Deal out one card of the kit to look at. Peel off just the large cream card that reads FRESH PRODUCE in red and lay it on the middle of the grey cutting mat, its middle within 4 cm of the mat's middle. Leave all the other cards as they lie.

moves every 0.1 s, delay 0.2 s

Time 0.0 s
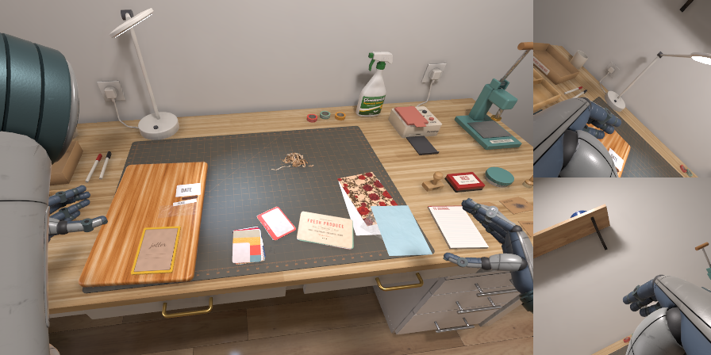C544 R592611331419517556544455578093t515490622i521603619m504605623r487605619l472601598e612540252 L418599335574521564567486427093t515510622i521397619m504395623r487394619l472398598e452522294

hold
Lt507496501i500497499m500499500
Lt534477501i501491496m500490498r500496499
Lt556447489i503477487m500481494r498486493l497496497
Lt553421469i505470479m500465482r497476485l494491493
Lt518411454i505473478m500469481r496470477l491485487
Lt487431459r497477480l491485485
Lt480463478i501497497m501490491r498492492l495494493
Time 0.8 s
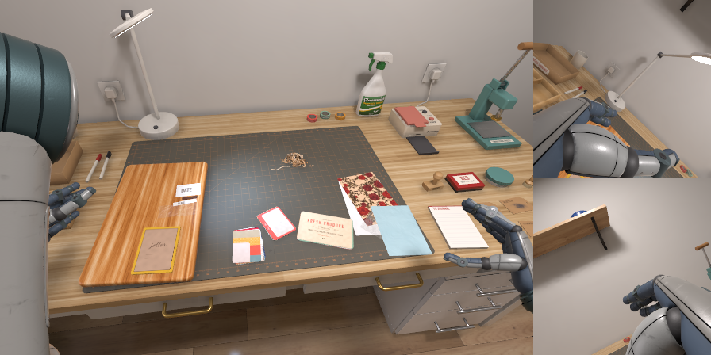C544 R592611331419517556544455578093t515490622i521603619m504605623r487605619l472601598e612540252 L418599335574521564567486427075t570466614i524376608m504376617r486382613l469395596e452522294

Lt488489496i500501501r499498497l498498498
Lt496504507i501508508m500516512r500507507l499502502
Lt490511514i502515513m500572521r503551523l502521515
Lt480517516i502520516m501609489r507597503l511561515
Lt473517512i501519513m501597460r508599474l518581490
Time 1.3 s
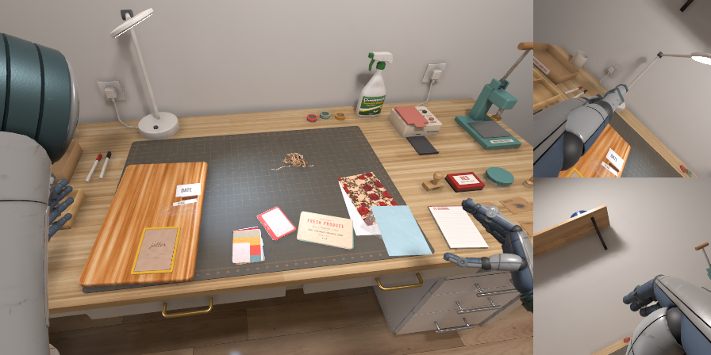C544 R592610331419517556544455578093t515490622i521603619m504605623r487605619l472601598e612540252 L418599335574521564567486427026t561401578i527364597m505356603r483363597l461383585e452522294

Lt478509506i501510506r507565451l516568469
Lt486505501i500506503r504524462l512533468
Lt491507497i500504502m500503491
Lt501508497m500501496r500502493l502502494
Rt507504501i500503499m500501500 Lt501502499m500500498
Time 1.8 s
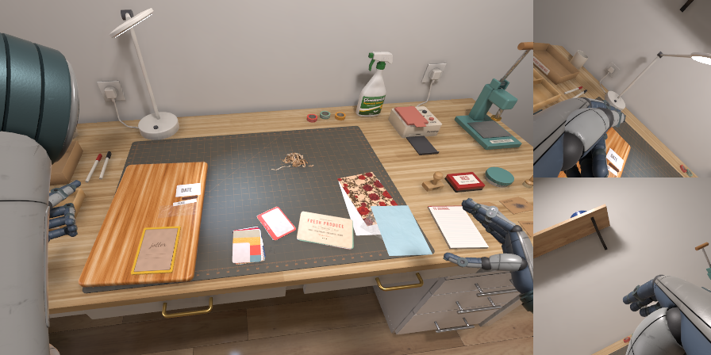C544 R592610331419517556544455578093t515490622i521603619m504605623r487605619l472601598e612540252 L418599335574521564567486427000t532413598i529386614m505471578r492472575l479470574e452522294

Rt534523501i501509496m500510498r500504498 Lt500502500l501501497
Rt556553489i503523487m500522492r498514493l497504497 Lt500502500r500500499l502500497
Rt553579469i505530479m500532485r497523486l494509493
Rt518589454i505527478m501531481r496529478l491515487
Rt488570459i503515485l491515485 Ll501500498
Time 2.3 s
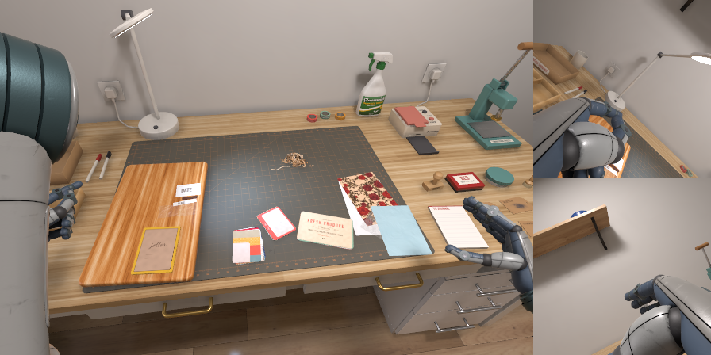C544 R592610331419517556544455578090t546509623i522613615m504614621r487610617l471602598e612540252 L418599335574521564567486427000t533421594i529389616m505471574r492474568l481472568e452522294

Rt480537478i501503497m500510491l495507493
Rt487510496i500498502m500505495r499506494
Rt494496508i501491509m500479515r500493507l499499501 Ll501500498
Rt490488514i502485513m500425520r502455523l502478515
Rt482483516i503481514m501391489r506406509l511438515
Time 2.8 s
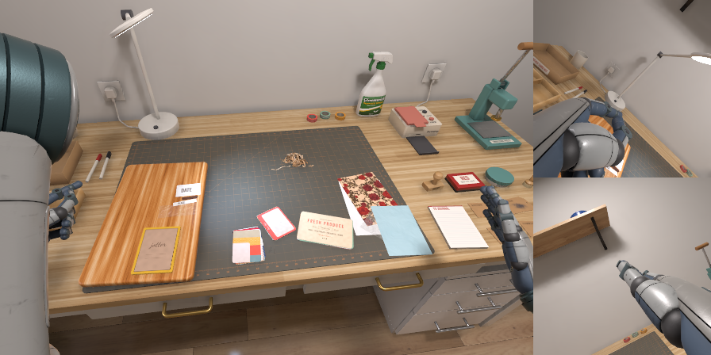C544 R592610331419517556544455578026t561601575i527637596m504646601r483639595l461618585e612540252 L418599335574521564567486427000t533422595i529389616m505471574r492474568l481472566e452522294

Rt475482512i502485510m501406459r508398469l518419491
Rt482488506m501451457l516432469
Rt490494502i500494504m500487478l512467468
Rt498497501i499494503m500497491r501495488
Rm500499493r500499496l502499495
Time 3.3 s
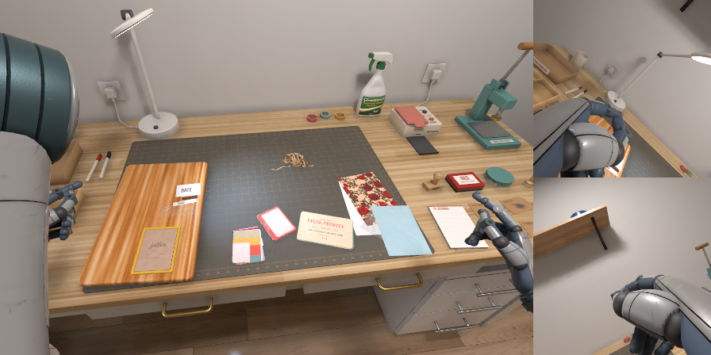C544 R592610331419517556544455578000t536581594i530616612m505532585r491531587l475538587e612540252 L418599335574521564567486427000t533422595i529389616m505471574r492474568l481472564e452522294

R499502502500499498500r500499497l501499497 L504502502500502502500
R498504504499498495500t500499500r500499497 L510506505501505505500
R496507507498497492500r500499497l502500497 L517510508502508509500
R494510509497496490500t499500500r500500497l502500497 L522513511503510511500
R493511511497496489500r500500498 L525514512503511512500
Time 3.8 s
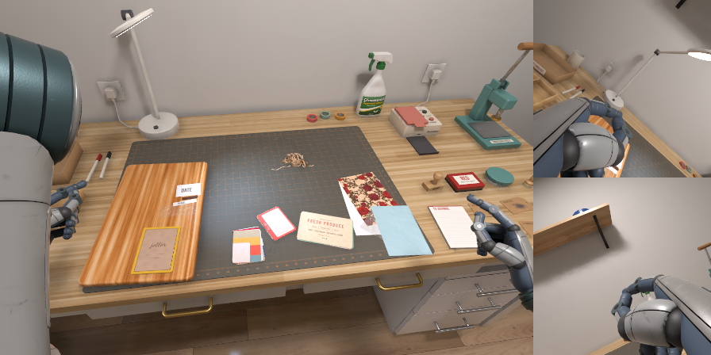C544 R591611332419520555541454578000t534578595i529610615m505529575r492526572l480528569e612540253 L420600336575524561565489425000t533422595i529389616m505471574r492474568l481472564e453523295

R493510511497496488500r500500498l501500498 L526513512503512513500
R493510511497495488500 L526513512503512513500
R493510511498495488500 L526513512503512513500
R492510511498496488500l501500499 L527513512503511513500
R492510511497496488500 L527513512503511513500e522509503
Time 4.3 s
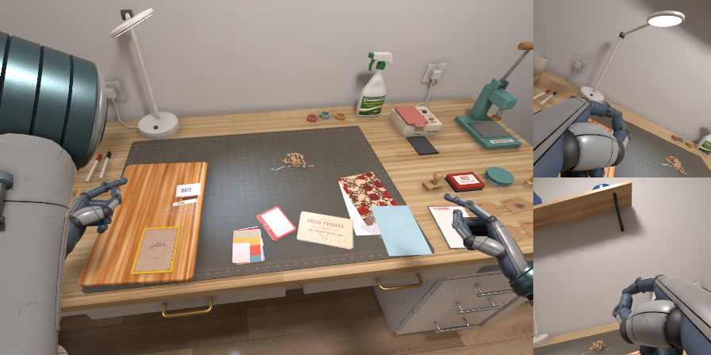C544 R588618337421539547525451583000t533578595i529610615m505529574r492526569l481528566e607539259 L434608342580539547548506413000t533422595i529389616m505471574r492474568l481472564e457526297

R493509511497495488500 L527512512503512513500
R493509512497495488500 L527512512503512513500
R492510512497496488500 L527513512503512513500
R492510511497496488500 L527513512503512513500e512501497
R492510511497496488500 L527513512503511513500e502494495
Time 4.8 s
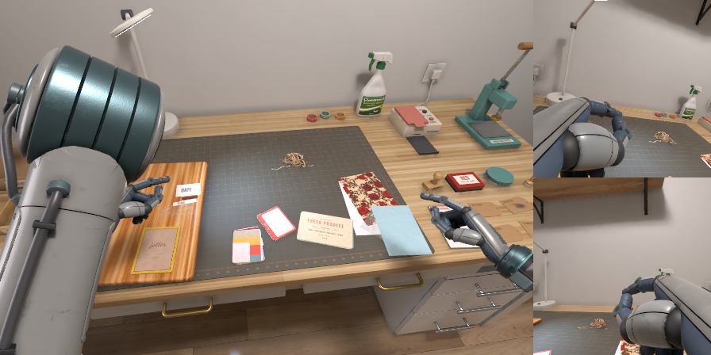C544 R584624343428558537505451587000t533578595i529610615m505529574r492526569l481528565e600537267 L448615348577556532524520405000t533422595i529389616m505471574r492474568l481472564e468530298

R492510511497495488500 L527512512503511513500e496491494
R492510511498495488500 L527512512503512513500e496492495
R492511511498496488500 L527513512503512513500e501497497
R492511511497496488500 L527513511503512513500e503499498
R492511510497496488500 L527514511503512513500e505500499
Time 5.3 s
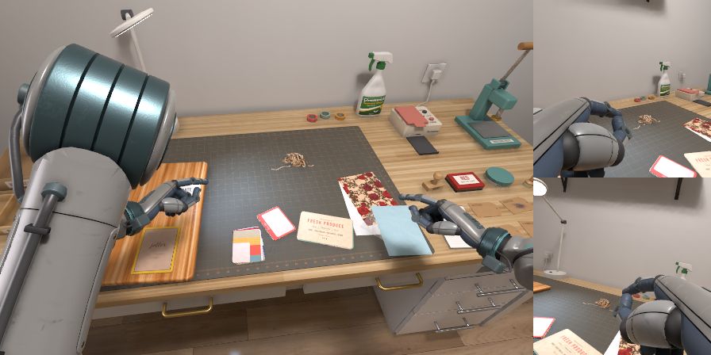C544 R580630349440575529487456589000t533578595i529610615m505529574r492526569l481528565e592537273 L463623355566572519497528404000t533422595i529389616m505471574r492474568l481472564e470528297

R492511510497495488500 L527515511503512513500e502500500
R493512509497495489500 L527515511503511513500e497500501
R493513510498496488500 L527515511503511513500e500502501
R493513509498496488500 L527516511503512513500e502504502
R493513509497495488500 L527517510503512513500e505507504
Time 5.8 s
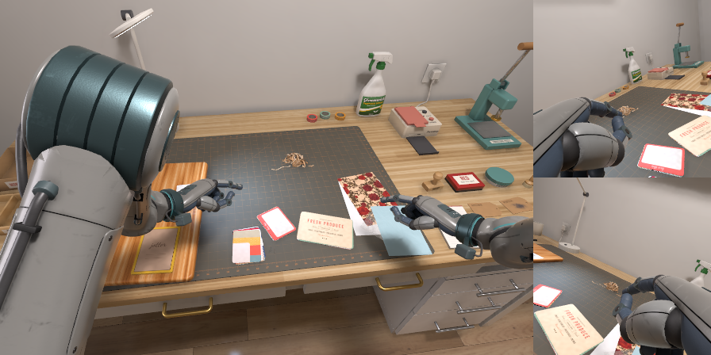C544 R577637354456588520471465589000t533578595i529610615m505529574r492526569l481528565e583537279 L477632361550586510469528409000t533422595i529389616m505471574r492474568l481472564e470528296

R493513509497495488500 L526518510504512513500e504508505
R493514508497496488500 L525518510504512513500e505510505
R493514507498496488500 L525519510503512513500e503511506
R494513507498495488500 L525520510503512513500e505512507
R494514507497495489500 L524521509503511512500e504514508
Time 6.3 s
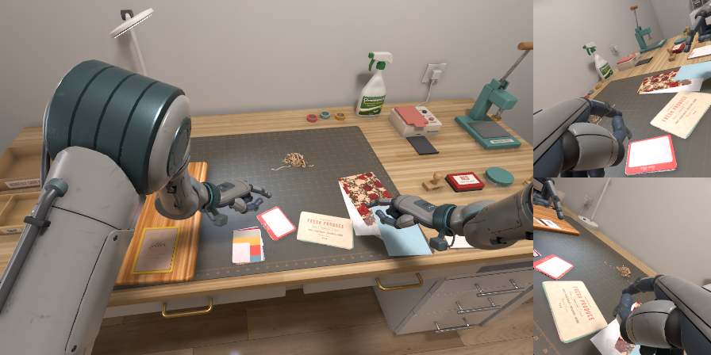C544 R573645358475596512457478587000t533578595i529610615m505529574r492526569l481528565e573540285 L491641367530595506444523420000t533422595i529389616m505471574r492474568l481472564e472532299

R494514506498496490500 L521519507503510511500e504513507
R496510504499497492500 L514514506503508509500
R498506502499498495500 L509508503502505505500
hold
R500500500 L501500500
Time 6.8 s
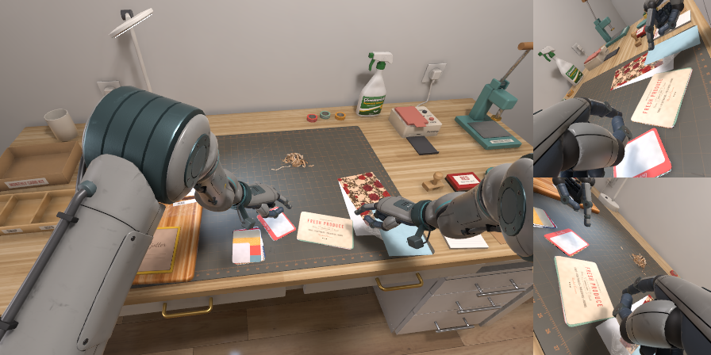C544 R571652361494599508446490584000t533578595i529610615m505529574r492526569l481528565e565543288 L501652371510599507426512434000t533422595i529389616m505471574r492474568l481472564e475539302

hold
hold
R495502499 L503502501500501500500
R487506497500501500500 L507506502500503500500
R478510496 L512510502500505500500e499511506
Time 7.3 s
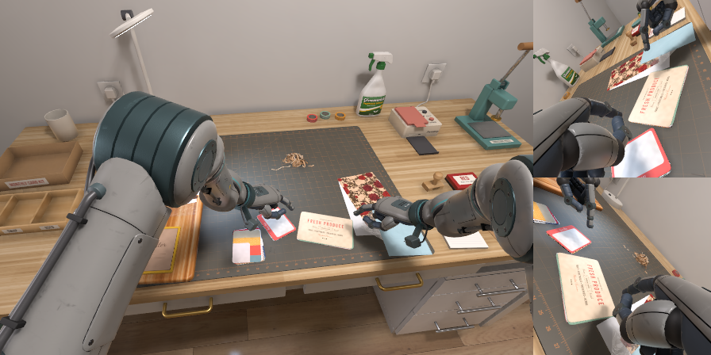C544 R571652361495600507446491584000t533578595i529610615m505529574r492526569l481528565e564544289 L502653372508599507424511435000t533422595i529389616m505471574r492474568l481472564e476540302

R471512495 L516511503500506500500e494512508
R468513494500501500500 L518512504500506500500e495514508
R467513494 L519512505500506500500
R468513494500501500500 L519513504500507500500
R468515493500501500500e490503502 L519513504500507500500
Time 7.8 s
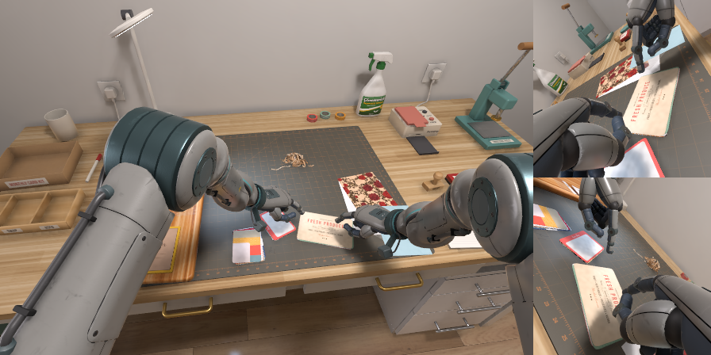C544 R557658359495600507447491585000t533578595i529610615m505529574r492526569l481528565e559544289 L510658373509599506419511443000t533422595i529389616m505471574r492474568l481472564e475546305

R469516494500501500500e497505502 L517514504500507500500
R469518494500501500500e497508503 L516516503500507500500
R475517495500501500500e499510504 L513515503500506500500
R482514497e498508503 L509512502500504500500
R490508498e497506502 L505507501500502499500
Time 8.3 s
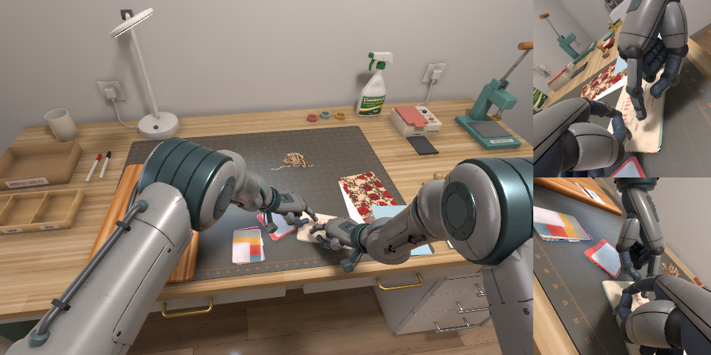C544 R540667355496600507449492585000t533578595i529610615m505529574r492526569l481528565e555546290 L519666375509599505412510454000t533422595i529389616m505471574r492474568l481472564e478557308

R495503499e497502501 L502503500
Re499500500
hold
hold
hold
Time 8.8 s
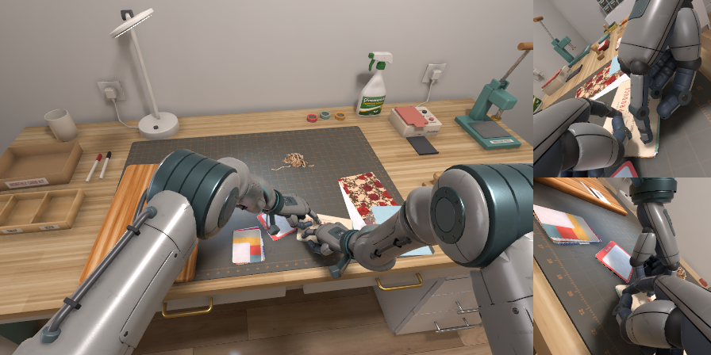C544 R537670354496600507449491586000t533578595i529610615m505529574r492526569l481528565e554549291 L521668376510599504410511457000t533422595i529389616m505471574r492474568l481472564e479562309

R501501500
L500501500
R500502500 L500502500
R500503500i500499501 L500502500
R500503500 L500502500
R500503500 L500502501
L500502501
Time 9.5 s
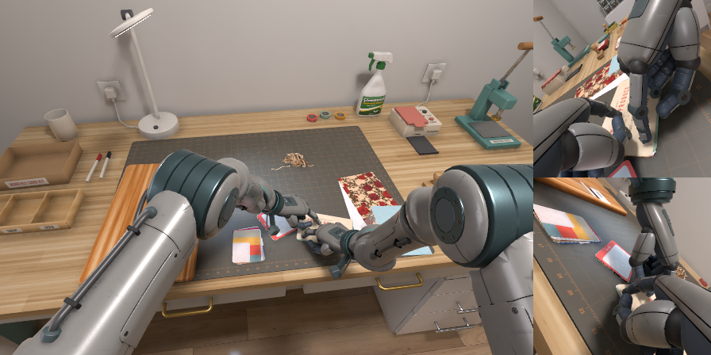C544 R537670354495600508449491586000t533578595i529611615m505529574r492526569l481528565e554549292 L521669376510599504410511457000t533422595i529389616m505471574r492474568l481472564e479562309

L500503501
Ri500497501
L500502500
L500502500500500501500i499501500
Ri500497502
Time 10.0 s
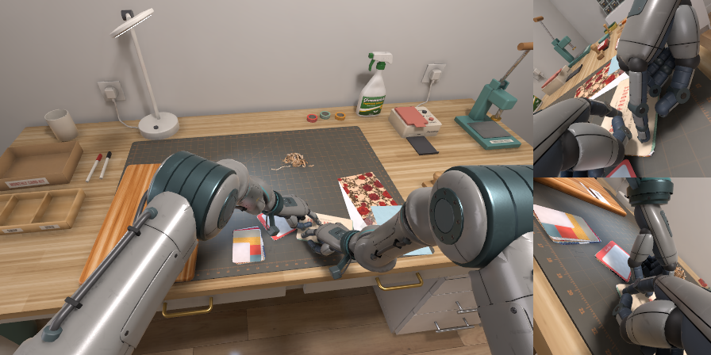C544 R537670355495600508449490586000t533578595i529612615m505529574r492526569l481528565e554550292 L521669376510599505411511457000t533422595i529389616m505471574r492474568l481472564e479563309

Li499502500
Ri500496502
hold
R500501500 L500501501
R500497499 L500500501i500503501
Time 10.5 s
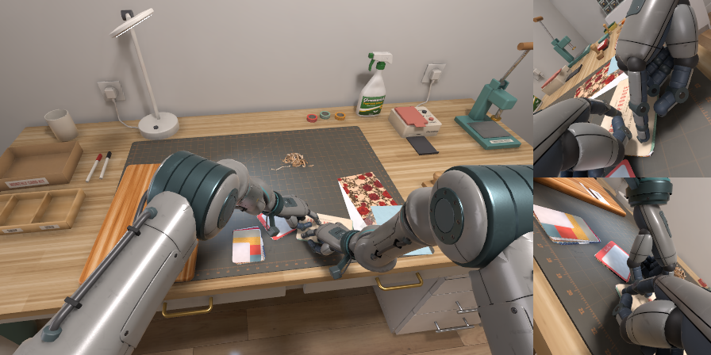C544 R537670355495600508449490586000t533578595i529611616m505529574r492526569l481528565e554550292 L521670376510599505410511457000t533422595i529389615m505471574r492474568l481472564e479563309

R499496496i499497501
R498497493e500494498 Li500503502
R498500493i500502499e504496499
R500503497e507500500
R500505499e505503501 Li499502501
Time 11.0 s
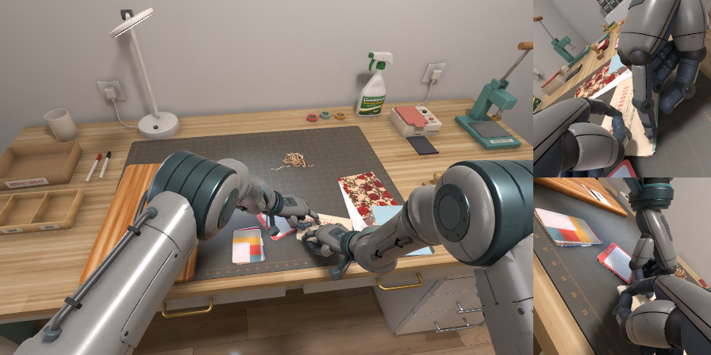C544 R536669352496600508449491586000t533578595i529607617m505529574r492526569l481528565e554548291 L521669376510599505410511457000t533422595i529390615m505471574r492474568l481472564e479563309

R500505500e502504501
R500503501e500503501
Re500502501
hold
R500502500
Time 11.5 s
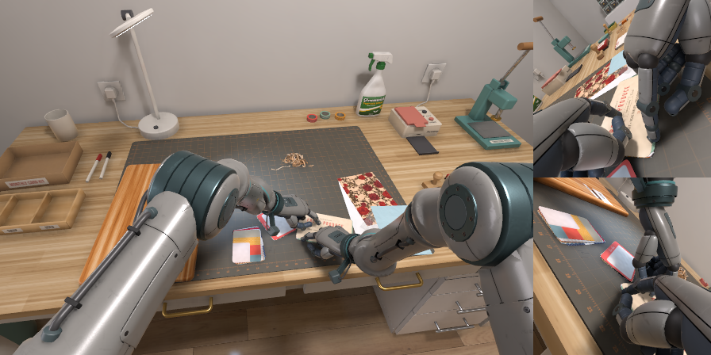C544 R536670352495600508449491585000t533578595i529611615m505529574r492526569l481528565e555548291 L521669376510599505410511457000t533422595i528390616m505471574r492474568l481472564e479563309

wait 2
R500498500i499499500 Li500502501
R500495500 L500500500
R500496500
hold
R500501499i501500500 Li500502501
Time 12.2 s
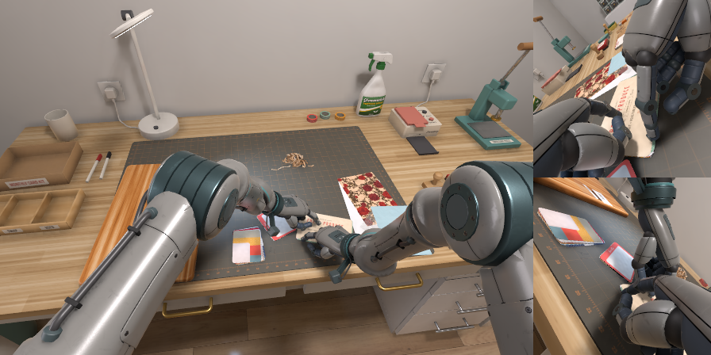C544 R536669352495600508449491586000t533578595i529610616m505529574r492526569l481528565e556548291 L521670376510599505410511457000t533422595i529390616m505471574r492474568l481472564e479563309

R500503500
R500505500
R500505500
R500503500 Li500502500
hold
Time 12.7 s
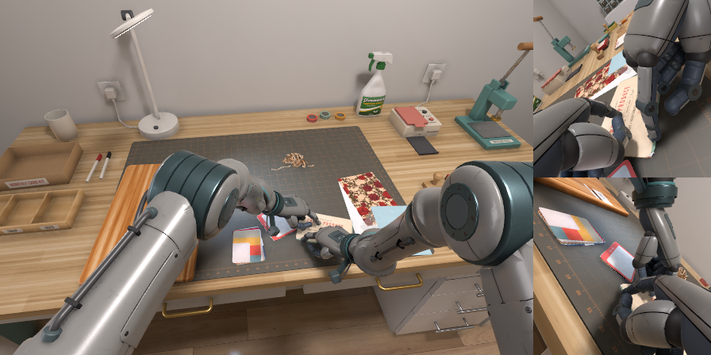C544 R536670351496600507449491586000t533578595i529610615m505529574r492526569l481528565e555548291 L521669376510599505410511457000t533422595i529390616m505471574r492474568l481472564e479563309

Ri499500501
hold
hold
Li501501500
L500501501
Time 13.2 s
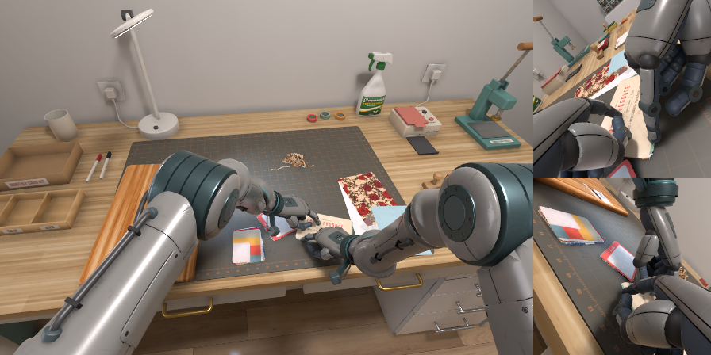C544 R536671351495600508449491586000t533578595i529611616m505529574r492526569l481528565e555549291 L521670376510599505410511457000t533422595i529391616m505471574r492474568l481472564e479563309

L501501503i501500501
Ri500498500 L502500505i500500501
L503500506
L503501506
Ri500498500 Li499500500
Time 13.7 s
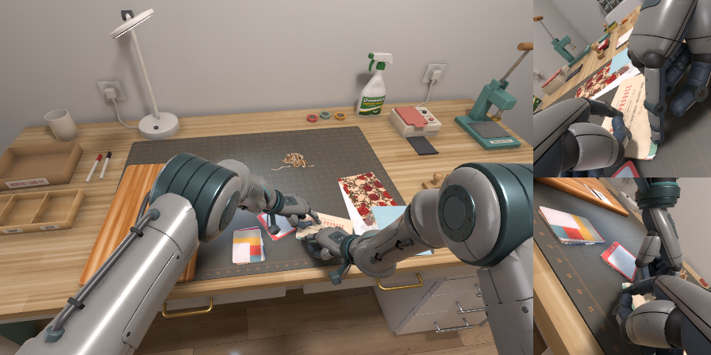C544 R536671352495600508449491586000t533578595i529612615m505529574r492526569l481528565e555549291 L522669377510599505410511457000t533422595i530391616m505471574r492474568l481472564e479564309

L501501501
Li499499499
Ri500498501 Li499499499
Ri500497501
hold
Ri500497502 Li499500500
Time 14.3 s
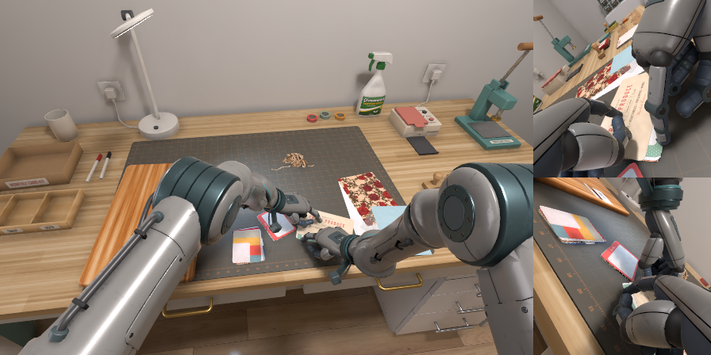C544 R536671351495600508449491586000t533578595i529611614m505529574r492526569l481528565e555549291 L522670378510599505410511457000t533422595i529390616m505471574r492474568l481472564e480565309

R500497500i500497502
R500494501
R501495503
R501498504i500501500
R501501504i500502499 Li500500501
R500504502
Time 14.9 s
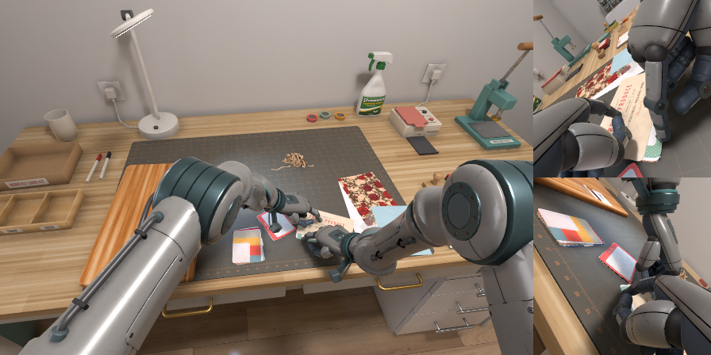C544 R536669352496600507449491586000t533578595i529608616m505529574r492526569l481528565e556547291 L522670378510599505410511457000t533422595i528389615m505471574r492474568l481472564e480565309

R500505500
R500505500 Li500501500
hold
Li501501500
hold
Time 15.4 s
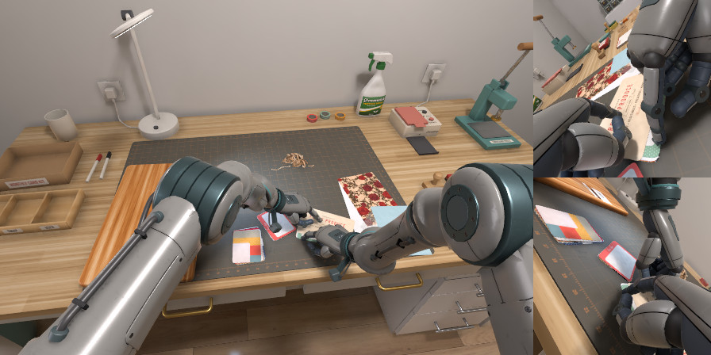C544 R536670353495600508449491586000t533578595i529611615m505529574r492526569l481528565e556549291 L522669378510599505410511457000t533422595i528389616m505471574r492474568l481472564e480565309

Li501501500
hold
Ri499499501
hold
L500501501
L502502506500500499500
Ri500498501 L505503511501499499500
R500503500 L507503514501495499500
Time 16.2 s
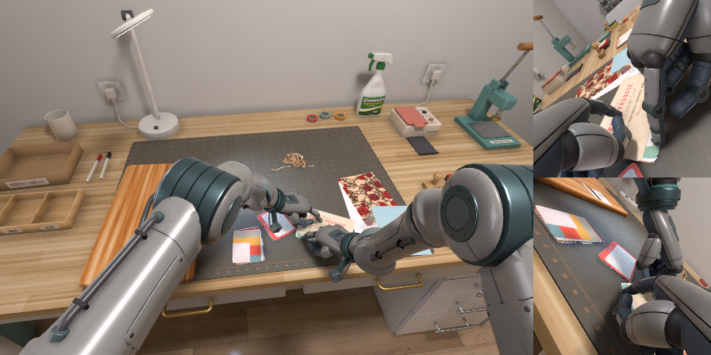C544 R536670353495600508449491585000t533578595i529611615m505529574r492526569l481528565e556549292 L523670379510599505410511457000t533422595i529390615m505471574r492474568l481472564e480565309

Ri500497501 L508503515501490499500i499501500
Ri500499500 L507504516501487499500i498501501
L506504518501485499500
L504503518501484500500
Ri500498501 L501503517501484500500i498503501
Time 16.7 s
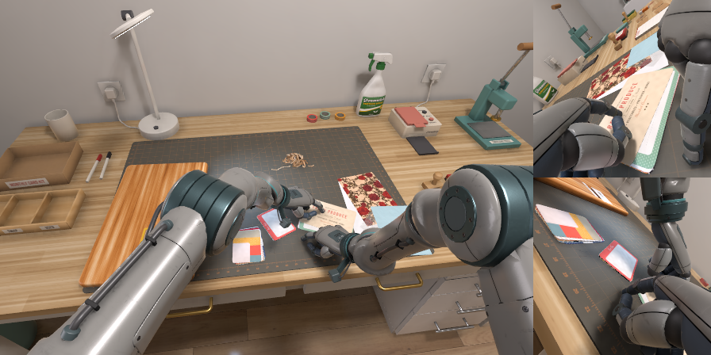C544 R536671353495600508449491586000t533578595i529611615m505529574r492526569l481528565e556550292 L526670387512599508418514444000t533422595i530389615m505471574r492474568l481472564e481571309

L498503517501485500500
L495502515500485500500i499503501
L492502514500485501500i499504502
Ri500497501 L490502513501485501500
L489502511501485501500
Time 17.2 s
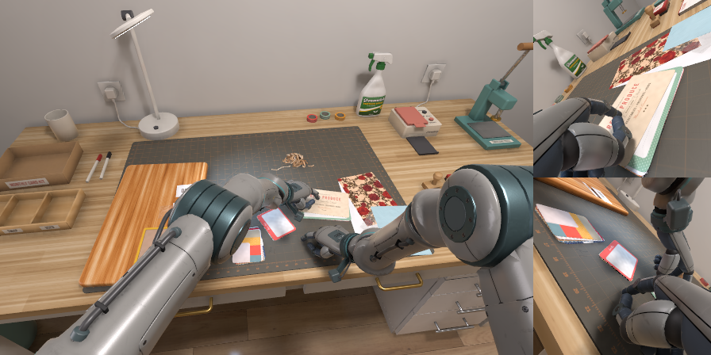C544 R536671353495600508449491586000t533578595i529611615m505529574r492526569l481528565e556550292 L525671396511599512437516424000t533422595i529389615m505471574r492474568l481472564e482575308

L486502509500486501500
L479502512500490500500
L472502515500494500500
L467502515
L465502513
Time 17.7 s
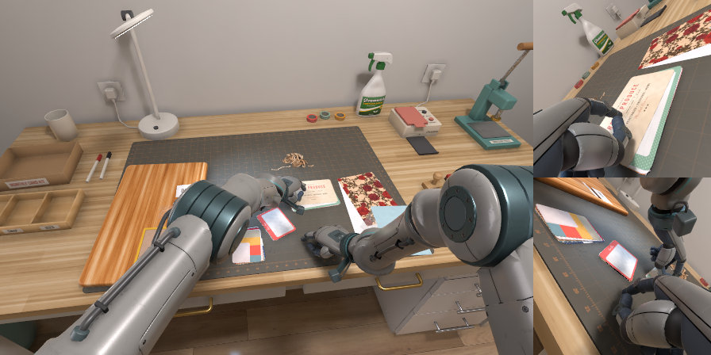C544 R536671353495600508449491586000t533578595i529610615m505529574r492526569l481528565e556550292 L517671402508598515456517412000t533422595i529390616m505471574r492474568l481472564e482575309

L463502511499500501500
L462502508
L462502506
L463502504
L462502502
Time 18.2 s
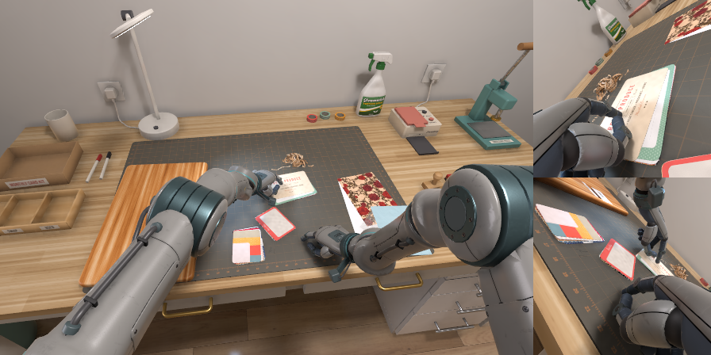C544 R536671353495600508449491586000t533578595i529610615m505529574r492526569l481528565e556550292 L498671408507599515457517411000t533422595i529389616m505471574r492474568l481472564e474577312

L463502501498500501500
L469502500
L476502498
L480502498
L484502498i499504501
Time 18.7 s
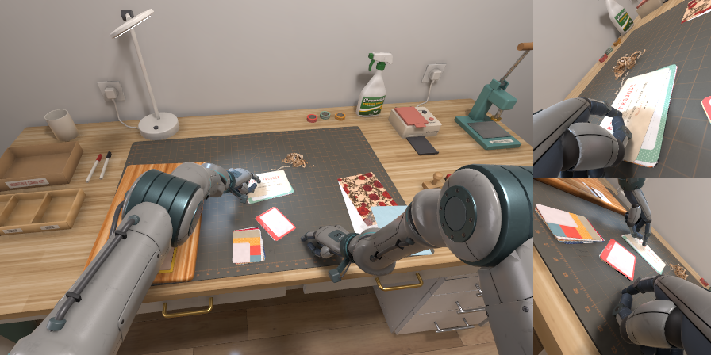C544 R536671353495600508449491586000t533578595i529610615m505529574r492526569l481528565e556550292 L480671409507599515457516411000t533422595i529389616m505471574r492474568l481472564e465575314

L490502499
L497502499
hold
hold
R502490497 L498491496
R504478492 L495480491
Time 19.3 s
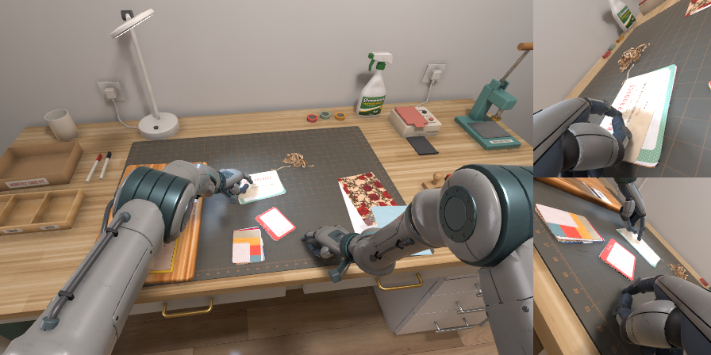C544 R536671353495600508449491586000t533578595i529610615m505529574r492526569l481528565e556550292 L475671408507599514457516411000t533422595i529390615m505471574r492474568l481472564e462574314

R509471482i500500501 L491471481i500501501
R513471472i500502500 L486470471i501498500
R516475465i500502499 L483474464i501497499
R518480463i500503498 L481480462
R519483462i500501499 L480483461
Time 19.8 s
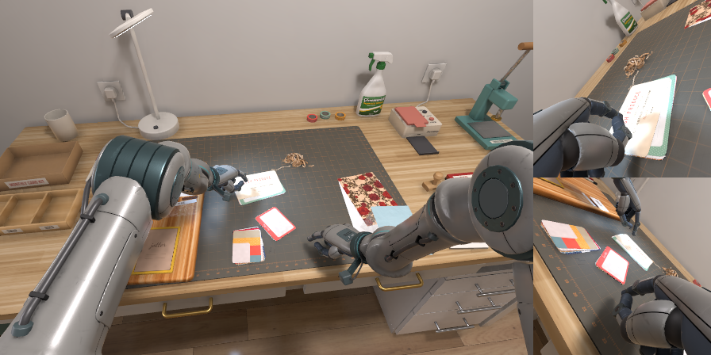C544 R540660345496600508449491586000t533578595i529609617m505529574r492526569l481528565e558538286 L471660401506599514457516411000t533422595i528392617m505471574r492474568l481472564e462557312

R519484463i500502499 L480483462
R514485470i500499500 L484484470
R510488479 L489487479
R505494490 L494494489
hold
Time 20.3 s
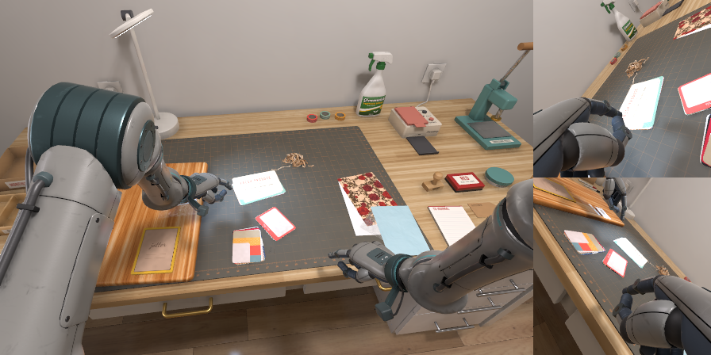C544 R550650327495600508449491586000t533578595i529612615m505529574r492526569l481528565e562525277 L462650382507599514457516411000t533422595i529390616m505471574r492474568l481472564e459538306

hold
R500500501
L502500501
L508504506500498500500
L516510513500496500500
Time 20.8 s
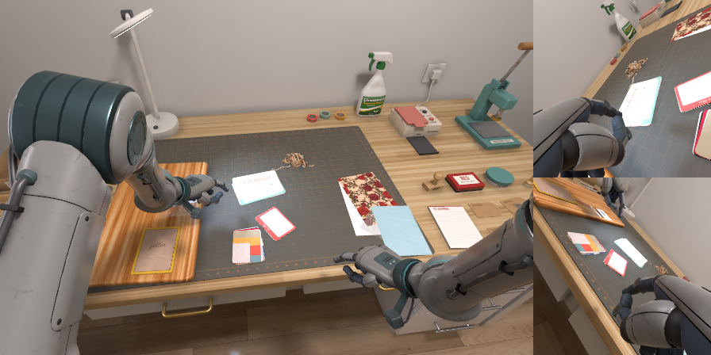C544 R551649324495600507449491586000t533578595i529610615m505529574r492526569l481528565e564523274 L460649379506599514457515411000t533422595i529390616m505471574r492474568l481472564e459536304

L525515520500495500500
L532517524500494500500
L533518525500493500500
L533519525500493500500
L532522525500493501500
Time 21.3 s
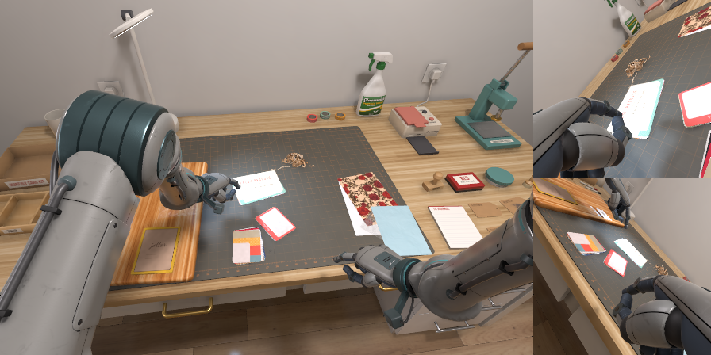C544 R551649324496600507449492586000t533578595i529610615m505529574r492526569l481528565e564523274 L470654387506599514463515408000t533422595i529390616m505471574r492474568l481472564e465543307

L529525523501493501500
L522524517501494500500
L514519511501496500500
L507510506
L502503501
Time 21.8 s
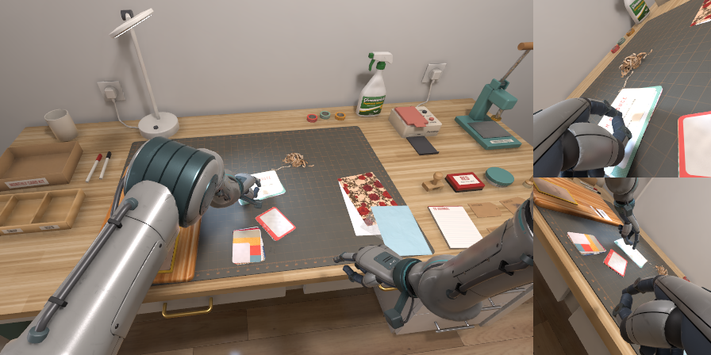C544 R551649324496600507449492586000t533578595i529610615m505529574r492526569l481528565e563523274 L486667399504599513475514404000t533422595i529390616m505471574r492474568l481472564e473560310

L500500500500500500500
hold
hold
hold
L500501500
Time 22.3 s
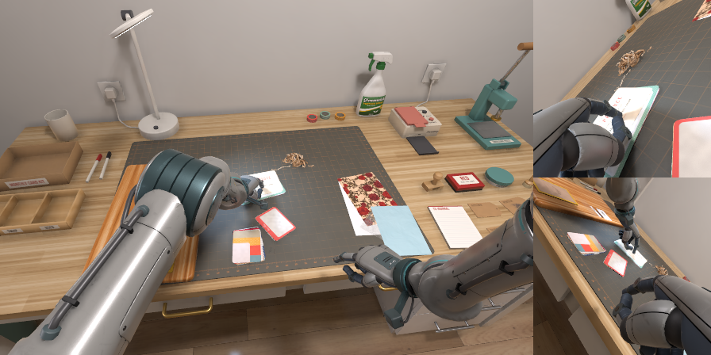C544 R551649324495600507449491586000t533578595i529610615m505529574r492526569l481528565e564523274 L487669400503599514477514404000t533422595i529390616m505471574r492474568l481472564e474564311

hold
L500501500
L500501500
L500502500
L500502500
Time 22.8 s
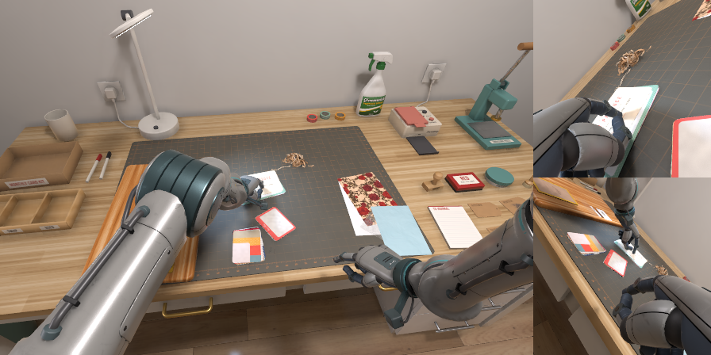C544 R551649324495600507449491586000t533578595i529610615m505529574r492526569l481528565e564523274 L487670400503599514477514404000t533422595i529390616m505471574r492474568l481472564e474564311

L500502500
L501501500
L505502502500502500500
L510502504500504500500
L514502505501505500500
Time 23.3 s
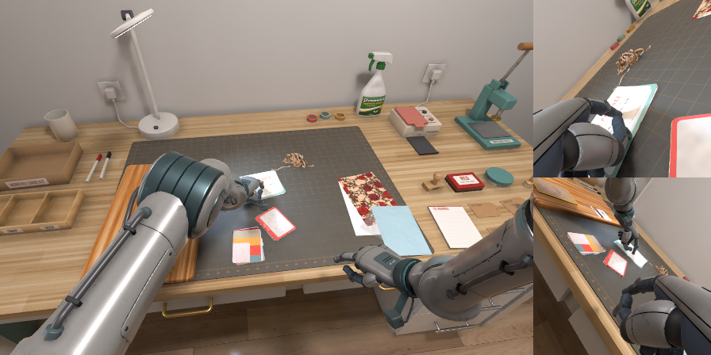C544 R551649324495600507449491586000t533578595i529610615m505529574r492526569l481528565e564523274 L488670401504599514476515404000t533422595i529390615m505471574r492474568l481472564e475565311

L519502505501505500500
L525502505500507500500i500501501
L529502505500508500500
L531502503500509499500i500503501
L533501500500509499500
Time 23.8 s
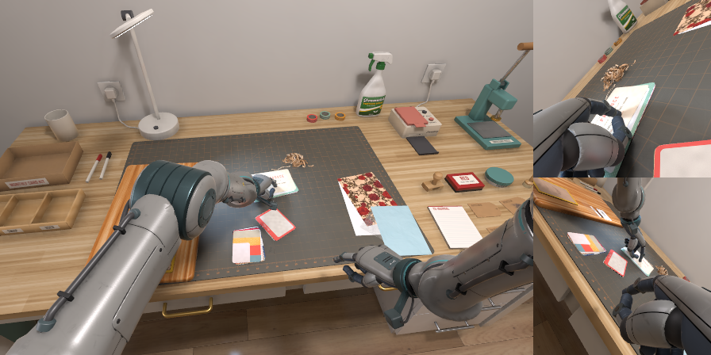C544 R551649324495600507449491586000t533578595i529610615m505529574r492526569l481528565e563523275 L498671404505599515466516407000t533422595i529388615m505471574r492474568l481472564e470569312

L533501497501510500500i501504502
L533501494501510500500
L531501490500509500500i501503501
L529501485499510500500i501503501
L526501480499510500500
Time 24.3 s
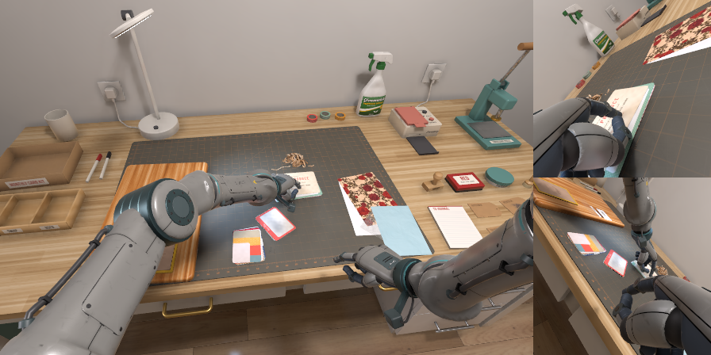C544 R551649324495600507449491586000t533578595i529610615m505529574r492526569l481528565e564523274 L514671403508599515452517414000t533422595i529389616m505471574r492474568l481472564e461580314

L523501477499510500500
L520502475499509500500
L514502476499508501500
L508501480499506501500
L505502484498504501500
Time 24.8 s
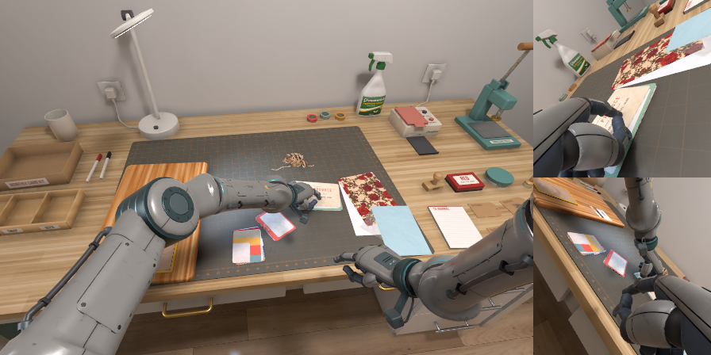C544 R551649324495600507449491586000t533578595i529610615m505529574r492526569l481528565e564523274 L527671393510599513438517423000t533422595i529390616m505471574r492474568l481472564e462580314

L503502489498503501500
L501502492499502501500i500503501
L500502495
hold
hold
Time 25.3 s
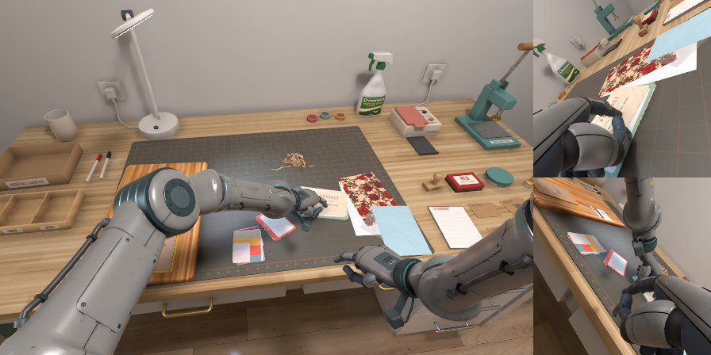C544 R551649324496600507449491586000t533578595i529610615m505529574r492526569l481528565e564523274 L530671387510599511433516427000t533422595i529389615m505471574r492474568l481472564e463575314

hold
L499502498
L499502493499501501500
L500502487498501502500i500504502
L499502481
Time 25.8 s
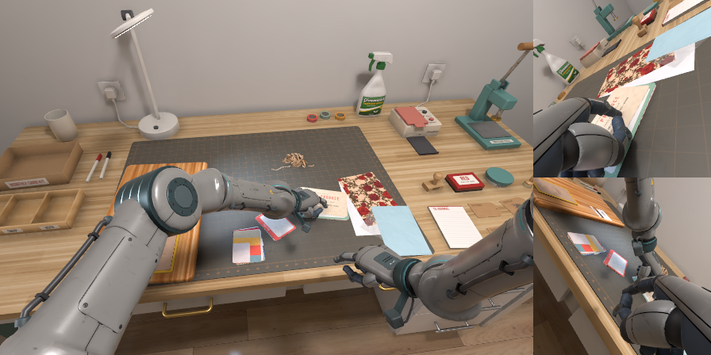C544 R551649324496600507449491586000t533578595i529610615m505529574r492526569l481528565e564523274 L530671387510599511433515427000t533422595i529389615m505471574r492474568l481472564e464573314

L498502477498500502500i500505502
L496502475498502503500
L495502473498504503500i500506502
L494502475498504502500
L495502477498504502500i500506503
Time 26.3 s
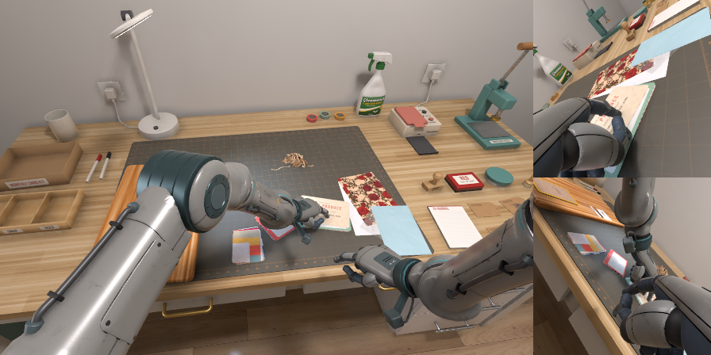C544 R551649324495600507449491586000t533578595i529610615m505529574r492526569l481528565e563523275 L530670376509599509431513429000t533422595i529388615m505471574r492474568l481472564e476562310

L495503480499504502500
L496503484499503502500i501506503
hold
L498503496i501508503
Li500507502
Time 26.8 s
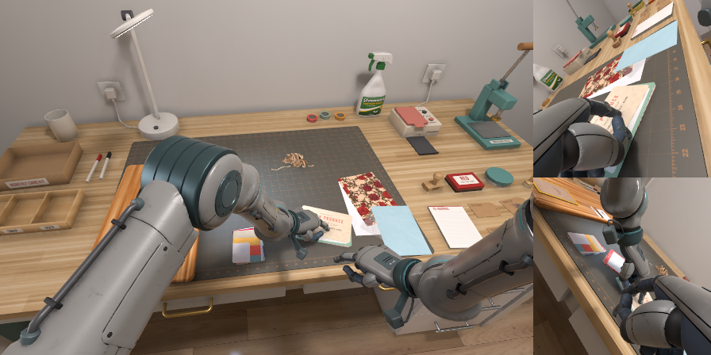C544 R551649324495600507449491586000t533578595i529610615m505529574r492526569l481528565e564523275 L528670366509599508426512434000t533422595i529388615m505471574r492474568l481472564e481555307

L499503499i500508502
hold
hold
hold
R498504507500501500500 L501503499
R496509515 L503502499i499506503
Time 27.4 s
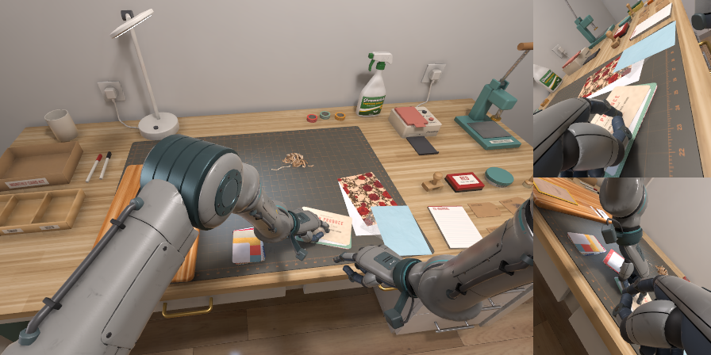C544 R551649324495600507449491586000t533578595i529610615m505529574r492526569l481528565e564523274 L528670366509599508426512434000t533422595i529390615m505471574r492474568l481472564e481554306

R494512523500501500500 L502498499
R493512527500502500500 L500493500
R492513529 L497492505499498501500i500503501
R491513529501502500500 L493494512500495501500i500498499
R492514528 L488498518500492500500i500495498
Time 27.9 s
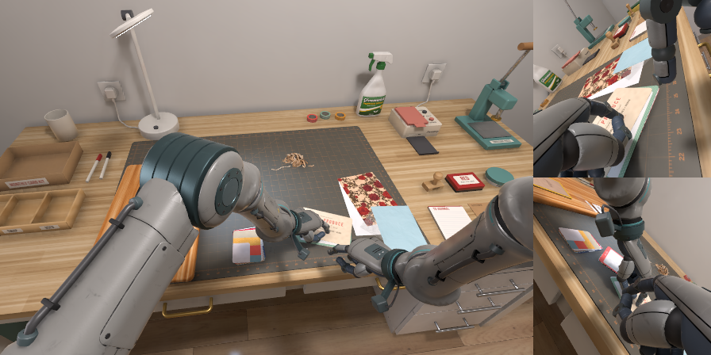C544 R549653332496600507451492587000t533578595i529610615m505529574r492526569l481528565e562528279 L529669365508599507426511434000t533422595i528395618m505471574r492474568l481472564e481553306

R492517527500502500500 L486502521500491500500i500495498
R493521524 L488503519500492500500i500496499
R494522521501501500500 L492504513500494501500
R496519515501501500500 L496502507
R497515510
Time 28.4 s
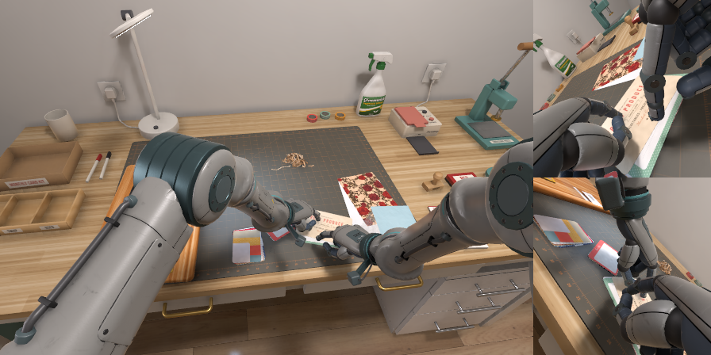C544 R544662347496600507453492588000t533578595i529610615m505529574r492526569l481528565e560540287 L523668373507600507435510425000t533422595i529391616m505471574r492474568l481472564e479554307

R498508505
R500502501500501500500
hold
R500500500
hold
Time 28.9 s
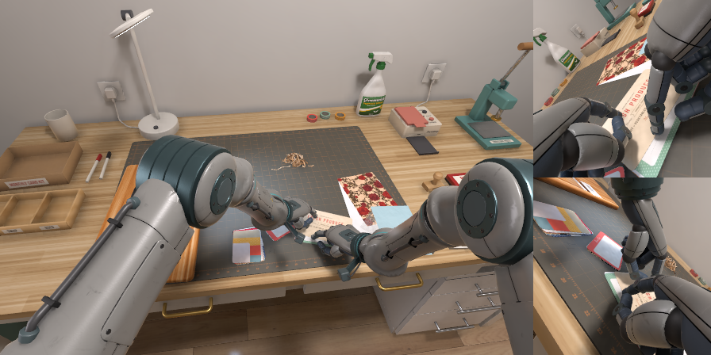C544 R543669352496600508454491589000t533578595i529610615m505529574r492526569l481528565e559547290 L522668375506600508437510423000t533422595i529390616m505471574r492474568l481472564e479555307

R500502499 L500501500
R500504498 L500502500
R500505498 L500503500
R500504499
R500503500
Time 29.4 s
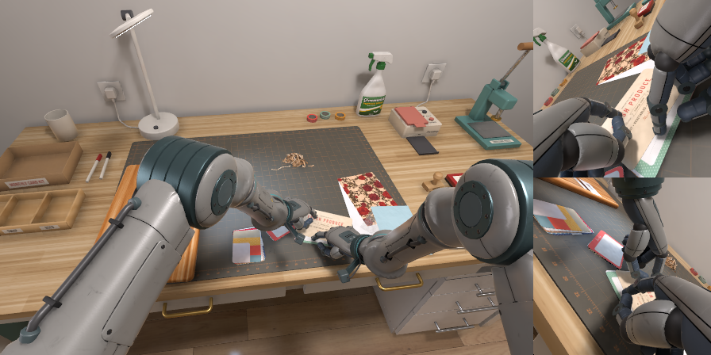C544 R542670351496600508455491589000t533578595i529610615m505529574r492526569l481528565e558547291 L522669375506600508437510423000t533422595i529390616m505471574r492474568l481472564e479555307

R500504500 L500501500500499500500
R500504500500500499500
Ri500499501
Ri500498501 Li501500499
hold
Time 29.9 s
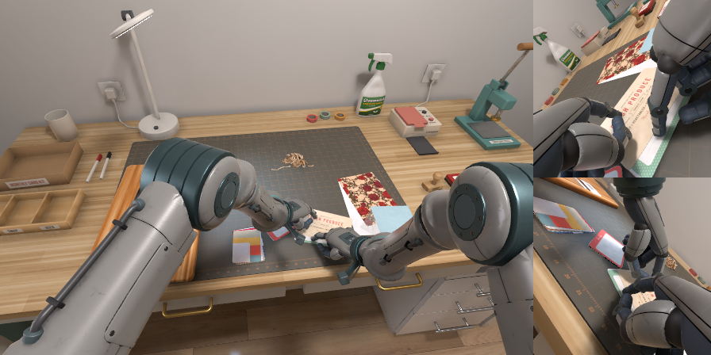C544 R542671352496600509455490589000t533578595i529612615m505529574r492526569l481528565e558548291 L522669375506600508438510422000t533422595i529389616m505471574r492474568l481472564e480556307

Ri499497501 Li501501500
Ri499497502 Li500501500
Ri499496502 L500501501
R500504500 L500502501
R500505500
Ri499496501
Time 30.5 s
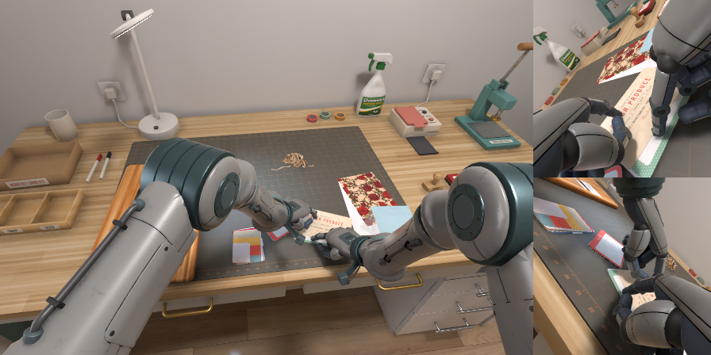C544 R542670352495599509455490589000t533578595i529612615m505529574r492526569l481528565e557548291 L522669375506600508438510422000t533422595i529390615m505471574r492474568l481472564e480556307

L500502500i499500501
Ri499495502
hold
L500501501
hold
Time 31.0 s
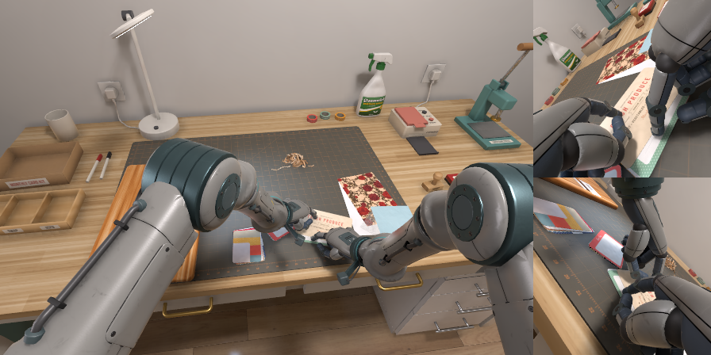C544 R542671352495599510455489589000t533578595i529611615m505529574r492526569l481528565e558549292 L522670375506599508438510422000t533422595i529389616m505471574r492474568l481472564e480556307

Ri499494502 L501501503
L502501506i499501500
L503501509
Ri499494503 L504501511
L505502511
L505502513
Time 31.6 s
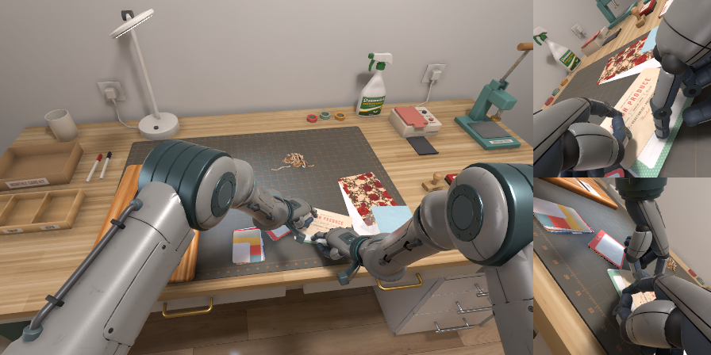C544 R542671352495599510455489589000t533578595i529611615m505529574r492526569l481528565e558549292 L523669377506599508438510422000t533422595i529390616m505471574r492474568l481472564e478557308

L505502514500501500500
L505501513i501500500
L503501510500500499500
Ri499494502 L502501505
hold
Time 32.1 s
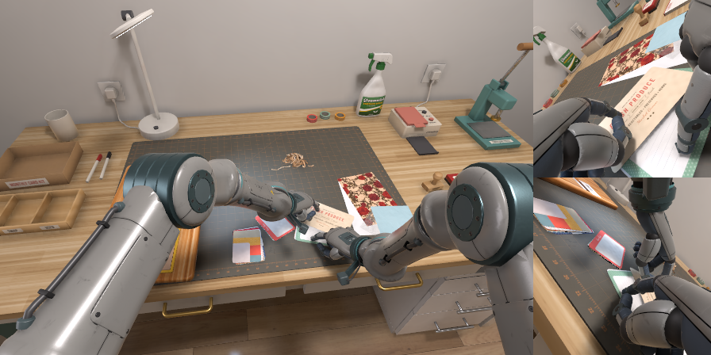C544 R542670352495599510455489589000t533578595i529611616m505529574r492526569l481528565e558549291 L525670384505600508437510423000t533422595i528390616m505471574r492474568l481472564e470564312

Ri499494502
hold
L500501501
hold
L500503504501500499500
L500505509502500498500
L500506514503499498500
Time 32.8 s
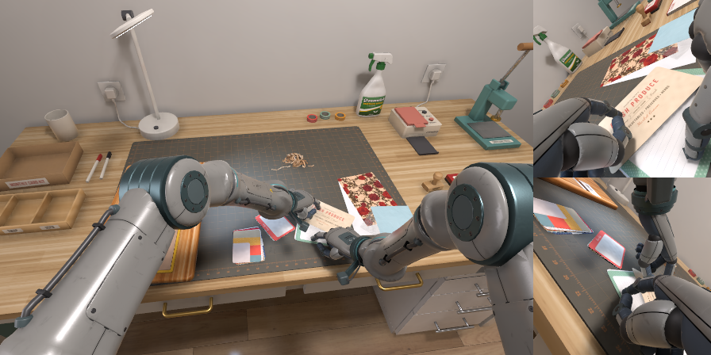C544 R542671352495599510455489589000t533578595i529610615m505529574r492526569l481528565e558549291 L525670385506599508437510423000t533422595i529390616m505471574r492474568l481472564e468566313

Ri499493503 L499504519502498498500
L497503522501496499500
L489502525501493500500
L485502524500492500500i499501501
L481502522500491500500
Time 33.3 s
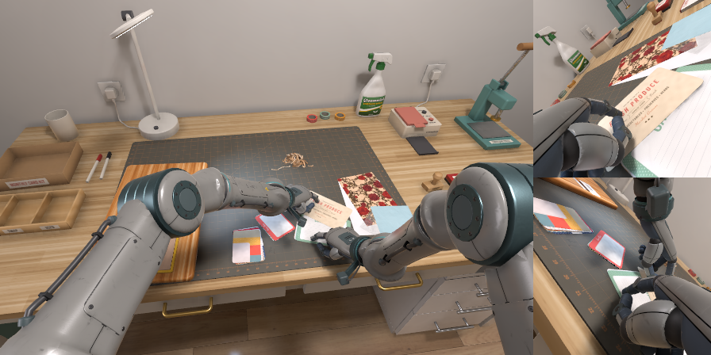C544 R542671352495599510455489589000t533578595i529611615m505529574r492526569l481528565e557549292 L524671393509599512440515421000t533422595i530389615m505471574r492474568l481472564e464575314

L475503520500490500500
Ri498493503 L473502517500490500500i498503501
L470502514500490500500
L469502511500490501500i498504501
L468502508499490501500i499504501
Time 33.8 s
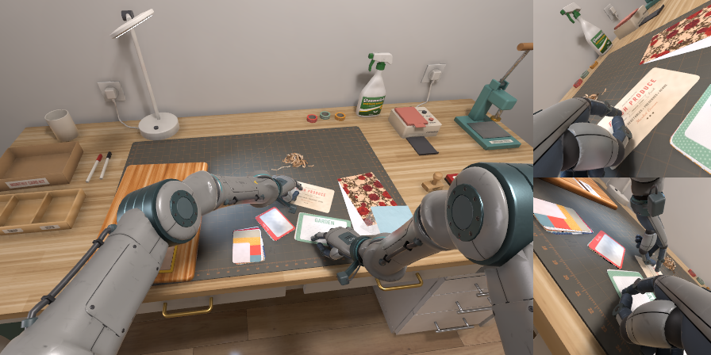C544 R542670352495599510455489589000t533578595i529610616m505529574r492526569l481528565e557549292 L512672404508599514455516412000t533422595i529387615m505471574r492474568l481472564e463579314

Ri499493502 L468502506499490501500
L466502506499492501500i499504502
L465502505
L464502504
L464502502
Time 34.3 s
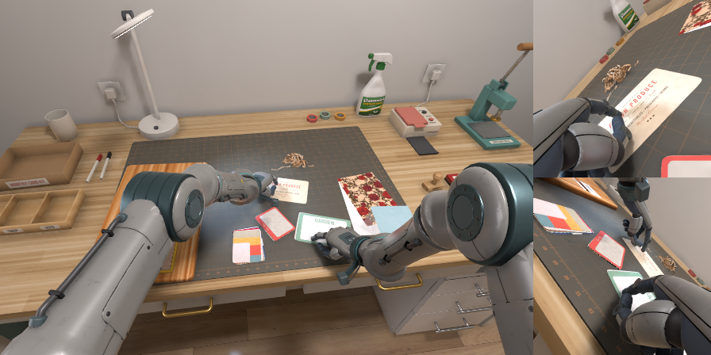C544 R542671352495599510455489589000t533578595i529610615m505529574r492526569l481528565e557549292 L495671407505599516470516406000t533422595i529389615m505471574r492474568l481472564e465574314

L468502501
L473502500i500504502
L479502500
L483502500
L488503500
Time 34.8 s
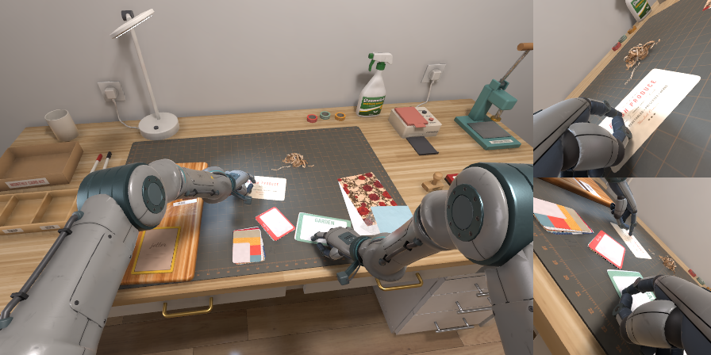C544 R542671352495599510455489589000t533578595i529610615m505529574r492526569l481528565e558549292 L477671408505599515471516406000t533422595i529389615m505471574r492474568l481472564e451572315

hold
Ri499493503 L499503499
hold
Li498504501
R501501499 L501500500
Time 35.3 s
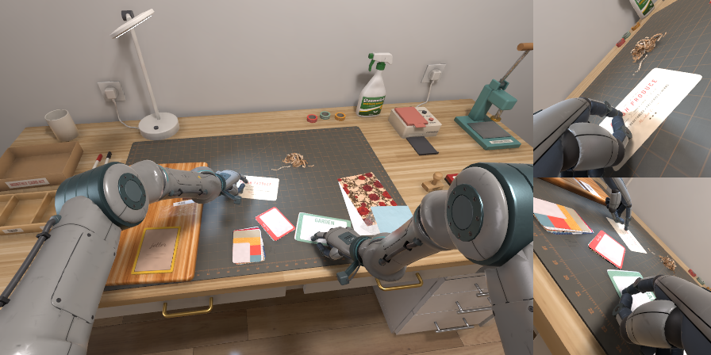C544 R542671352495599510455489589000t533578595i529610615m505529574r492526569l481528565e557549292 L471671408505599516471516406000t533422595i530390616m505471574r492474568l481472564e445573315

R501495499 L501495499
R501488496 L500488497
R503480492i499497501 L498480493499500500500i500499500
R507476484i501504498 L493476484i501497499
R511476475i501506498 L487475474
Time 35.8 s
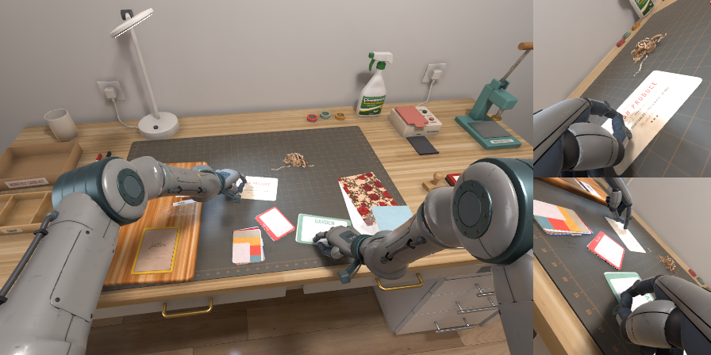C544 R543668351496600508455491589000t533578595i528604618m505529574r492526569l481528565e558546290 L471669407504599515471515406000t533422595i528393617m505471574r492474568l481472564e445569314

R515477468i501506498 L482477467
R517481464 L480480464
R517483463e507477482 L480483463499499501500
R517484463e507478481 L481484463e507467484
R514485467 L484485467
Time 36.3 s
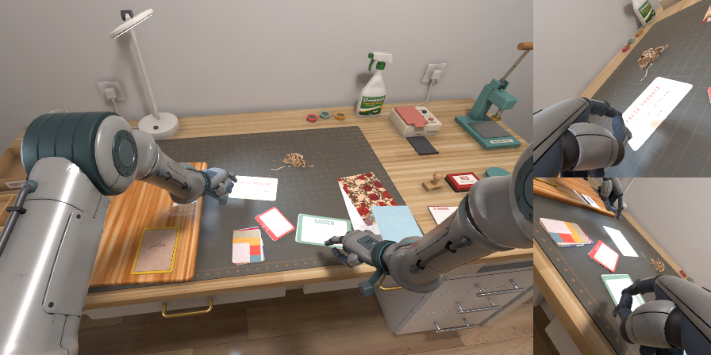C544 R549656337496600508455491589000t533578595i529610616m505529574r492526569l481528565e560531282 L464657394505599515471516406000t533422595i529390616m505471574r492474568l481472564e450547310

R511487476 L490487475
R507491486 L495491485
L497497494
R500500499
hold
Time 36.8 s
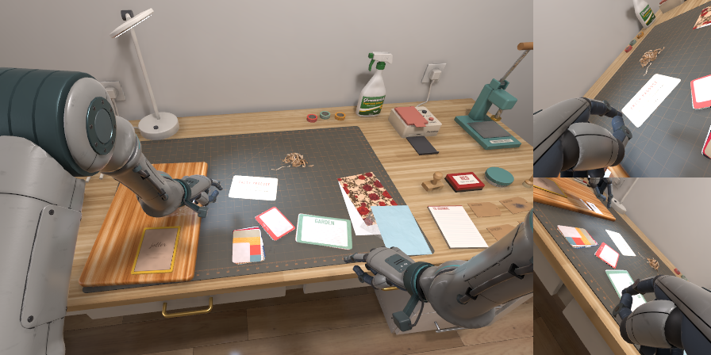C544 R556648323496600509455491589000t533578595i529610616m505529574r492526569l481528565e564522273 L458649379504599514471515405000t533422595i529390616m505471574r492474568l481472564e452533303

hold
hold
hold
hold
hold
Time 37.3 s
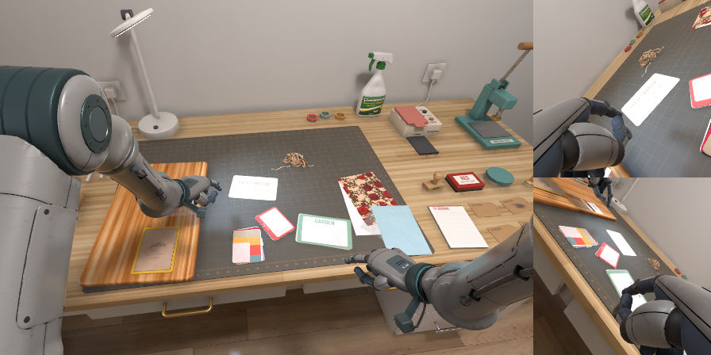C544 R556647322496600508455491589000t533578595i529610616m505529574r492526569l481528565e564521273 L457649378504599514471514405000t533422595i529390616m505471574r492474568l481472564e451533303

hold
hold
hold
hold
hold
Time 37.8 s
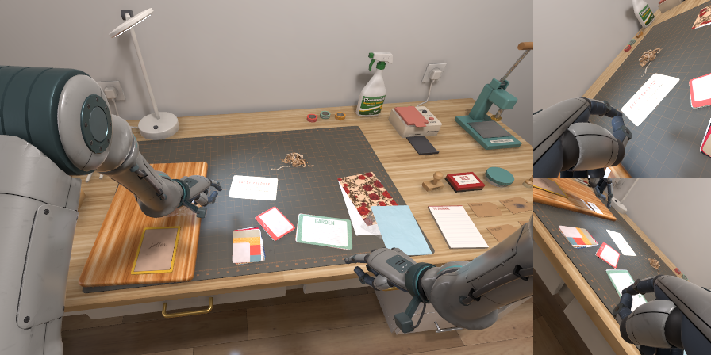C544 R556647322496600508455491589000t533578595i529610616m505529574r492526569l481528565e564521273 L457649378504599514471514405000t533422595i529390616m505471574r492474568l481472564e451533303

hold
hold
hold
hold
hold
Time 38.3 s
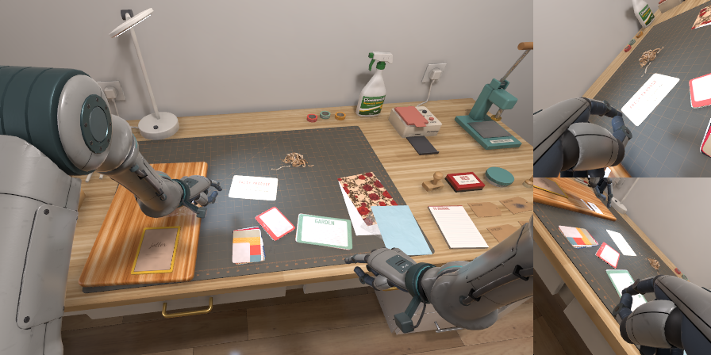C544 R556648322496600508455491589000t533578595i529610616m505529574r492526569l481528565e564521273 L457649378504599514471514405000t533422595i529390616m505471574r492474568l481472564e452533303

done
